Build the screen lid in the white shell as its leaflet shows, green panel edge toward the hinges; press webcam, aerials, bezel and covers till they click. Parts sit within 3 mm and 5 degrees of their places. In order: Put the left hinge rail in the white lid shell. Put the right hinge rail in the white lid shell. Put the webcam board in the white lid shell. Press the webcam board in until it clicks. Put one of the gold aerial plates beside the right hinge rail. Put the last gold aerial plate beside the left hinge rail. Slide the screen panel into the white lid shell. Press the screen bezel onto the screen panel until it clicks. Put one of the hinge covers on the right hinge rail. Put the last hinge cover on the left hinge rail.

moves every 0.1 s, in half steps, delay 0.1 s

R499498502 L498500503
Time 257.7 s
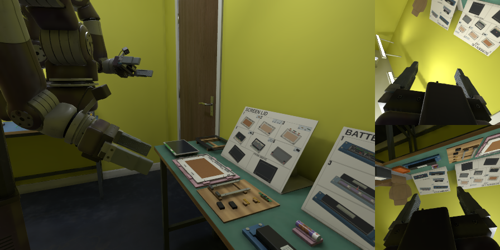C513 R478541358585550515481503598094e430447331 L456489475592506462532543584094e386420488

B504501495
L499500502 B514504484
B528507468
B541510454
B551512442
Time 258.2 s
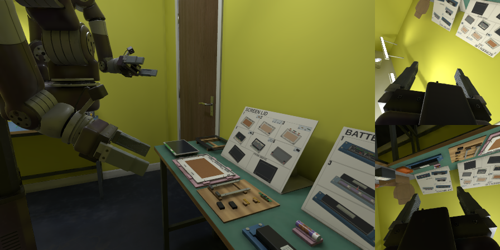C513 R477541358587549509489503599094e428447336 L465489476589506454539543582094e397420497

L505502510 B558514434
B560514431
B560514431
B554512437
B547511446
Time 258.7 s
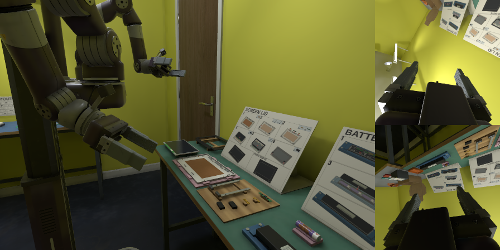C513 R477541362586550487513503599094e423447351 L494489480575507434557543570094e432420514

B536509459
B522506475
hold
hold
hold
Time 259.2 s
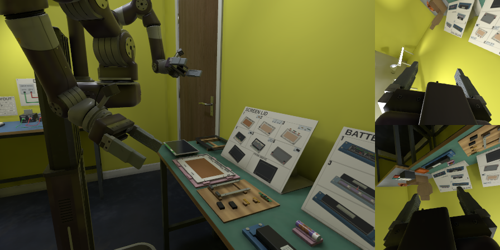C513 R477541363585550480521503598094e422447357 L504489479569507428563543565094e444419518

hold
hold
hold
hold
hold
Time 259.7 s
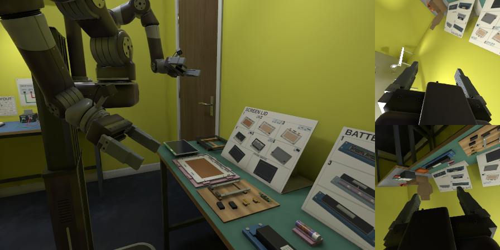C513 R477541363585550480521503598094e423447357 L504489479570507428563543565094e445420518

hold
R499500502 L499500502
R501508503e500510500 L501508503e500510500
R501520503e500522500 L499522504e500522500
R501532503e500534500 L499534504e500534500
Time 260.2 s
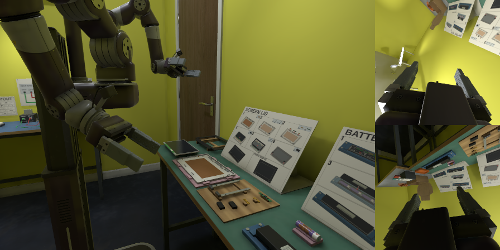C513 R477544362585550480521503598094e423449356 L504491478570507428563543565094e445422518

R499544502e498546499 L501544503e504544501
R499550502e499554497 L499552502e507552500
R499550502e499552497 L499550502e504550501
R501546503e500548500 L499548504e502548501
R499542504e500544500 L499544504e498544499
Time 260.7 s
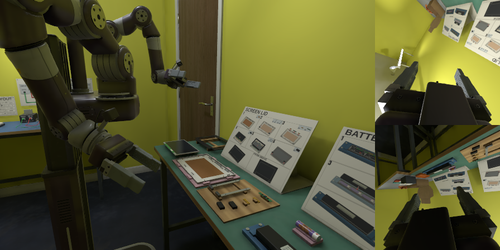C513 R477557362585550480521503598094e423462356 L504504478570507428563543565094e446434519

R499540504e500542500 L498542503e498544499
R499540502e500540500 L499540502e498542499
R500542500e500542500 L501542503e500544500
R499542502e500542500 L501542503e500544500
R501542503e500544500 L501542503e500544500
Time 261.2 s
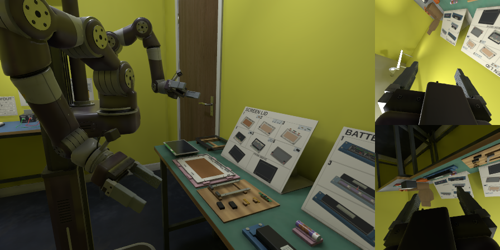C513 R477568362585550480521503598094e423474356 L504516479570507428563543565094e446446519

R501540503e500542500 L499542502e500542500
R501536503e502538501 L499538502e498540499
R499530502e499530504 L499530502e491534499
R499516502e501516506 L501516503e489520498
hold
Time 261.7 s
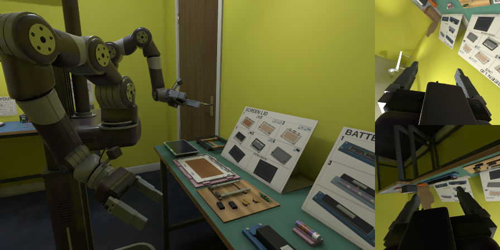C513 R477577362585550480521503598094e423482357 L504524478570506428563543565094e444455518

hold
hold
hold
hold
L499502504499500502500
L504506512496496507500
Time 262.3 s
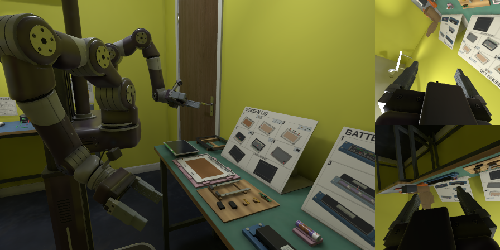C513 R477577362585550480521503598094e423482356 L504525479570507428563543565094e445455518

L514512523492490516500
L523522539486480529500
L528532556479472539500
L531542573471462548500
L533550588463452557500
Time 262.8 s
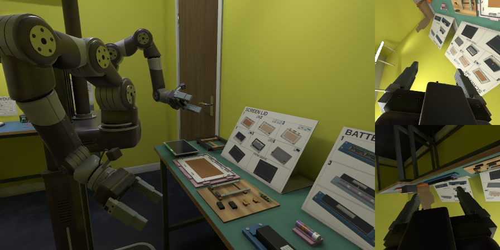C513 R477577362585550480521503598094e423482356 L510532490579518441534568566094e446455521

L528556604454442563500
L519562617443432565500
L508566627437422564500e497498522
L495570635431410562500e495500523
L480570637424400558500e493500522
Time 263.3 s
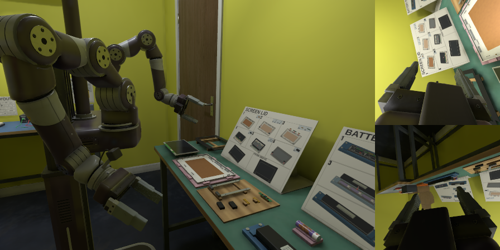C513 R477577362585550480521503598094e423482357 L514548520586546477457589516094e447456528

L463568634421394551500e496500524
Re499502502 L448566624423390545500e500498526
L437560612427388538500
L429554597432388532500
L427548579439390524500
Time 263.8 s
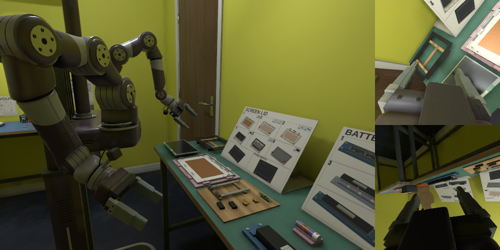C513 R477577362585550480521503598094e423482357 L501565550566574511464545418094e447456535

L425542563445396519500
L431534548454406515500
L440528537461418513500
L452520526470434509500
L463514516478450507500
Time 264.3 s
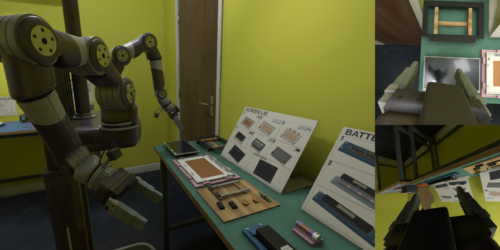C513 R477577362585550480521503598094e423482357 L485573562542588521536505407094e446456540

L475510510487466506500
L487504506493484503500
hold
L501500503500500500500
hold
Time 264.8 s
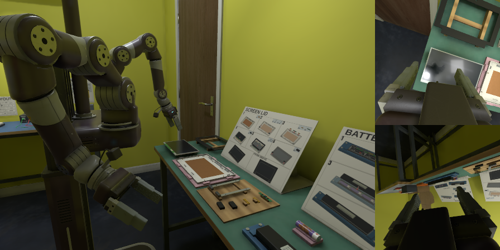C513 R477577362585550480521503598094e423482357 L482575563537591521550500413094e445456541

hold
hold
L500524500
L499550502
L499560502
L499552502
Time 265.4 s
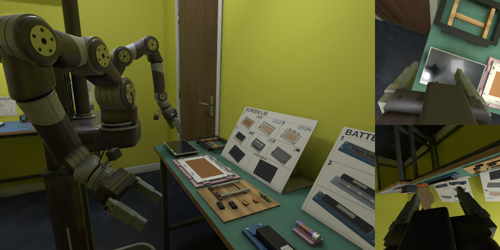C513 R477577362585550480521503598094e423482357 L482581564537591521550500413094e450463545

L497532501
hold
hold
L500498500
hold
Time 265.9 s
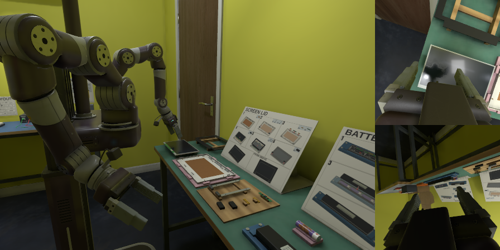C513 R477577362585550480521503598094e423482357 L481587563537591521550500413094e452466546

hold
L501500503
L501498503
hold
hold
hold
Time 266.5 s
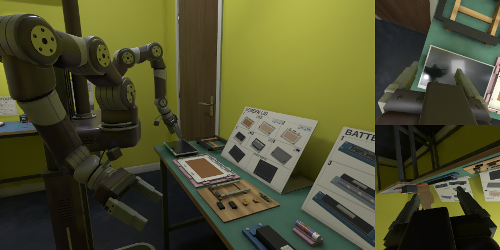C513 R477577362585550480521503598094e423482357 L482587564537591521550500413094e452466546

hold
R505500503495494504500
R513504506487486508500
R524508511477476514500
R533512515466464519500 L502500501
R542512520457452522500
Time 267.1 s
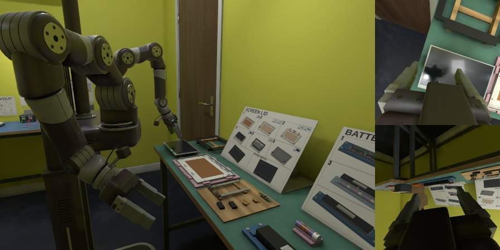C513 R482579364582555486503520598094e431481356 L482587564537591521550500413094e452466546

R549514524450442525500
R556514532443432525500
R559512541439424524500
R564510549433416523500
R565508557429406521500
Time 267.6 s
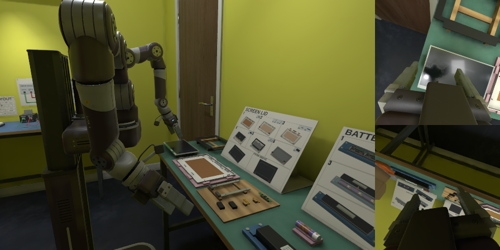C513 R498583373571570502441558556094e458474363 L482587564537591521550500413094e452466546

R564504566430400516500
R563500575430394512500
R558496583431392510500
R549494589436394506500
R543490595440392501500
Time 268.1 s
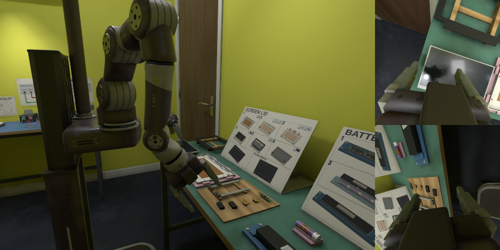C513 R515583393553584512431551449094e482466387 L482587564537591521550500413094e452466546

R535488597445396500500
R526486596451402499500
R518486590459410497500
R509488585465418499500
R502490573471430498500
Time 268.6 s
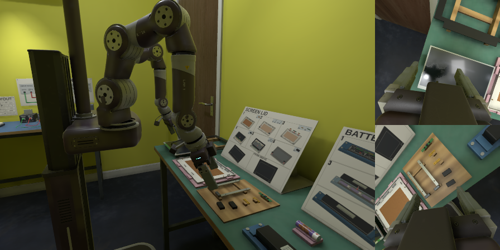C513 R522580418542590514501515401094e487461412 L482587564537591521550500413094e452466546

R499490564478442497500
R496490550483454496500
R495494533489468498500
R496496517496482499500
hold
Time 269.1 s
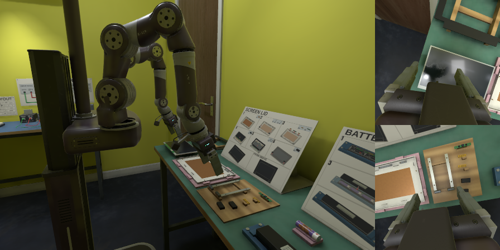C513 R522579430538591515537500407094e484459422 L482587564537591521550500413094e452466546

hold
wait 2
Re545492501
R496498499
hold
hold
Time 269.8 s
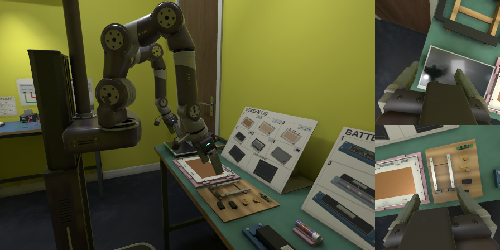C513 R521579430538591516538500407094e485459421 L482587564537591521550500413094e452466546

R498502499500500500472
R498524499
R498548499498500499460
R498558499498500499476
R498552499
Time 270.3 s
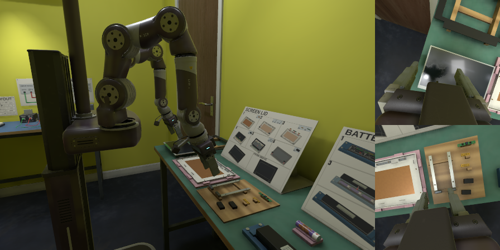C513 R522585430538591515538500407042e489466421 L482587564537591521550500413094e452466546

R497530498
hold
hold
hold
hold
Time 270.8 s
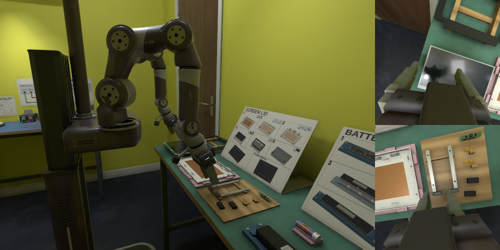C513 R521591429538591515538500407042e491470421 L482587564537591521550500413094e452466546

hold
R499498502
R501498503
R500498500
hold
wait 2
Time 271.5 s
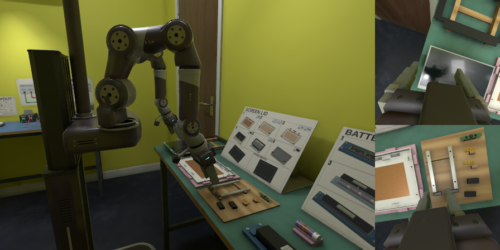C513 R522591430538591515538500407042e491470421 L482587564537591521550500413094e452466546

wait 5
R502516504500502500494
R505532508
R505532508
R502522504
R500510500501500498500
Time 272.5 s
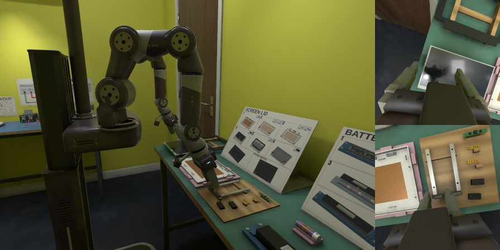C513 R523597431538591515537500407036e494476422 L482587564537591521550500413094e452466546

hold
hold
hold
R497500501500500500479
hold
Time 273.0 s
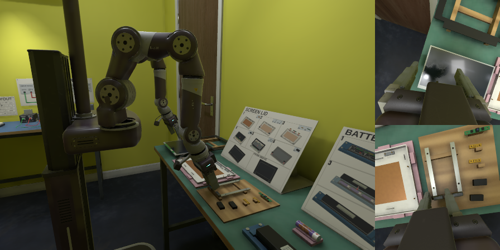C513 R523598431538591515537500407035e495477422 L482587564537591521550500413094e452466546

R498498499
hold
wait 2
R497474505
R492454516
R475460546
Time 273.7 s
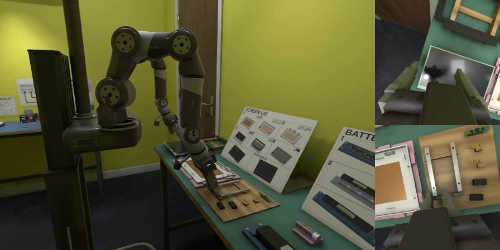C513 R523594432538591515537500407025e492472424 L482587564536591521550500413094e452466546

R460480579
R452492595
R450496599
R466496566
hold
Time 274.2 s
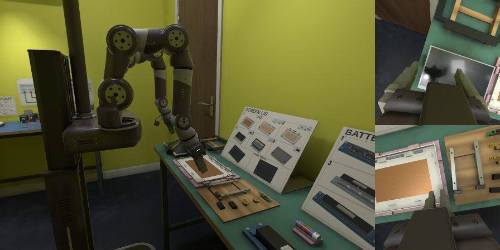C513 R513590453538591514536499407015e485469443 L482587564537591521550500413094e452466546

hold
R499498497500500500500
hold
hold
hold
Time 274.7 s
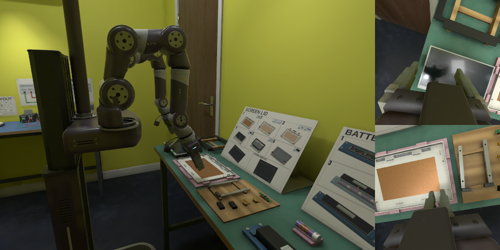C513 R512590454538591514537499407015e484469443 L482587564537591521550500413094e452466546

R498500499
hold
R502498487500502500508
R509496465500504500500
R515496440502506501513
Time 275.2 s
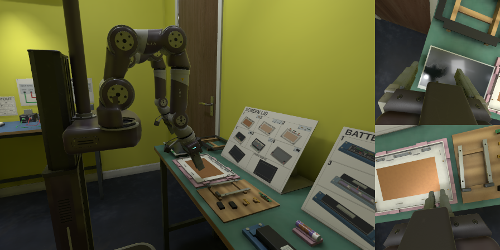C513 R513590452538591514536499407023e485469441 L482587564537591521550500413094e452466546

R520496422503508499500
R520496422501508498506
R517498434500508500500
R511498457
R503498481
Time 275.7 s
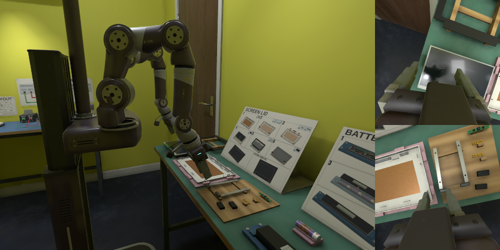C513 R517590434539591513530501405041e488469426 L482587564537591521550500413094e452466546

hold
R498498499
hold
hold
hold
hold
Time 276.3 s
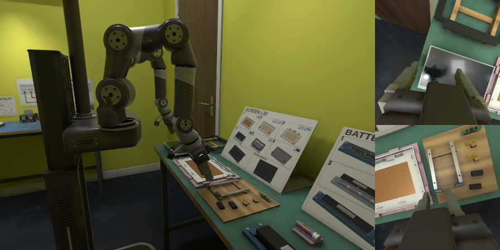C513 R518590433539591513530501404041e488468425 L482587564537591521550500413094e452466546

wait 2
R506512502498502499496
R512524503498502499494
R514530504
R512528503
R507522500
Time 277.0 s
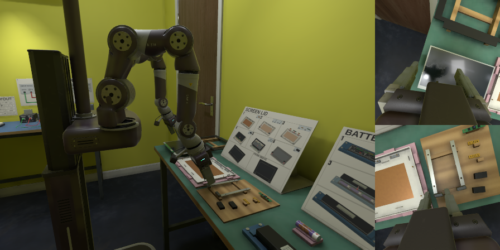C513 R521596434539591512529500404035e492474427 L482587564537591521550500413094e452466546

R501514498
R498506499
hold
hold
R497498501500500500480
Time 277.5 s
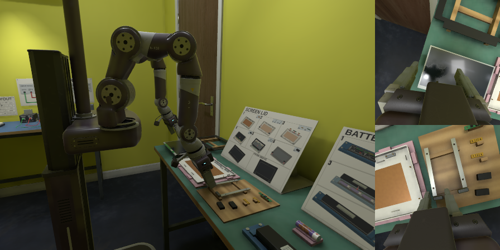C513 R521598434539591512529500404033e493477427 L482587564537591521550500413094e452466546

hold
hold
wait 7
R496476502
R492454512
R478460541500498500500
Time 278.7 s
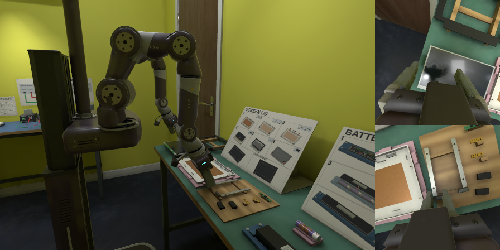C513 R521595435539591511529500404025e491472428 L482587564536591521550500413094e452466546

R464478574
R456492593500496500500
R456496598
R454496596500496500500
R452496595502494501500
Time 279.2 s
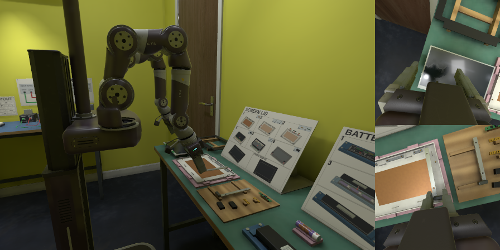C513 R511591455539591511530499405025e482469448 L482587564536591521550500413094e452466546

R452496595
R453496598503496499500
R453496598
R454498596502494501500
R454498596
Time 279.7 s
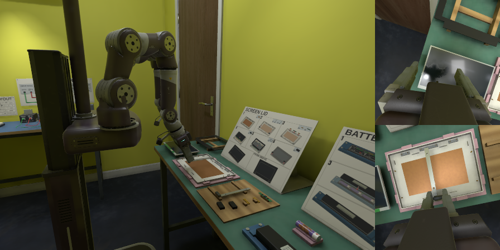C513 R499590481539591512533499405025e470469468 L482587564537591521550500413094e452466546

R457496591502496501500
R463496576502496501500
R473498556
R485498531
R493498510
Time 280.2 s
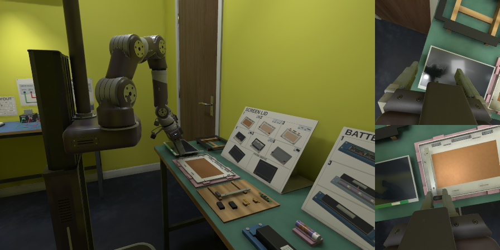C513 R490590500538591514535499406025e462470479 L482587564537591521550500413094e452466546

hold
hold
hold
hold
R501498498
hold
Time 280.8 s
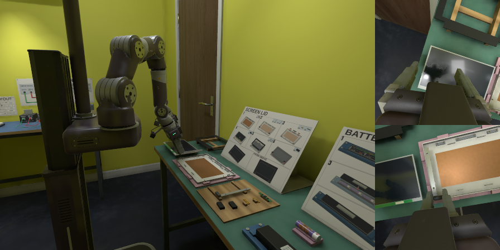C513 R490589501538591514536500407025e462470479 L482587564537591521550500413094e452466546

hold
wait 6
R494520498
R491538499
R491540499501498498500
R493526500
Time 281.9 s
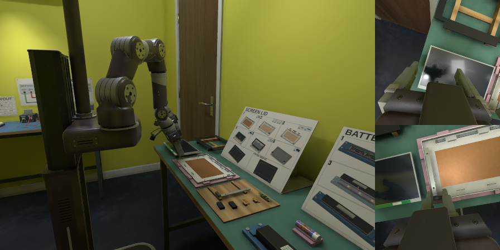C513 R489595501538591514536500407025e462475481 L482587564537591521550500413094e452466546

R494516498
R499510497502500501500
R499506497
hold
hold
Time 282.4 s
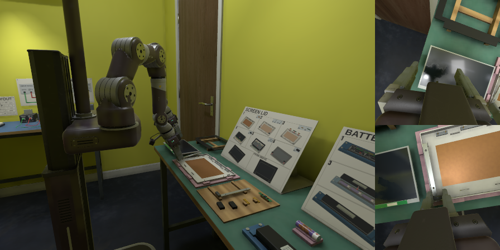C513 R489598501538591516536501407025e462478482 L482587564537591521550500413094e452466546

hold
hold
R499494497499500502500
R499484497498500503500
R501474498496500509500
R499468497495500516500
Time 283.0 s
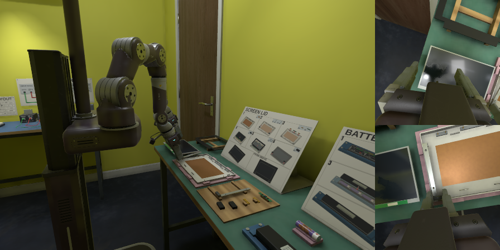C513 R489596501536592514536500407025e463475481 L482587564537591521550500413094e452466546

R498466499492500519500
R498470499494500517500
R499482497495500511500
hold
R499498497
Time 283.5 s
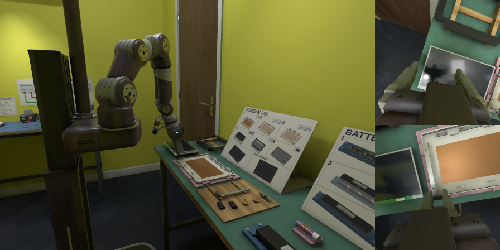C513 R489590501524597510536500407025e467467480 L482587564537591521550500413094e452466546

hold
hold
hold
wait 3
R499520497
R499540497
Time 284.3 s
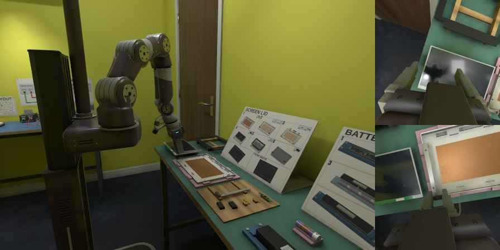C513 R489591501524597510536500407025e467469481 L482587564537591521550500413094e452466546

R498540496
R498526499
R498516499
R499510497
hold
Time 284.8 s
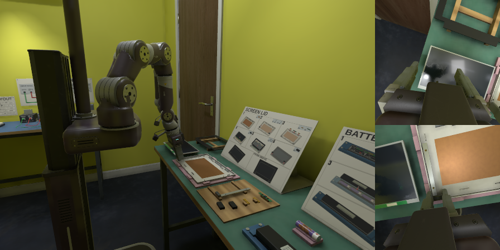C513 R489599501524597510536500407025e468476482 L482587564537591521550500413094e452466546

hold
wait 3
R498500499
R498502499500500500510
R499500497500500500507
R499496497
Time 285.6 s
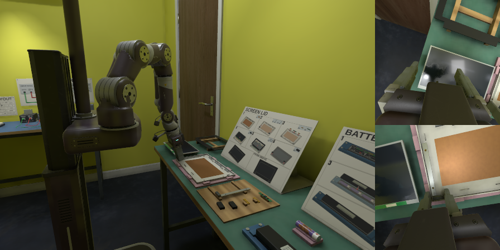C513 R489599501524596510536500407035e468476482 L482587564537591521550500413094e452466546

R501474496
R504452486
R519456453501500498500
R534476415502500497500
R542490396502500494500
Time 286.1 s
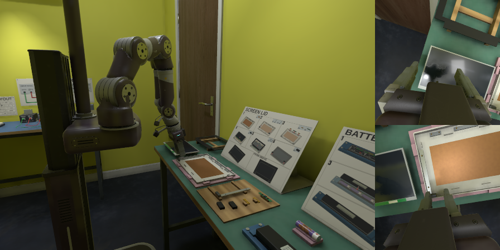C513 R493591492525596511537501407032e470469473 L482587564537591521550500413094e452466546

R544496392502500494504
R544498392502500494500
R543498394502500494504e518502409 Le502500501
R544496392502500494500
R544496392500500493500
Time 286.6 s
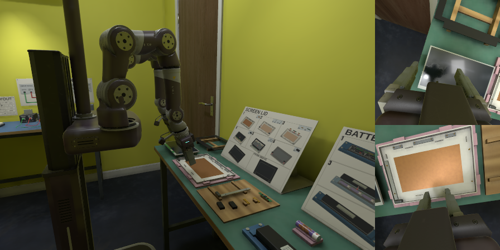C513 R505591465530594513537501407038e475469449 L482587564537591521550500413094e452466546

R546496394500500493500
R544498395499502494500
R546498394502502494500
R546496394502502494503
R546496394500500493500
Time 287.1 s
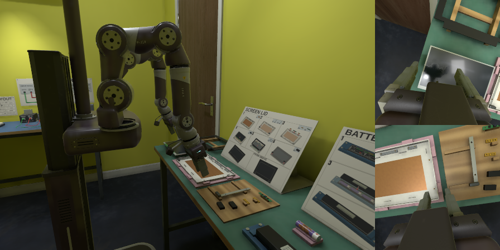C513 R516590437534593515538502407041e483469427 L482587564537591521550500413094e452466546

R544496400500500493500
R537496417
R527496436498502496500
R514496464
hold
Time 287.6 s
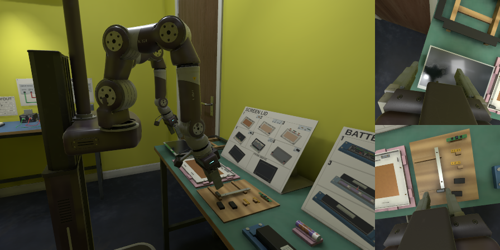C513 R525590418538591516538500407041e488470412 L482587564537591521550500413094e452466546

R499498497
hold
hold
hold
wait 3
R506512502500500500497
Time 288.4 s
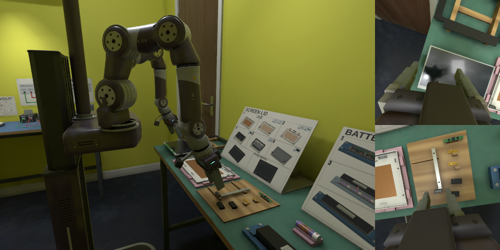C513 R525590418538591515537500407041e488470413 L482587564537591521550500413094e452466546

R513526506500500500495
R513530506
R509526504
R503520502501500498500
R502514501
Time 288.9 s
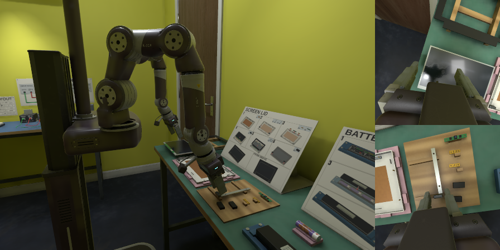C513 R528596419538591515537500407036e492477413 L482587564537591521550500413094e452466546

R500508500
hold
hold
hold
R498498499500500500479
hold
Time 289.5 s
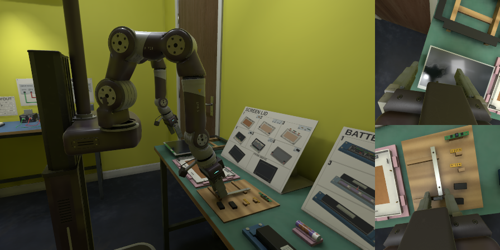C513 R528598419538591515537500407036e493478413 L482587564537591521550500413094e452466546

hold
R497498501
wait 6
R497498501
hold
hold
hold
R499478502
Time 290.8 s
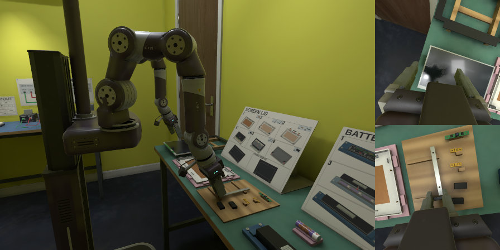C513 R528598419538591515537500407025e492478413 L482587564537591521550500413094e452466546

R495458508
R478460531
R461474556
R451486571
R448492576502500501500
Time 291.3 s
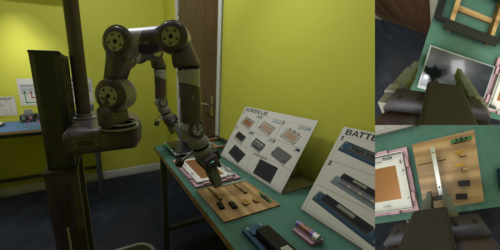C513 R523591427538591515537499407025e486470421 L482587564537591521550500413094e452466546

R448496576
R451496571503500499500
R460498558
R471498541
R481498521502500501500e485500516 Le502500501
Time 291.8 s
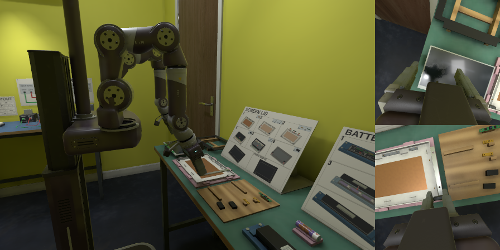C513 R512590445539591515536500407025e479469435 L482587564537591521550500413094e452466546

R493498507
hold
hold
hold
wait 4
R501520498
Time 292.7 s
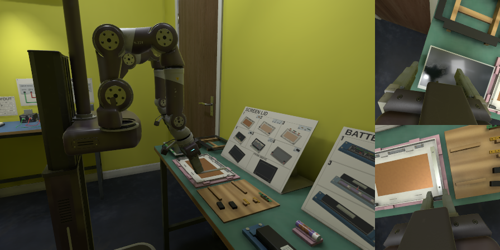C513 R510590447538591516536501407025e478469435 L482587564537591521550500413094e453466546

R501538498499502502500
R501538498
R501526498
R498514499
R498508499
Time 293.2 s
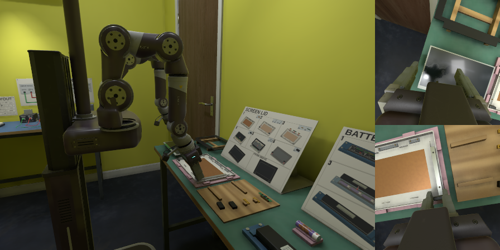C513 R511598447538591515536501407025e482476436 L482587564537591521550500413094e453466546

R498504499
hold
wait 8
R498500499
R498500499500500500510
R498500499500500500507
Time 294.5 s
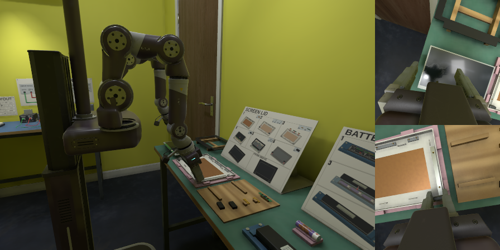C513 R511599447538591515536501407025e483477436 L482587564537591521550500413094e453466546

hold
hold
R498496499
R501476498
R509454494501500498507
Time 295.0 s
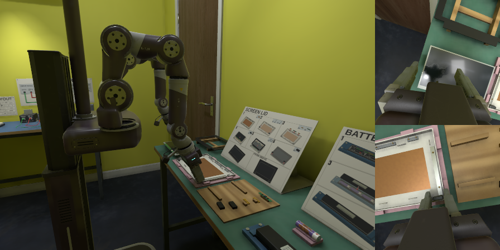C513 R511598447537592515536501407032e482476436 L482587564537591521550500413094e453466546

R539458477
R569478459502500497508
R589492448501500496500
R595496442501500496508
R595498442501500496500
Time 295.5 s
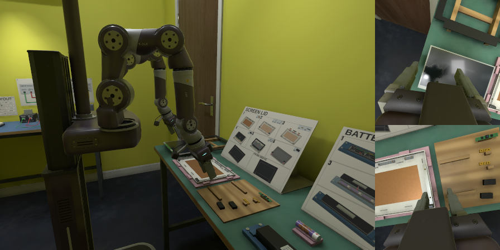C513 R526591438540590516536501407055e488472426 L482587564537591521550500413094e453466546

R595498442502500494508
R594498444502500494500
R594496444500500493507
R594496444
R589496448501500496504
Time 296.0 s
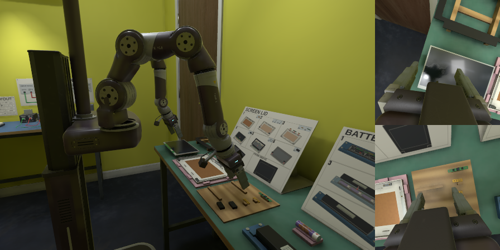C513 R553591422543588518537500407070e502476415 L482587564537591521550500413094e452466546

R572498456501500496500
R555498467501500496500
R531496482
hold
R500496500
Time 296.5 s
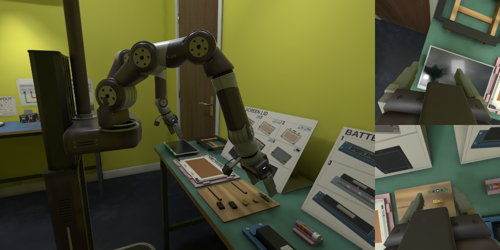C513 R565591414544588518538500407074e508479410 L482587564537591521550500413094e452466546

hold
hold
hold
hold
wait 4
R506510506501500498497
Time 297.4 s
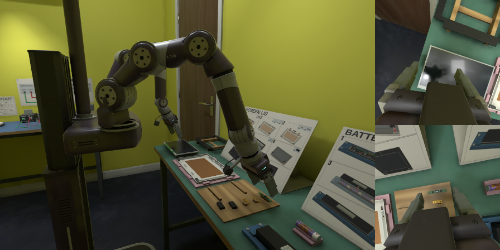C513 R565591415545588518537500407074e508479410 L482587564537591521550500413094e452466546

R512522510
R514528512
R513526509498500499500
R507520504
R501514503
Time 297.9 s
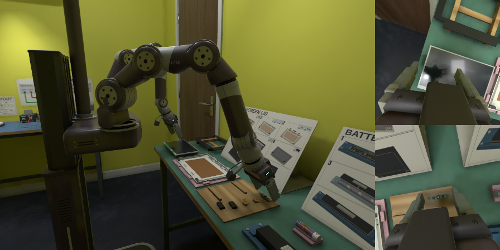C513 R568598417545587518538500407071e511486412 L482587564537591521550500413094e452466546

R499504502501500498497
R497500501500500500497
R498498499
hold
hold
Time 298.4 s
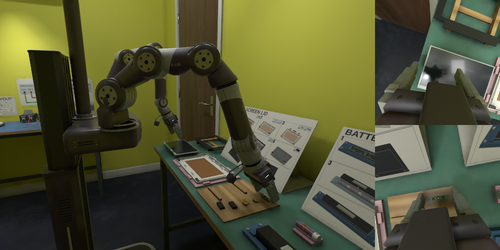C513 R569599417545587518538500407068e511487412 L482587564537591521550500413094e452466546

R497498501501500498481
hold
R497498501500500500500
hold
hold
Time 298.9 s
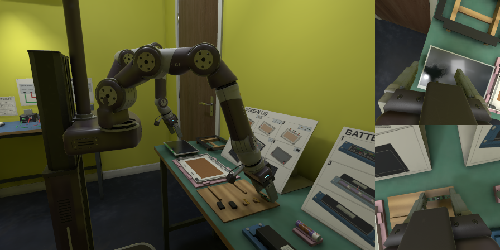C513 R569599417545587518538500407059e511487412 L482587564537591521550500413094e452466546

hold
R499474502
R496454507499500497500
R486454536502500487500
R473470566501500477500
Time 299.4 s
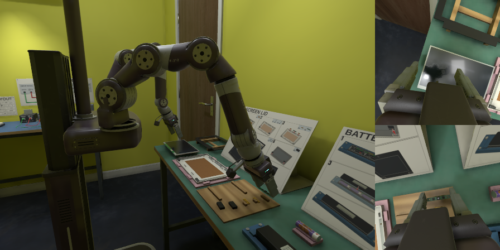C513 R568592420549585519537499407059e508482414 L482587564536591521550500413094e452466546

R464484584500500481500
R458496590
R459502593504500501500
R459502593
R456502593504500505500
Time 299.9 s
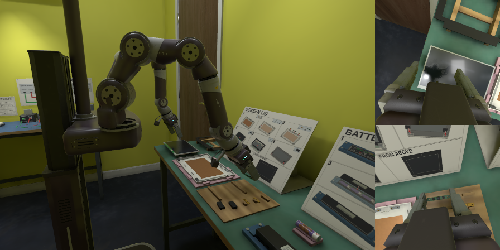C513 R558591443556581519536497407059e499481430 L482587564536591521550500413094e453466546

R455500595503500507500
R455500595503500507500
R456502593501500506500
R457502591500500507500
R457502591500498507500
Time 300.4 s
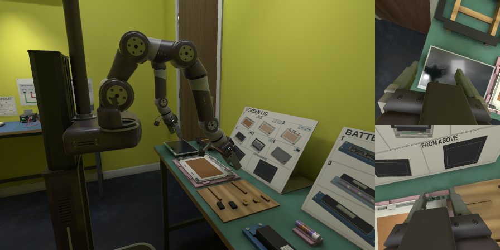C513 R547592468551584519536499407059e492480447 L482587564537591521550500413094e453466546

R458506590500498507500
R461512585498500506500
R470514569499500504500
R477512547499500504500
R486506525
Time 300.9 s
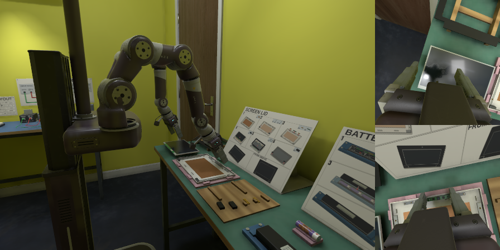C513 R539595488547586518536500407059e489482461 L482587564537591521550500413094e453466546

hold
hold
R499498497
hold
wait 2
R499498497
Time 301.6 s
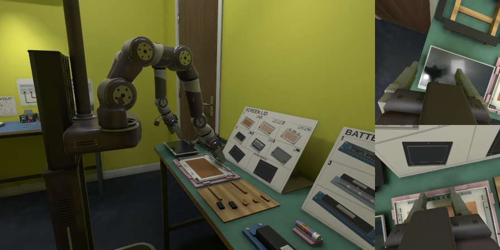C513 R538595489546587518536500407059e489482462 L482587564537591521550500413094e452466546

hold
hold
R501498498
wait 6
R496510499499500502500
R493518500
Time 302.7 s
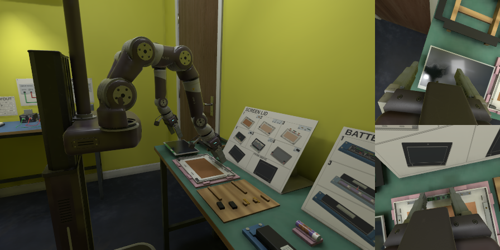C513 R538595489546587518536500407059e490482462 L482587564537591521550500413094e452466546

R494516501
R497510501
R498506499
R498506499
hold
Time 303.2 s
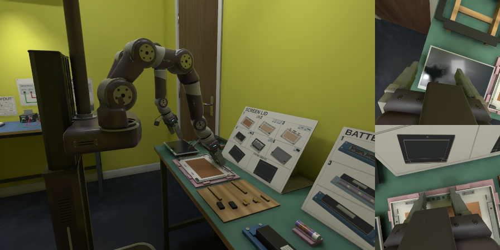C513 R538599489546587518536500407059e490485463 L482587564537591521550500413094e452466546

hold
hold
R498498499
hold
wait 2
R499500497500500500510
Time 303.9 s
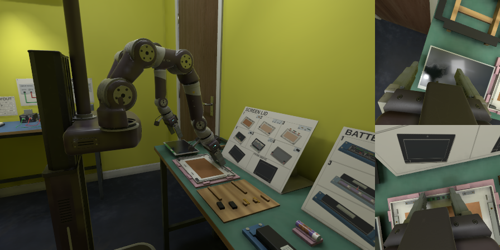C513 R538599490546587518536500407059e490485463 L482587564537591521550500413094e452466546

R501500498500500500507
R500498500
hold
R497496498
R498490496
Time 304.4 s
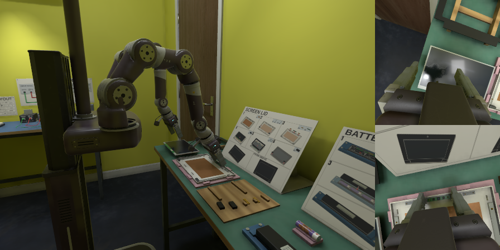C513 R538599490546587518536500407066e490485463 L482587564537591521550500413094e452466546

R499488497
R499492497
hold
R498498499
R498498499500500500460
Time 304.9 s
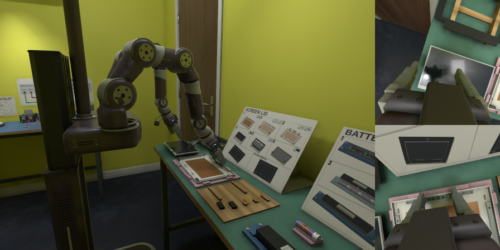C513 R538597489546587518536500407066e490484463 L482587564537591521550500413094e452466546

R498498499500498500460
R498498499500500500471
hold
hold
hold
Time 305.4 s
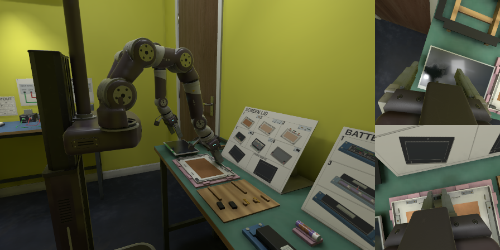C513 R538597489546587517536500407022e490483463 L482587564537591521550500413094e452466546

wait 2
R499500497
R499504497
R498508499
R498510499
R498512499
R498516499
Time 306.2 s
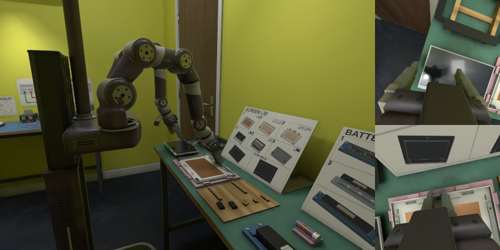C513 R538598489546587518536500407022e490485463 L482587564537591521550500413094e453466546

R498518499
R500500500
hold
R500500500
hold
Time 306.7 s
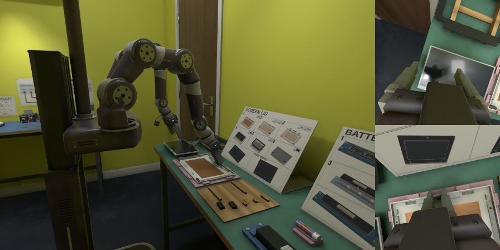C513 R538598489545587517536500407022e490484463 L482587564537591521550500413094e453466546

hold
hold
R497474493
R498452484500500500504
R507456449
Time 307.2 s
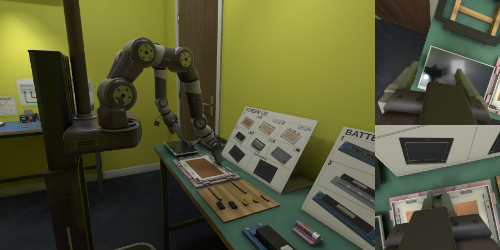C513 R538594488546587518536500407023e489480461 L482587564537591521550500413094e452466546

R513478411500502500506
R515492388499504502500
R516498384499504502504
R515500386499504502500
R515500386500504500504
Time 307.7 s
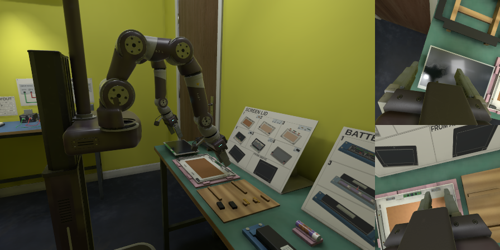C513 R542591462545588517534500406033e490477443 L482587564537591521550500413094e452466546

R516498384500504500500
R518498385499504502504
R518498385497504501500
R518500385497504501500
R517500387497504501500
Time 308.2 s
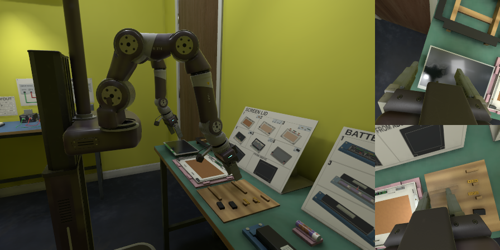C513 R546591432545588515532500405041e496476423 L482587564537591521550500413094e452466546

R515502393
R514502413498504499500
R510502437498502499503
R505500467
hold
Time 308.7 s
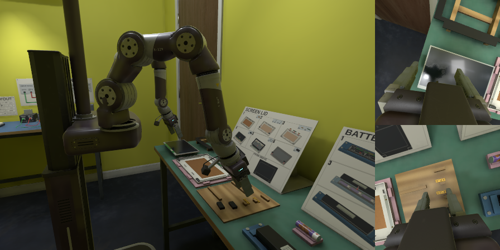C513 R549593413545588514530500405044e499477410 L482587564537591521550500413094e452466546

R498498499
hold
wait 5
R497498501
hold
hold
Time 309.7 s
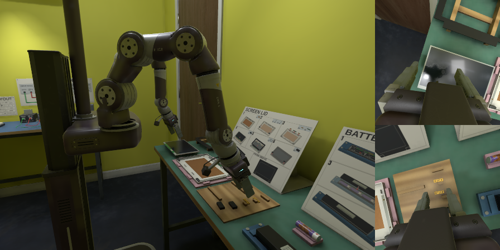C513 R548593412545588514530499405044e499477410 L482587564537591521550500413094e452466546

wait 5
R509518501503500499495
R518536502
R513540502
R507528500
R500514500
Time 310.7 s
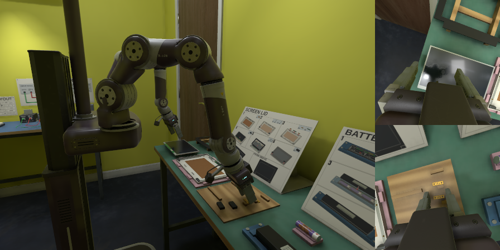C513 R552600413545588515530501405039e503484409 L482587564536591521550500413094e452466546

hold
hold
hold
R500498500500500500479
hold
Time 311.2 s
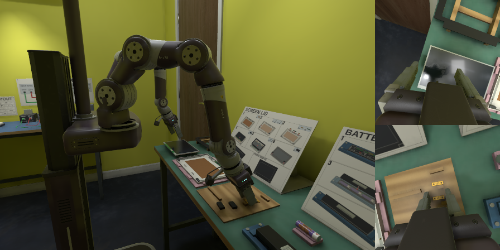C513 R552601413545588515530501405029e503485409 L482587564537591521550500413094e452466546

R497498501
hold
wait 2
R500472500
R498450506
R495448537499498494500
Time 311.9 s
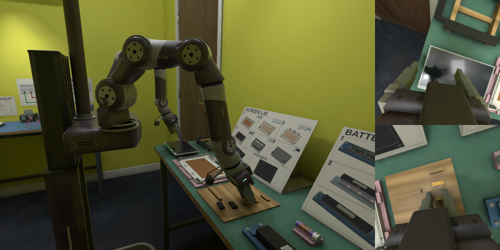C513 R552597413545588515530500405029e502480410 L482587564536591521550500413094e452466546

R492462571500496488500
R490480596503496485500
R489492605503496485500
R488498607505496489500
R485500607504494493500
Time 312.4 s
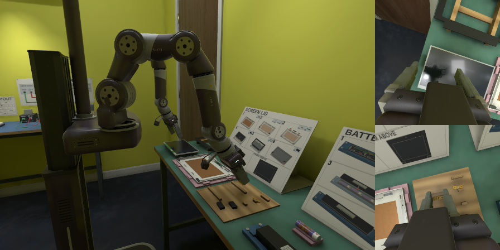C513 R550591434553583516532498405029e496478426 L482587564536591521550500413094e453466546

R483502606506494499500
R483504606505494503500
R484508602502496508500
R484512594500496512500
R486516577497498515500
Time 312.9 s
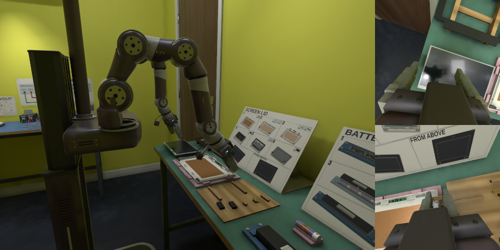C513 R546593462551584520535501406029e493480444 L482587564537591521550500413094e453466546

R490514556496498514500
R493508529
hold
hold
hold
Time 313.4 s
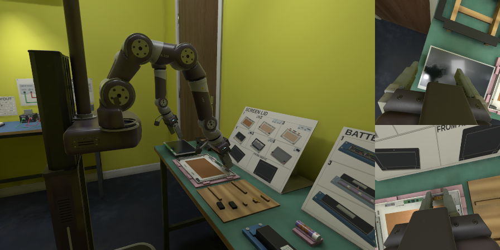C513 R545595472544588519536501407029e494482449 L482587564537591521550500413094e452466546

hold
hold
R499498497
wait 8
R498500499
R501506498
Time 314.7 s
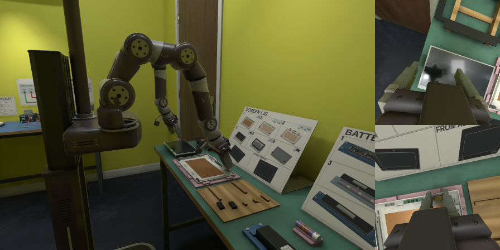C513 R545595471544588519536501407029e494482449 L482587564537591521550500413094e452466546

R503508499500498500500
R503508499
R500504500
R498504499
R498506499
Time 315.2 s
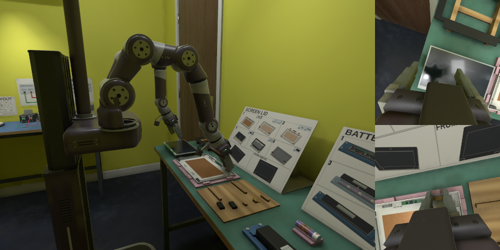C513 R546597472544588519537501407029e495484449 L482587564537591521550500413094e452466546

R498508499
R498510499
R498508499
R498512499
R498516499
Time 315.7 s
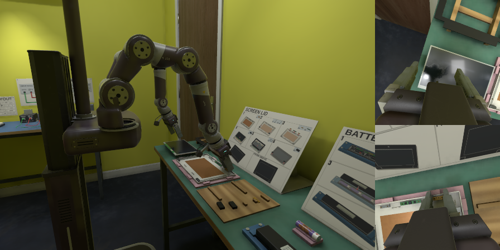C513 R545599471545587519537501407029e495485449 L482587564537591521550500413094e453466546

R498518499
R500500500
hold
hold
hold
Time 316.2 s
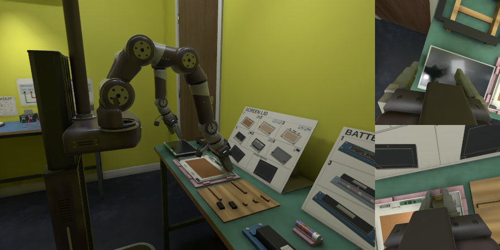C513 R545599471544588519537501407029e495485449 L482587564537591521550500413094e453466546

hold
hold
R498500499500500500510
R498500499500500500507
hold
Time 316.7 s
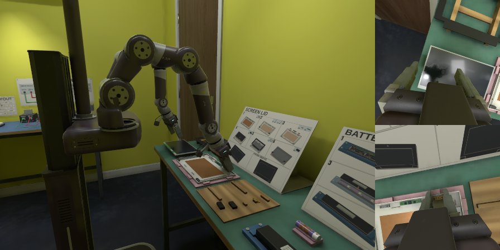C513 R545599471544588518537501407039e495485449 L482587564537591521550500413094e452466546

hold
R499486497
R501464496
R504454479500500500503
R510464444500502500500
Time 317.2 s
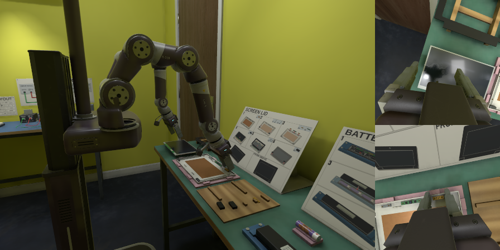C513 R546595471544588519537501407037e494480447 L482587564537591521550500413094e452466546

R518480414
R520494401500502500500
R522500397
R522502397497504501500
R520500396497504501504
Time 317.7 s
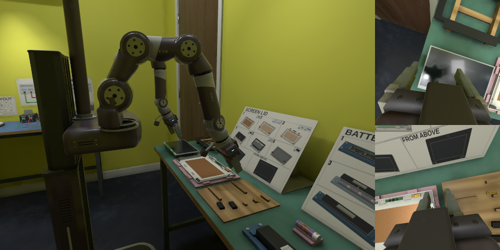C513 R551591445544588518536501407039e499477431 L482587564537591521550500413094e452466546

R520500396
R521500394498504499500
R520504401
R517504411
R513504432
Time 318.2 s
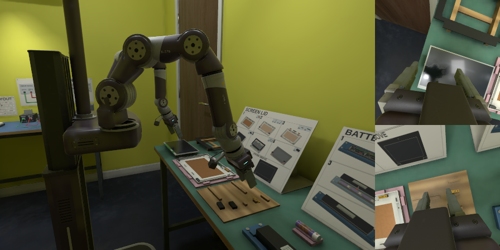C513 R555592421544588516534501406043e504478413 L482587564537591521550500413094e452466546

R510502456
hold
hold
R499498502
hold
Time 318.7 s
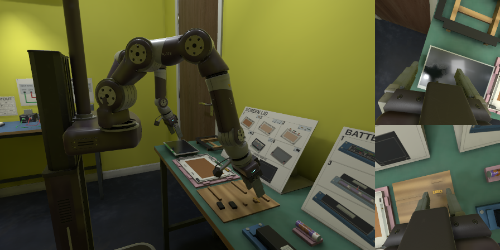C513 R557593413544588516534500406043e505479410 L482587564537591521550500413094e452466546

hold
hold
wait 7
R508516505500502500497
R518534512500504500500
R515538510
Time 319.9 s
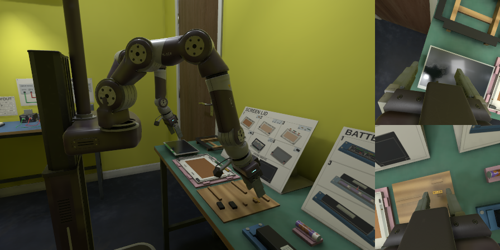C513 R559595414544588515533500405040e507482411 L482587564537591521550500413094e452466546

R507528504500502500500
hold
R497502501
hold
hold
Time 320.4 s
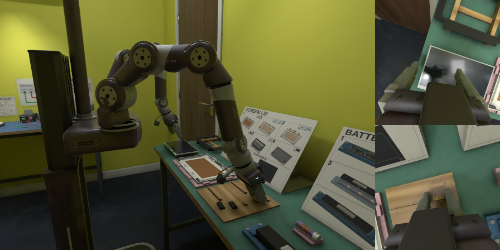C513 R560601415545588515531500405040e508486411 L482587564537591521550500413094e452466546

hold
R500498500500500500479
hold
hold
hold
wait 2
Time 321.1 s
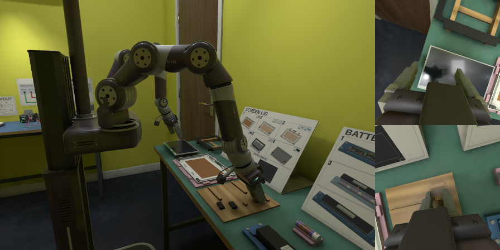C513 R561601415545588515531500405029e508486411 L482587564537591521550500413094e452466546

R497472501
R496446507
R487448539
R475464575497500501500
R467482595497498501500
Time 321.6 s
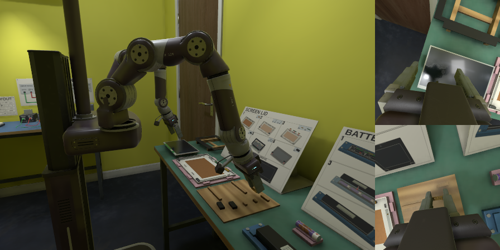C513 R558592422545588514531499405029e504478417 L482587564536591521550500413094e452466546

R463494605
R462500606500496500500
R462500606
R461500608503496499500
R461500608
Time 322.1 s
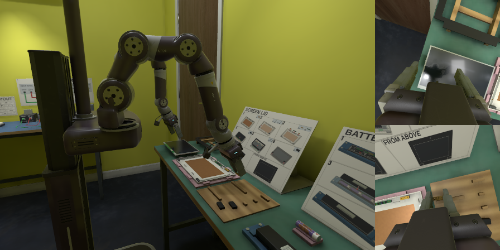C513 R549591450545588514533499406029e495477436 L482587564536591521550500413094e453466546

R462500609504494501500
R462500609504494501500
R462502609506494502500
R462500609506494502500
R462500609507494504500
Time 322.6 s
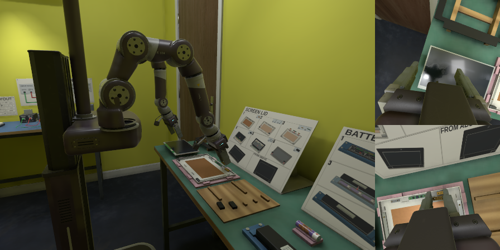C513 R540592478543588519537502407029e489479453 L482587564537591521550500413094e453466546

R464500610507492504500
R465504609507492504500
R467508602507494504500
R475510582499500497500
R484510557492506490500
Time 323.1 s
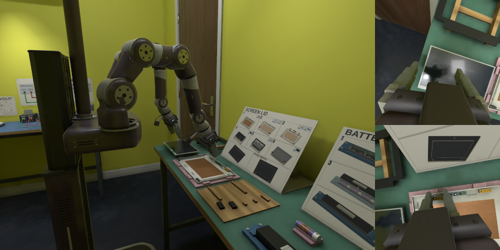C513 R532594505540589523540506408029e487481470 L482587564537591521550500413094e452466546

R491508528491506492500
hold
hold
hold
hold
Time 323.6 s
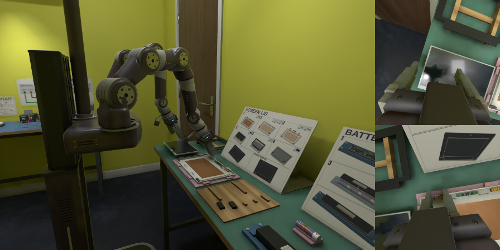C513 R531595508544588518538500407029e486481476 L482587564537591521550500413094e452466546

R499498497
hold
R499500494
hold
R499498497
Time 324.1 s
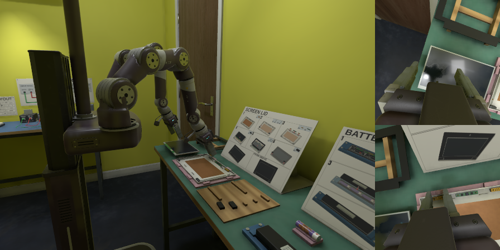C513 R531595508544588518538500407029e486482476 L482587564537591521550500413094e452466546

hold
hold
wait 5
R497502498
R495506497
R495510497
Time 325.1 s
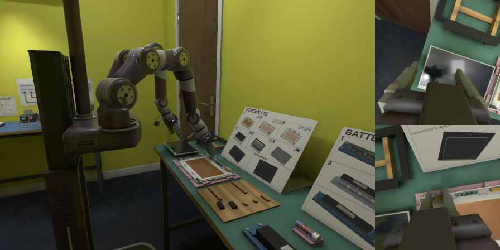C513 R531596508544588518537500407029e486482476 L482587564537591521550500413094e452466546

R495508497
R497506498
R498504499
R498506499501500498500
R499508497
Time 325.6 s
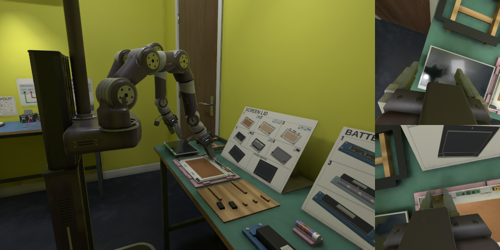C513 R530598508544588518537500407029e486484477 L482587564537591521550500413094e452466546

R499508497
R499510497
R499514497
R499516497
R498518499
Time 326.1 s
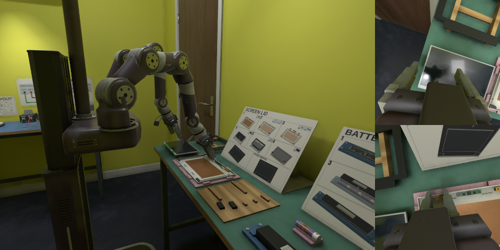C513 R530599508545587519538501407029e486485477 L482587564537591521550500413094e453466546

R499500497
hold
hold
R498500499
hold
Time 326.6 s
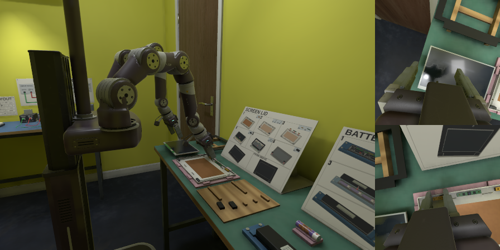C513 R530599508544588518537500407029e486485477 L482587564537591521550500413094e452466546

hold
R498500499500500500510 L498502496493504507500
R498496499500500500507 L496504495489508517500
R498472499 L492506497489508528500
R497448501502498501513 L488508500490508537500
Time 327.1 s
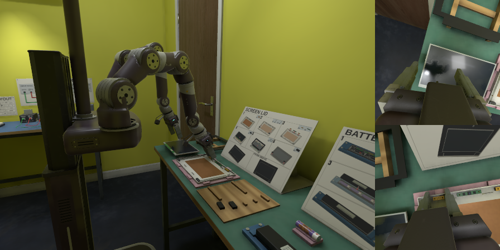C513 R530597508544588518538500407036e486483477 L481588564527595514546500411094e453466547

R481444511506498506500 L492506495485510533500
R461452523508500510517 L495506490480510527500
R446470532510498514500 L497504491475510520500
R437490538511496519516 L497502493473510511500
R431500541509494527500 L499500494482506505500
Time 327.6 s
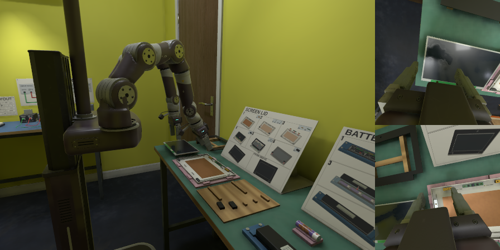C513 R520587515535590526539511409082e480474475 L480590562504600495538494408094e456468550

R432500539504494531512
R448500533500496526500
R465502520497498519500
R473502511496498514500
R476502508495498511500
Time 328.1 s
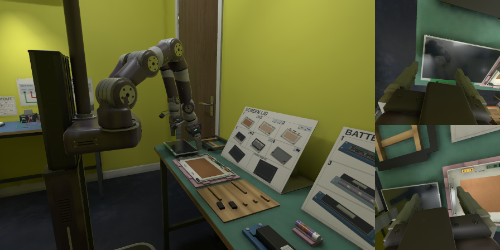C513 R508588522516595527539519410094e480472481 L480590562504600492537491408094e456469550

R476500508493498510500 L497498498
R477500509492498512500
R480500509493500510500
R477502509495500511500
R469502511488500514500
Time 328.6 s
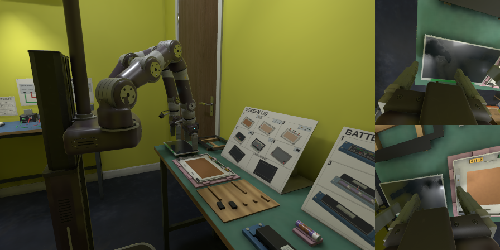C513 R502589525506598521538518409094e479473483 L480590562504600492537491408094e456469551

R460504514477498516500
R466504511477500514500
R485500505488500507500
hold
R499500494500500500500
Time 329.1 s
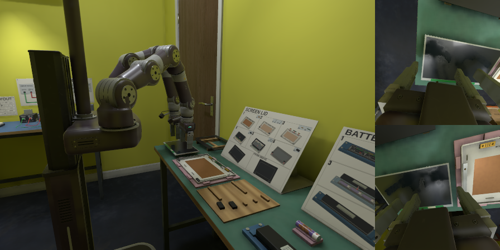C513 R496590528497600508537509408094e477477487 L480590563504600492537491408094e456469550

hold
R498498499
hold
L499498497
hold
L497496493
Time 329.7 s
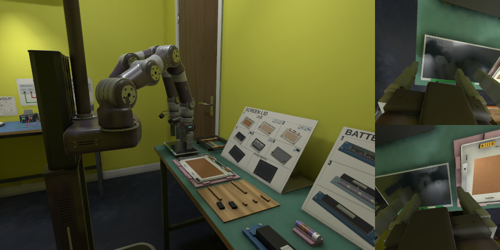C513 R496590528497600508537509408094e477477487 L480590562504600492537491408094e456469550

L497496493
hold
hold
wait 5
R492518502 L501520498
R485536505502500501500 L502540497499502502500
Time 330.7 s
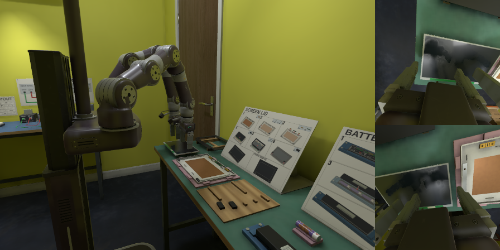C513 R496590528497600508537509408094e477478488 L480590562504600492537491408094e456470551

R487538506 L502540497
R493528503503500499500 L501528498
R496514502 L501512496
R496502502 L501502491
R498496503 L501498491
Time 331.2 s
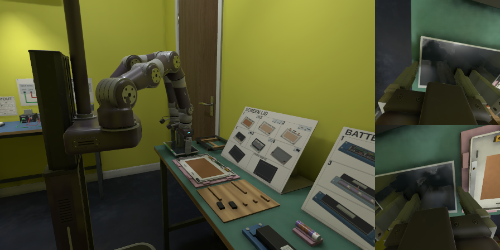C513 R493598529497600509537510408094e477483490 L481598561503600492537491407094e459476552

R497496505 L501498491
R496496509 L502498489
L503498488
R497496512
hold
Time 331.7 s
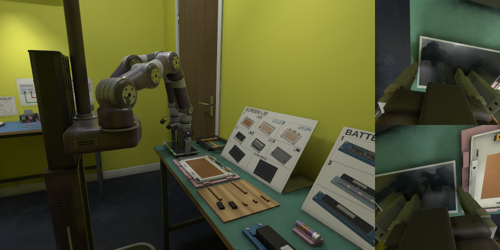C513 R493598529497600507537508407094e476484491 L481598561503600493537493407094e460476551

hold
R497482508 L503484485
R502470501 L506472476
R511472479 L518478454
R523484458 L528490432
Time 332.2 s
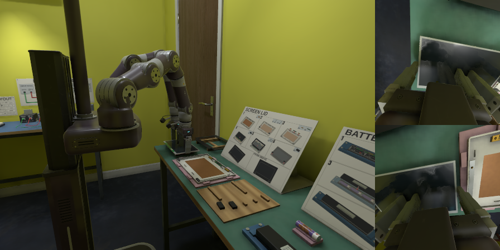C513 R494595527497600507537508407094e477480488 L482595559503600494537493407094e460473548

R530494443 L534496419
R533494438 L537498414496498499500
R532494437 L538498413
R532494437 L538498413
R532494437 L539496415
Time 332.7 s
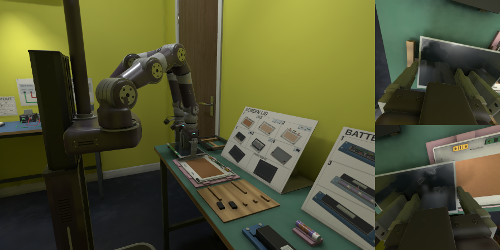C513 R502595509497600508537508407094e485475479 L490595541502600494538494408094e467473534

R533496435 L540496414
R533496435503498502500 L542496413
R534496436 L542498413
R533496435 L542496413496500495500
R532496437 L542496413
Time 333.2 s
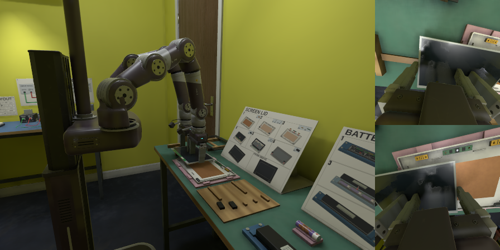C513 R512595489497600508538508408094e495473468 L498596521501600494538494408094e472474520

R530496436 L542496413
R530498439 L543496416
R526502445505500503500 L539498422
R522504455 L535502432
R516504468 L529504445
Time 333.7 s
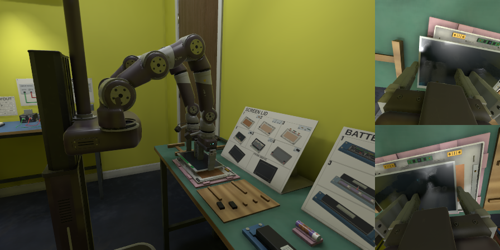C513 R520596471497600508538509408094e502473455 L506597502501600494538494408094e475478507

R511504476 L525502454
R503502492 L518500469
hold
hold
R495496511503500502500
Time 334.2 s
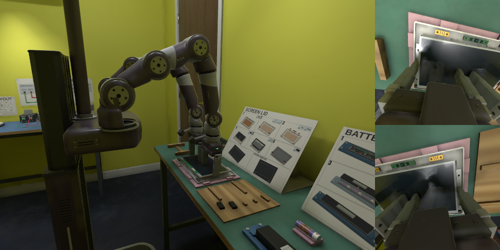C513 R523597465498600508538508408094e504474452 L509598496501600494538494408094e475480504

hold
hold
L508494488
hold
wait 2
R495502508505502503500 L510498488497502498500
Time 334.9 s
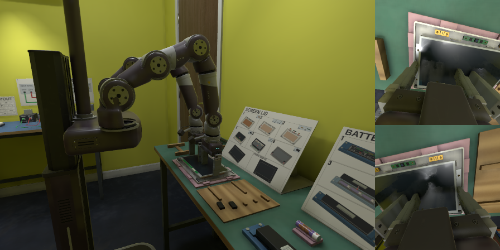C513 R523597465498600508538508408094e504474452 L509598496502600494538494408094e475480504

R496508507 L512502486
R497508508 L512504486498502496500
R496506509505500503500 L510504488
R495504511 L509502489
R495502511 L508500488
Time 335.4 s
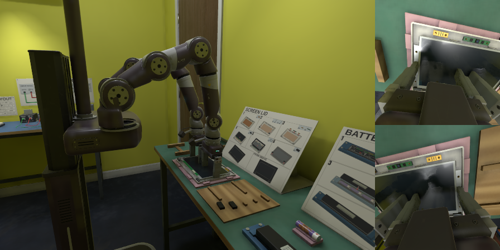C513 R523600464497600508537509407094e506476452 L510600496501600495537495407094e476482503

L508498488
hold
hold
hold
hold
R497500508 L505496492
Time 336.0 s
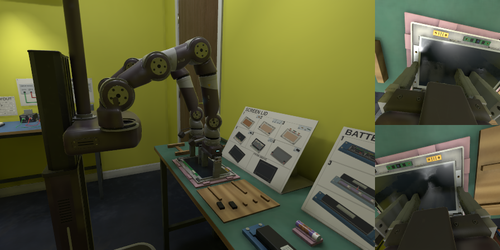C513 R523600464498600508537508407094e506476452 L510600496501600495537495407094e476482503

R497500505 L504498493
R499500502 L502498497
R498496499 L498494499
R499478497 L498472499
R499456497503502499477 L499448504497500498495
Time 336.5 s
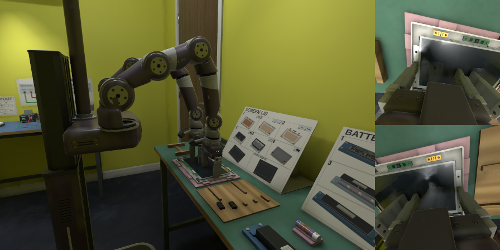C513 R524598464497600509537510408094e505475451 L510599496502600494537493407094e475480504

R499452487498502489500 L504444527501500491500
R496460473489502476500 L509454551502500482500
R496472466491502470473 L515470576505500477493
R494486470505500470500 L520486597507498474500
R490498467512500470473 L523496611512498474493
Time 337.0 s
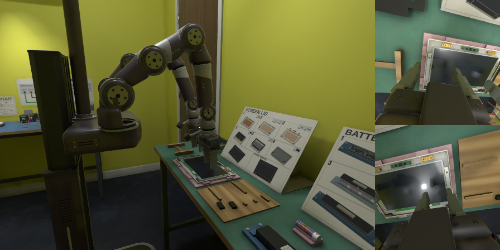C513 R523589457517598506537500407044e500465448 L514589511518598496536490407082e470471513

R486500467514500471500 L521498614513498480500
R488498452508500469482 L520498616513498484492
R483500439506500473500 L518500619513498487500
R480504439506500480500 L517502621513498487493
R481504449 L516502618512498489500
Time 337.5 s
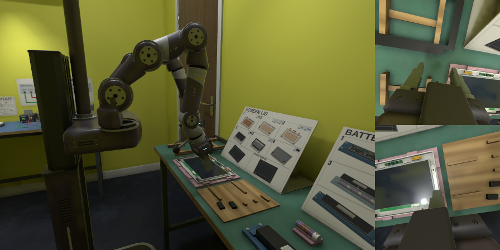C513 R520590444539591515537500407000e503469437 L520588541532594507536495407060e469473529

R486504467501500498500 L516502618511498490493
R493502486 L515502620508498491500
R497500498500500500500 L515500620508500491493
L515500617508500491500
L515502612507498493496
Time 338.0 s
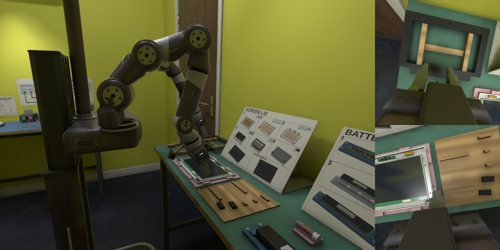C513 R518591440540590516537500407000e505471432 L526589574539591515536499407042e464482544

R498498499 L514506610
L516508596
L510510573499500502500
L505508544
L501504520
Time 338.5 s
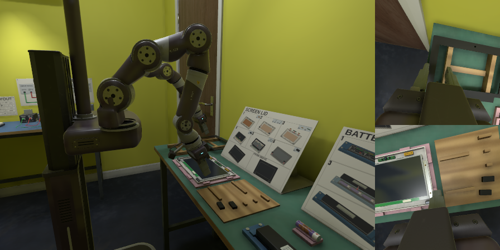C513 R518591440540590516537500407000e505470432 L529591593539591515537499407042e464492555

hold
hold
hold
hold
hold
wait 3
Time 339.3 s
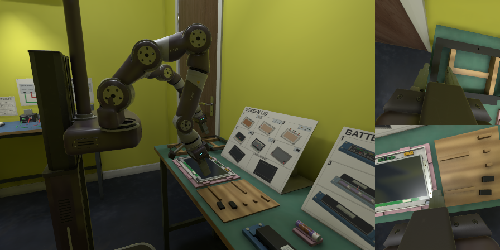C513 R518591440540590516537500407000e505470432 L529591594539591515537500407042e464493555

L502514504503498499492
L505530508503498499491
L503534507503498499500
L501524506
hold
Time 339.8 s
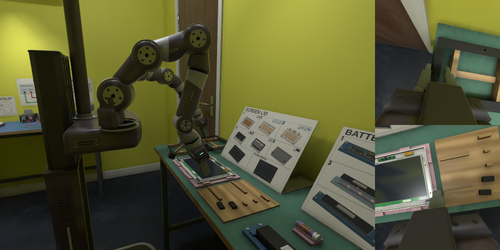C513 R518591440540590516537500407000e505470432 L531598596539590517538501408033e466499556

L500500500
hold
hold
hold
L497498498500500500478
hold
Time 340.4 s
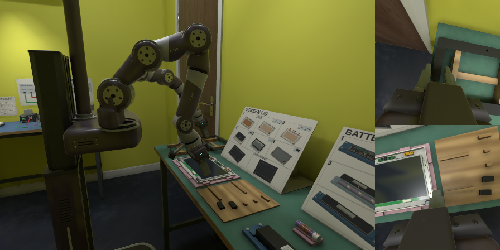C513 R518591440540590516537500407000e505470432 L531598596539590518538501408022e466499556

hold
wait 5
L499496502
hold
L497498501
hold
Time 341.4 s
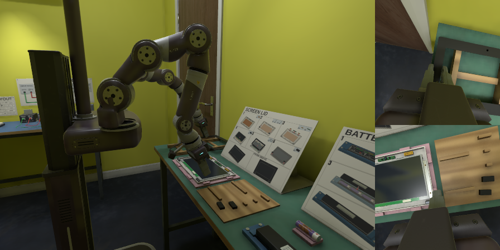C513 R518591440540590516537500407000e505470432 L531598596539590518538501408021e466499556

hold
L497476498
L489456495
L461452487507496504500
L427462476512492510500
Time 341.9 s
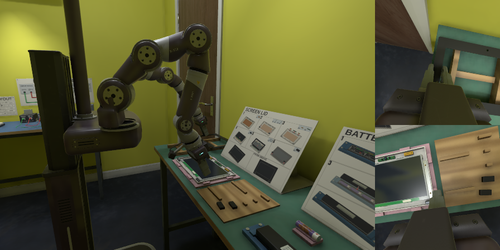C513 R518591440540590516537500407000e505470432 L529593595539590519539502408021e464491555

L409476464511494509500
L401488457
Re502500501 L399494458501500503500e450462477
L400494456501500503500
L408498443
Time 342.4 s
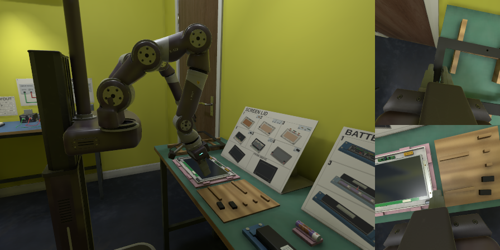C513 R518591440540590516537500407000e505471432 L505588586535590526541510410021e453477549

L423502428497500501500
L451512411497502498500
L481518397493504496500
L506516392490506493500
L523508391488506492500
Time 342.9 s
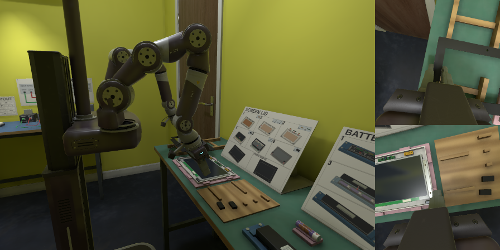C513 R518591440540590516537500407000e505470432 L492591565537590523540507409021e450473539

L529502393489506495500
L529502390491506496500
L529502393492504497500
L529502393
L529502393496502499500
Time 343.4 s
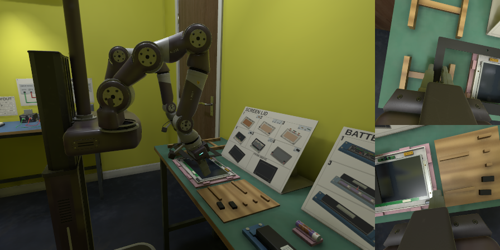C513 R518591440540590516537500407000e505470432 L499592538540590515538499407021e457473522

L529502397497502501500
L527508403
L524512415502500501500
L518514435503500499500
L512512455504500498500
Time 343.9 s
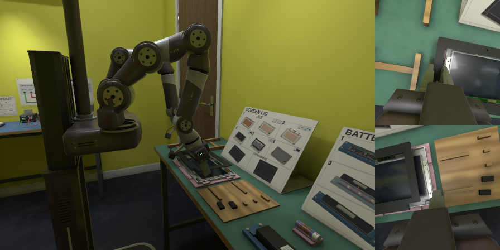C513 R518591440540590516537500407000e505470432 L506594513539591516538500407021e464476505

L505508477503500499500
hold
hold
hold
hold
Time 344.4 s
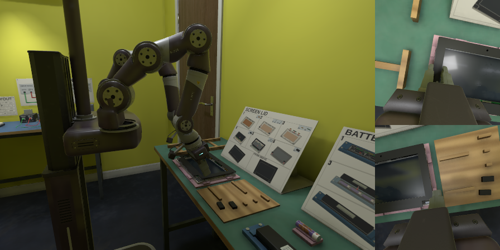C513 R518591440540590516537500407000e505470432 L507596509539590518538502408021e465477502

hold
hold
L497498501
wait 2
R513502516 L502502501499500502500
R528508530 L503508502501498503500
R538512541 L504510505501498503500
R541512543 L502508504
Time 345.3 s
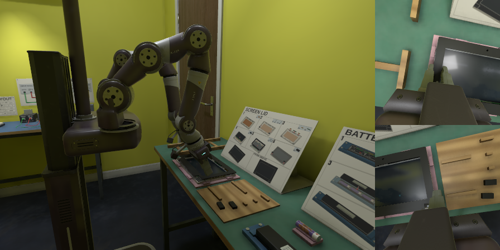C513 R522592444540590516537500407000e505472437 L508597509538591519539503408021e467478502

R535512537 L499504502
R526514529 L496504499
R519516519
R511516512 L497500501501500503500
R506510506
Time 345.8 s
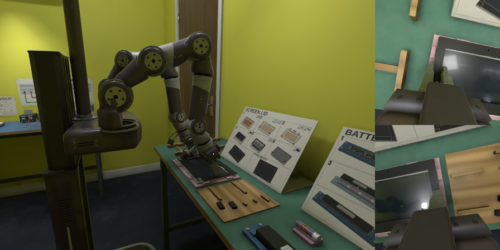C513 R530597452540590516537500407000e507476443 L508598509538591518539502408021e468479502

L497500501
hold
hold
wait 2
R499496502 L496502502
hold
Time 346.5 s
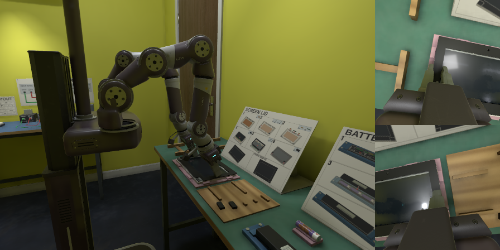C513 R531597452540590516537500407000e507476443 L508599509537591518539502408021e468479502

hold
hold
R497500501
R497502501 L497500501
R497504501 L497502501
R498504499 L497504501
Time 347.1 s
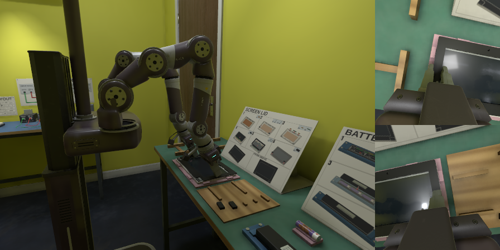C513 R531598453540590516537500407000e507477443 L508599509537591518539502408021e468480502

R498506499 L497506501
R498510499 L497508501
R498512499 L497512501
R498516499 L497516501
R500500500 L499500502
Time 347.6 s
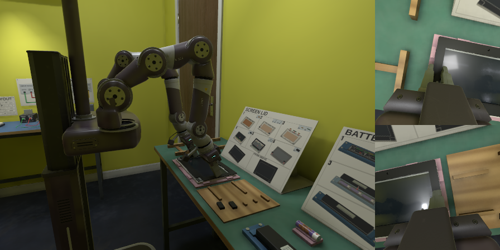C513 R531598453541590516537500407000e508478443 L508599509538591519539503408021e468480502

hold
R500500500
L497500501
hold
hold
R493478496 L497498501
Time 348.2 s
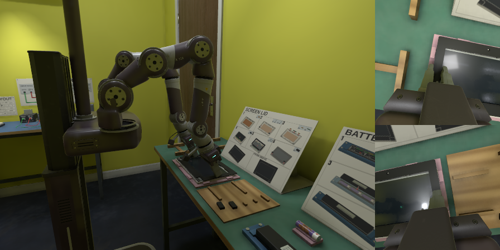C513 R531598453540590516537500407000e507477443 L508599509537591518539503408021e468480502

R484458487 L496496502
R462460466
R441478447 L497496501
R441490447 L498492499
R455494459 L498486499
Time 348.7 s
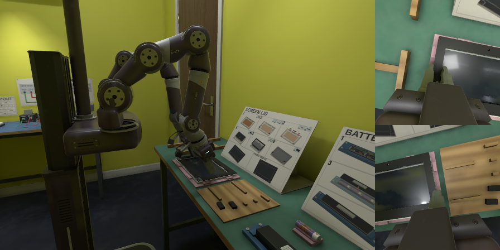C513 R521591443540590516537500407000e504470435 L508598510536591518539503408021e468479502

R472496477 L500484500
L499486502
hold
hold
hold
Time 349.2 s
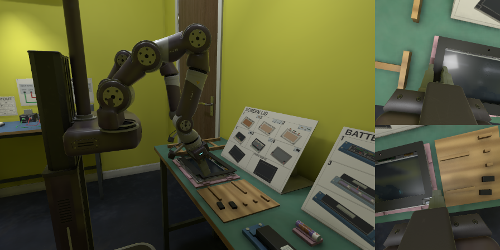C513 R518591440540590516537500407000e504470432 L508596510536591518539503408021e467477502

hold
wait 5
R512504515 L495502497
R528508530 L493506496
R539510540 L492508497498502499500
R542512542 L494508498
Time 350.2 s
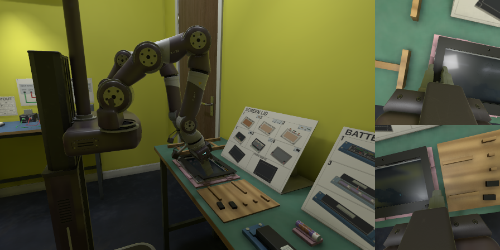C513 R523592445540590516537500407000e505472437 L507597509537591518538503408021e467478502

R535514537 L496506499
R526516529 L498506499
R519516519
R511514512
R504508505 L497498501500500500500
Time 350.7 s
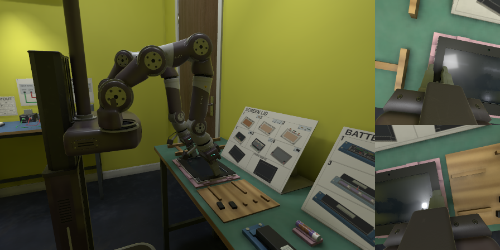C513 R530597452539591516537500407000e506476443 L507599509537591518538503408021e467479502

hold
hold
hold
R497500501
R497504501 L500500500
R497504501 L500502500
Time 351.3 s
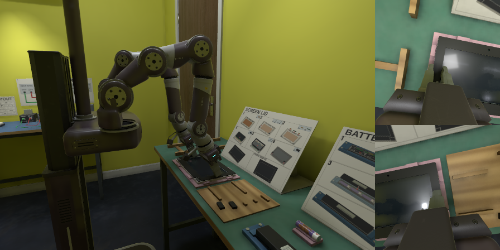C513 R531598452540590516537500407000e507477443 L507599509537591518538503408021e467479502

R497506501 L498504499
R497510501 L498506499
R497512501 L498510499
R497514501 L498512499
R500500500 L500498500
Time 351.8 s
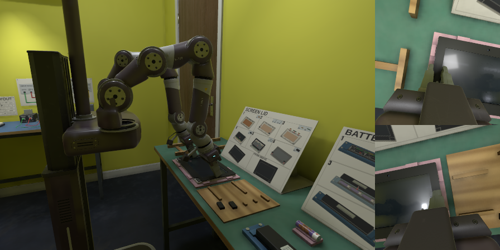C513 R531598452541590516537500407000e507477443 L507599509537591518538503408021e468480502

hold
hold
R497500501
hold
hold
L498500499500500500511
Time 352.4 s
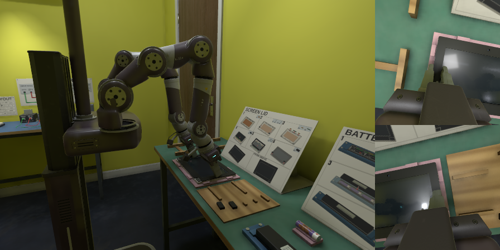C513 R531598452540590516537500407000e507477443 L507599509537591518538503408021e467480502

hold
L497498501
hold
R497494498 L497492501
R498474496 L497468501
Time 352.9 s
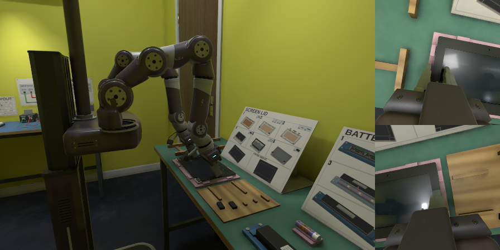C513 R531598452540590516537500407000e507477443 L507599509537591518538503408032e467479502

R500458486500500500511 L494444506501500498503
R502466453499502502500 L478434519
R505484422499506502518 L462438537498500499507
R509494406499506502500 L441460557
R507500402499508502511 L427484572498500499507
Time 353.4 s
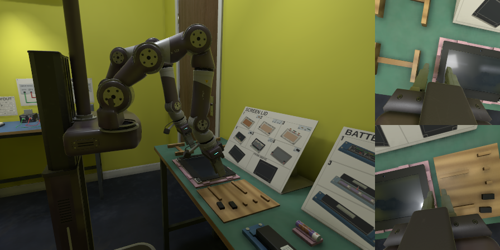C513 R532591438539591515534500406021e505470429 L500585516538591517538502407042e458466508

R508500400499508502500 L420494579
R507500402499508502510 L420494579499500497507
R507500405498508503500 L420494575
R507500412498506503505 L427494572500498500504
R508500429497506501500 L440496559500498500500
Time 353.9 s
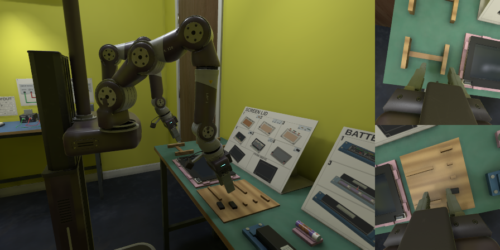C513 R534592412538592512529501404047e504470407 L481583536540590515537500407060e443463523

R504500450 L457498541
R502500475 L476498522
hold
hold
L499500502500500500500
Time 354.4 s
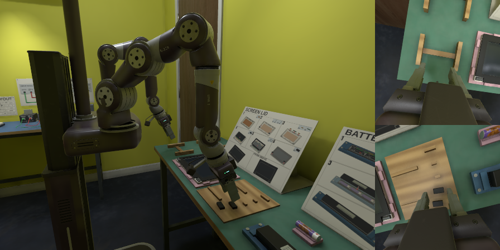C513 R535592406538592511527500404047e503471403 L475583541540590516538500407060e440463527

hold
L497498501
hold
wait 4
R504510501500500500497
R511524502500502500500
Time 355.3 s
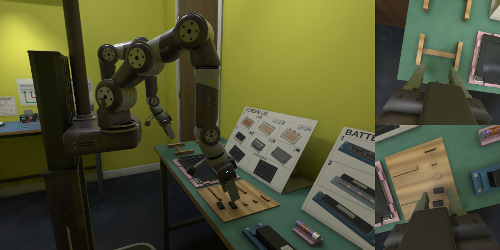C513 R535592406538592510527500404047e503472403 L475583541540590516537500407060e440463527

R512530500500502500496
R509526501
R504520501
R502514501
R499506502
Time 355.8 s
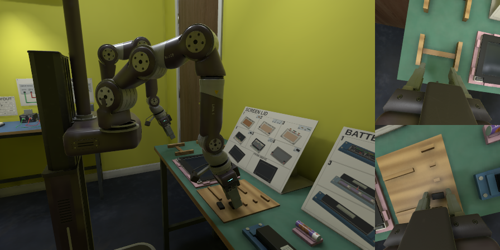C513 R538600406538592510526500403042e507479403 L475583541540590516537500407060e440463527

hold
hold
hold
R497498501500500500480
hold
hold
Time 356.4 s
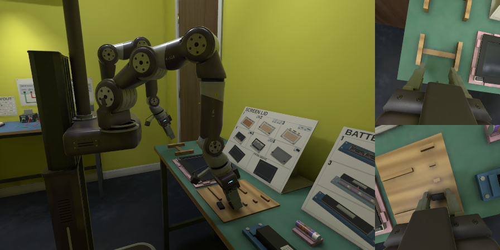C513 R538600406538592510526500403031e507479403 L475583541540590516537500407060e440463527

hold
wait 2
R497472501
R494450506
R476452532500496500500
R456468564500494500500
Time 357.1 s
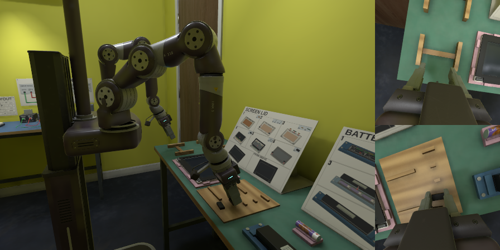C513 R537594407538592510526500403031e504472405 L475583541540590516538500407060e440463527

R444484583502492501500
R439496589502490501500
R437502590502488501500
R438502588502490501500
R439504587502492501500
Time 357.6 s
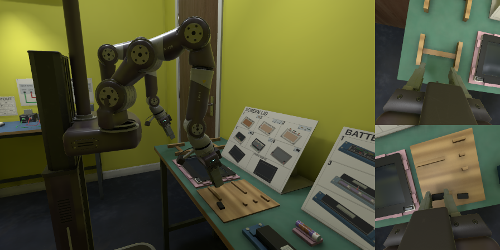C513 R523592429537592513534500406031e504470423 L475583541540590516538500407060e440463527

R442508582500494500500
R453510565
R463510545
R480506523
hold
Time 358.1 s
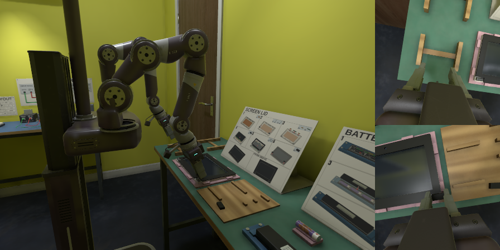C513 R511594446536592514537500407031e503474441 L475583541540590516538500407060e440463527

hold
hold
hold
hold
hold
hold
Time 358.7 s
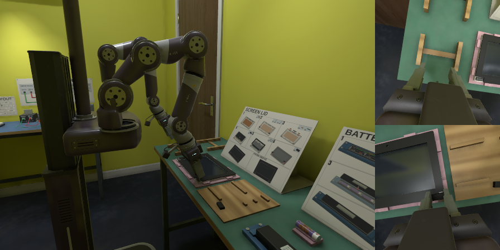C513 R511594446536592514537500407031e503474441 L475583541540590516537500407060e440463527

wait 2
R498502499501500498500
R498506499
R498506499501500498500
R497504498
R496506499
R497508501
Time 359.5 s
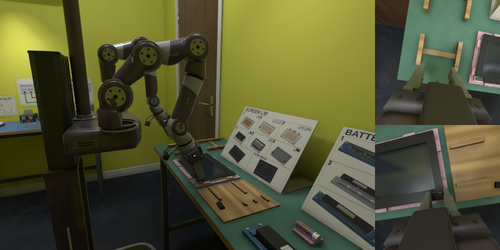C513 R511596446537592515537500407031e504476441 L475583541540590516537500407060e440463527

R497510501
R498510499
R498508499
R498512499
R498516499
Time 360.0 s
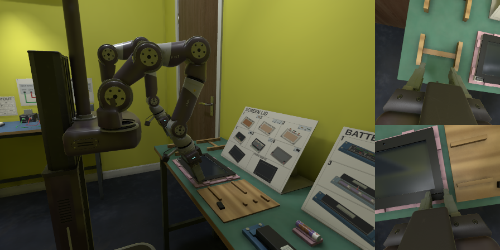C513 R511597446537591515537500407031e505478441 L475583541540590516537499407060e440463527

R498518499
R500500500
hold
hold
hold
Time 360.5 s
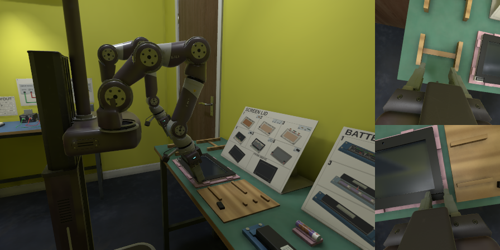C513 R511598446537592515537500407031e505478442 L475583541540590516537500407060e440463527

hold
hold
R498498499500500500510
R498498499500500500507
hold
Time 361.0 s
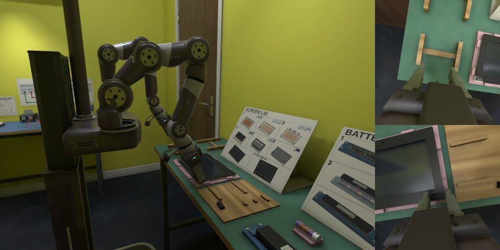C513 R511598446537592514537500407038e505478442 L475583541540590516537500407060e440463527

hold
R498488499
R499468497
R507462478500502500503
R515472448500506500500
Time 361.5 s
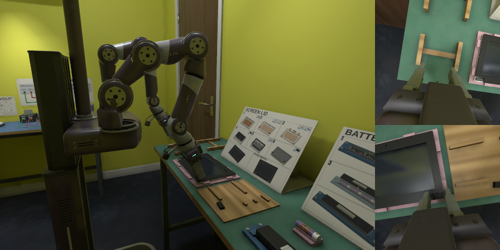C513 R511593445537592514537500407041e503472439 L475583541540590516537499407060e440463527

R524488423500510500500
R532496411500512500500
R531500408500512500505
R530500410500512500500
R529500411498510499500
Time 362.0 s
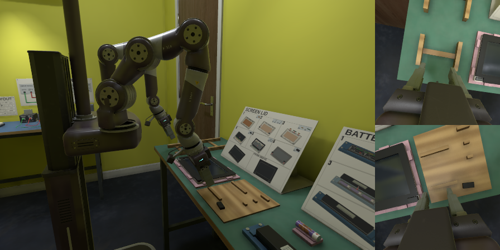C513 R519592422538592512528501404046e502470414 L475583541540590516537500407060e440463527

R528500413498508499500
R523502429
R516502446
R510500466
hold
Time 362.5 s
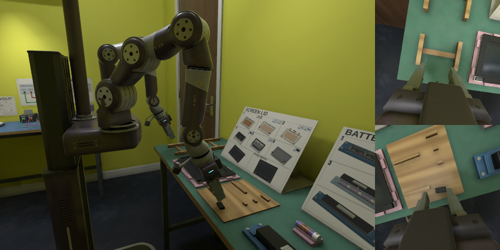C513 R525592405538592510524501403046e500470400 L475583541540590516537500407060e440463527

hold
hold
hold
hold
R499500502
hold
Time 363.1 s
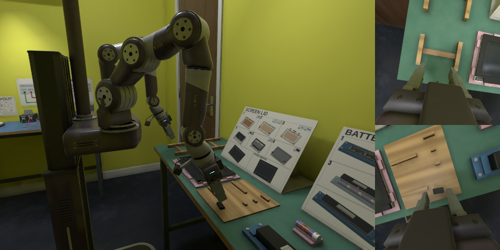C513 R525592405538592510524500403046e500470400 L475583541540590516537500407060e440463527

hold
R497498501
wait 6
R506518502500500500496
R515536503
R513538502497500501500
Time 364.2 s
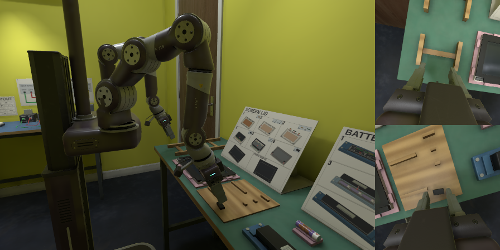C513 R526596405538592510524500403042e502475400 L475583541540590516537500407060e440463527

R506528502
R502514501
hold
hold
R497498501501500498479
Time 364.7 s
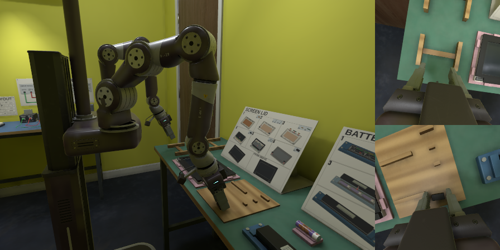C513 R528600405538592509524499403042e504479400 L475583541540590516537500407060e440463527

hold
R497498501
hold
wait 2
R499474502
R496452507
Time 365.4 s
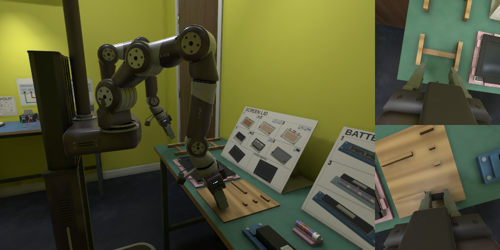C513 R528599405539592509524499403031e503477400 L475583541540590516537500407060e440463527

R484450535
R471464567500498500500
R462482587500496500500
R459494595502494501500
R457500599502494501500
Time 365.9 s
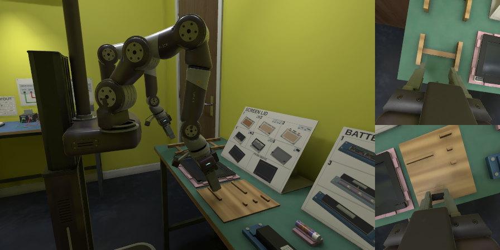C513 R521591422538592509526499403031e502469416 L475583541540590516538500407060e440463527

R456500598500494500500e505506601
R457500596500494500500e497506610
R457500596502494501500e486506613
R457500596502494501500e472506616
R458500597e458504616
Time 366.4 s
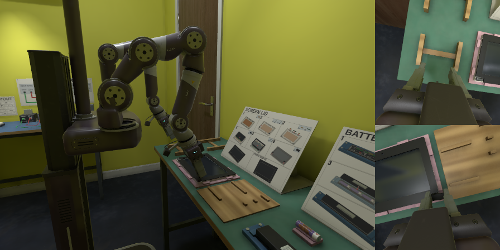C513 R510591448537592511530499405031e500471446 L475583541540590516538500407060e441462527

R458500597501496498500e445502610
R458500597501494498500e436500602
R458500597502494501500e432498589
R458500597502494501500e431496577
R460500598502494501500
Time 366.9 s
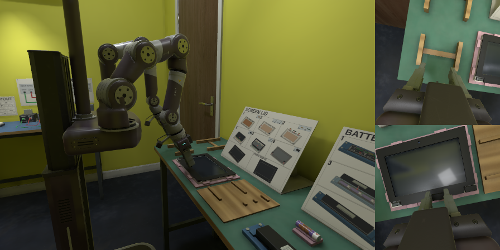C513 R500592474537592512534499406031e483470472 L475583541540590516538500407060e441462527

R459500595502494501500
R460504594
R463508590502496501500
R470510571
R479510551
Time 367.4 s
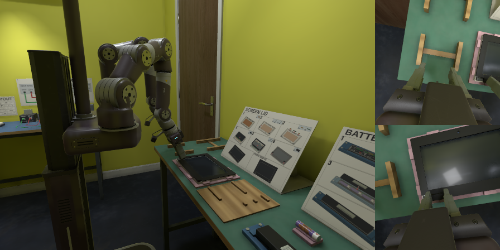C513 R490593497537592514537499407031e467472485 L475583541540590516538500407060e441462527

R488506526
hold
hold
hold
hold
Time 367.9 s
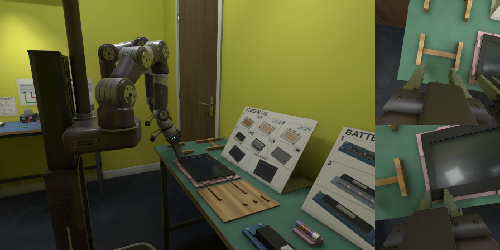C513 R489594501536592514537500407031e465473487 L475583541540590516537499407060e441462528

hold
R501498496
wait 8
R498500499
R496504499
R493506500503500499500
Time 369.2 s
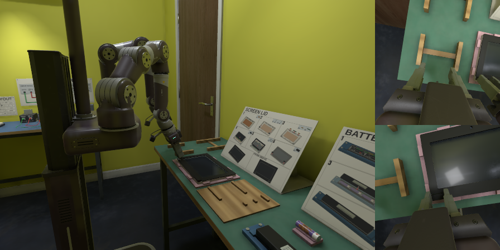C513 R489595500536592514537500407031e465473487 L475583541540590516537499407060e441462528

R496504499
R498504499
R499508497
R499510497
R498508499
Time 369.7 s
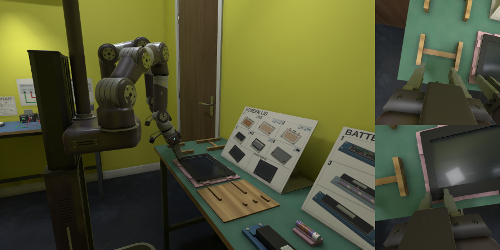C513 R488597501536592515537501407031e465475488 L475583541540590516537499407060e441462528

R498512499
R498516499
R500498500
hold
R502500501
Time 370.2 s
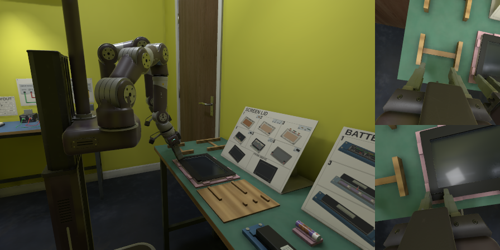C513 R488596501537592516537501407031e465475488 L475583541540590516537499407060e441463528

hold
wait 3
R499502497
hold
hold
hold
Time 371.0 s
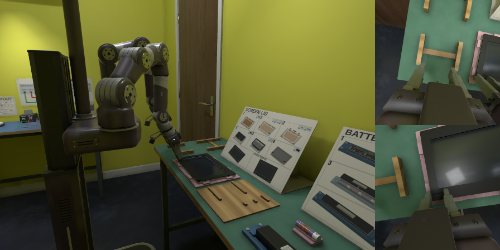C513 R488597501537592516537501407031e465475488 L475583541540590516537499407060e441462528

R499504497
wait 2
R501502496
R498502496
R497504498
hold
R498504499
R499502502
hold
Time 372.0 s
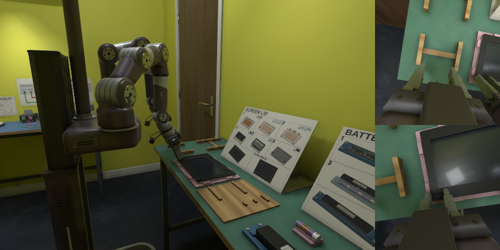C513 R488597501537592515537501407031e465475488 L475583541540590516537499407060e441462528

R500504500
R503502499
hold
R504504498
R503504495
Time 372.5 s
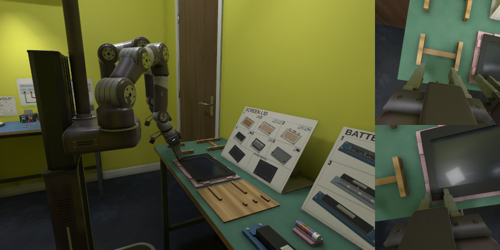C513 R488597501536592516537501407031e466475488 L475583541540590516538499407060e441462528

R504502493
R502504494
R500504493
R497504493
R495504492
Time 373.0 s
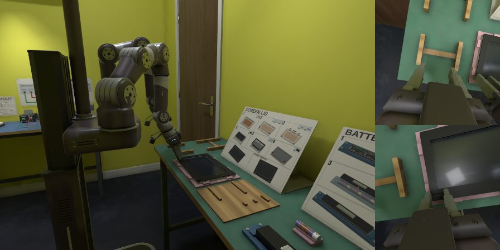C513 R489597501537592516537501407031e466475487 L475583541540590516538499407060e441462528

R493502493
R492504495
R493504496
R494504498
hold
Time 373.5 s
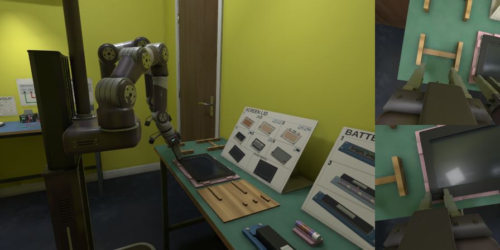C513 R488597500537592516537501407031e465475488 L475583541540590516537499407060e441462528

R496502502
R497502505
R499502504
R502504504
R504502505
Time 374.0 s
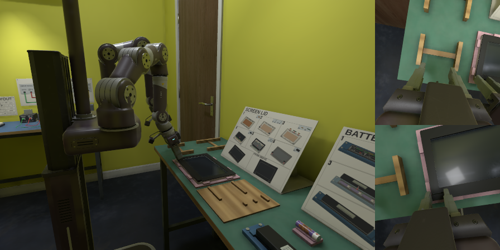C513 R488597501536592515537501407031e465475488 L475583541540590516537499407060e441462528

R507502504
R508504503
hold
R506502499
R505502496
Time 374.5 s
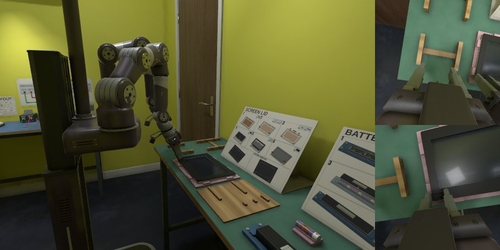C513 R489597502536592515537501407031e466475488 L475583541540590516538499407060e441462528

R504504493
R503504492
R501504491
R500504488
R499504487
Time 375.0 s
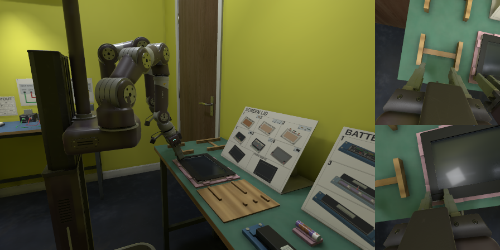C513 R489597501537592516537501407031e466475487 L475583542540590515538499407060e441462528

R498504489
R495504490
hold
R493504488
R494504487
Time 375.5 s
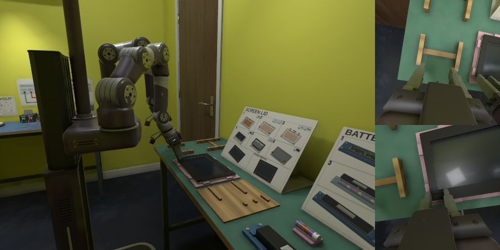C513 R489597501537591516537502407031e466475487 L475583542540590515537499407060e441462528

R493504488
R494504491
R493504496
R494504498
R493504500
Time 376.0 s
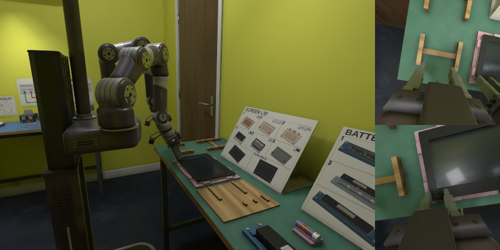C513 R488597500537592516537501407031e465475488 L475583541540590516537499407060e441462528

R493504503
R495504504
R498502503
R499504504
R499504504
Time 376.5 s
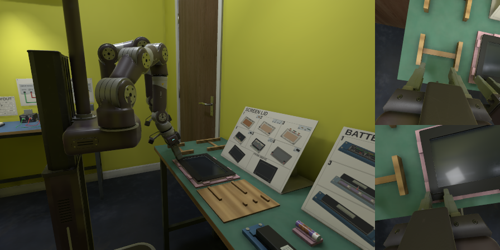C513 R487597500537592515537501407031e465475488 L475583541540590516537500407060e441462527

R501502506
R503502509
R505502508
R505502503
R503500502
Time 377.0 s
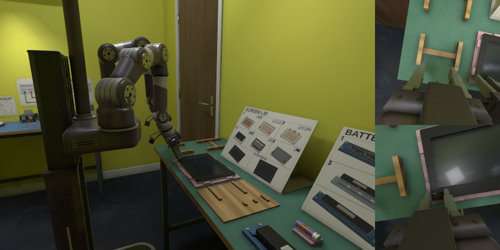C513 R488597501536592515537500407031e465476488 L475583541540590516537499407060e440462527

R500500500
R500502500
R500504500500500500500
R498506499499500502500
hold
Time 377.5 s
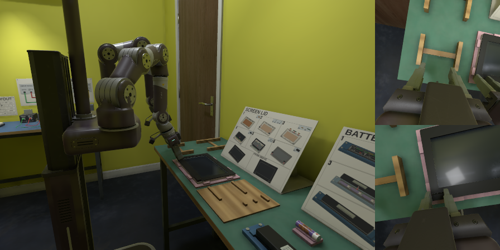C513 R488597501536592515537500407031e465476488 L475583541540590516537499407060e441462528

R498508499
R499510497
hold
R499512497497500501500
hold
hold
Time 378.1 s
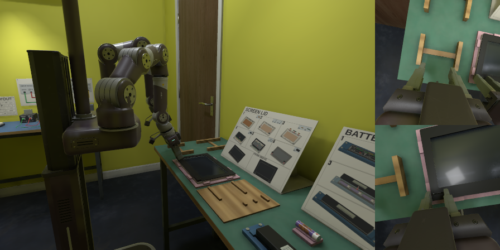C513 R488598501536592515537500407031e465476488 L475583541540590516537499407060e441462528

R501510496500500500500
hold
R500500500
hold
hold
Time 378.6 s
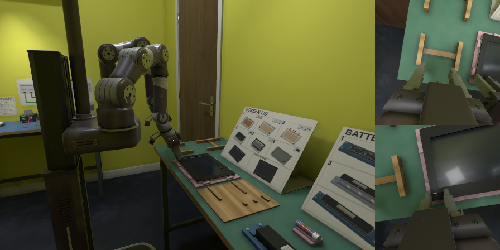C513 R488598501536592515537500407031e465476488 L475583541540590516537499407060e441463528

hold
hold
R500500500500500500510
R500500500500500500507
hold
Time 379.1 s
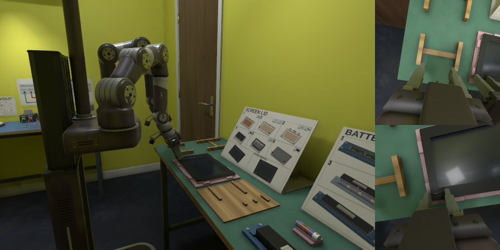C513 R488598501536592515537500407038e465476488 L475583541540590516537499407060e441462527

hold
R499488497
R499466497
R500446488501500498518
R507436471
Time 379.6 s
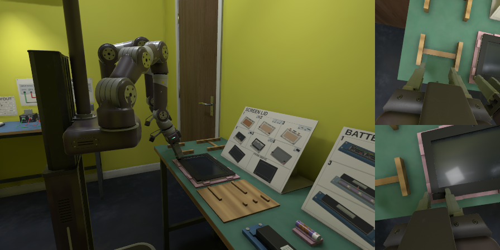C513 R488592501536592515537500407050e464470485 L475583542540590515537499407060e441462528

R511442457501500498520
R512458453501500498500
R510476463
R505490482
hold
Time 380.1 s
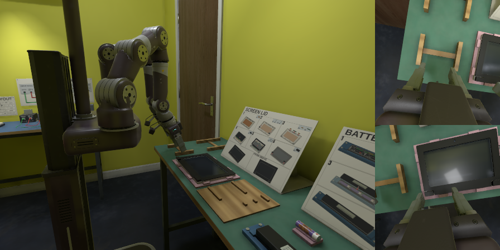C513 R491582492537591516538501407070e466461477 L475583541540590516537499407060e441462528

hold
hold
R499498497501500498500
hold
hold
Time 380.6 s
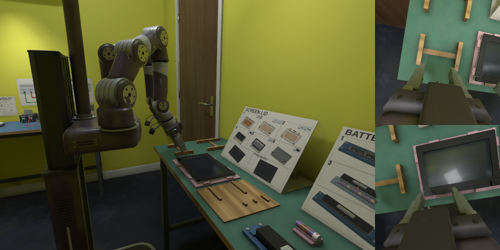C513 R491582492538591516537501407070e466461477 L475583541540590516537499407060e441462528

hold
hold
hold
hold
hold
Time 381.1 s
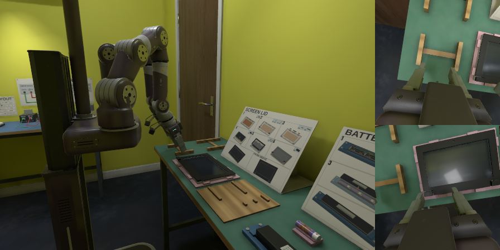C513 R491582492538591516537501407070e466461477 L475583541540590516537499407060e441462528

hold
hold
hold
hold
hold
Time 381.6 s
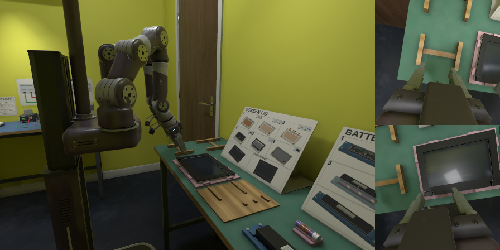C513 R491582492538591516537501407070e466461477 L475583541540590516537499407060e441462528

done
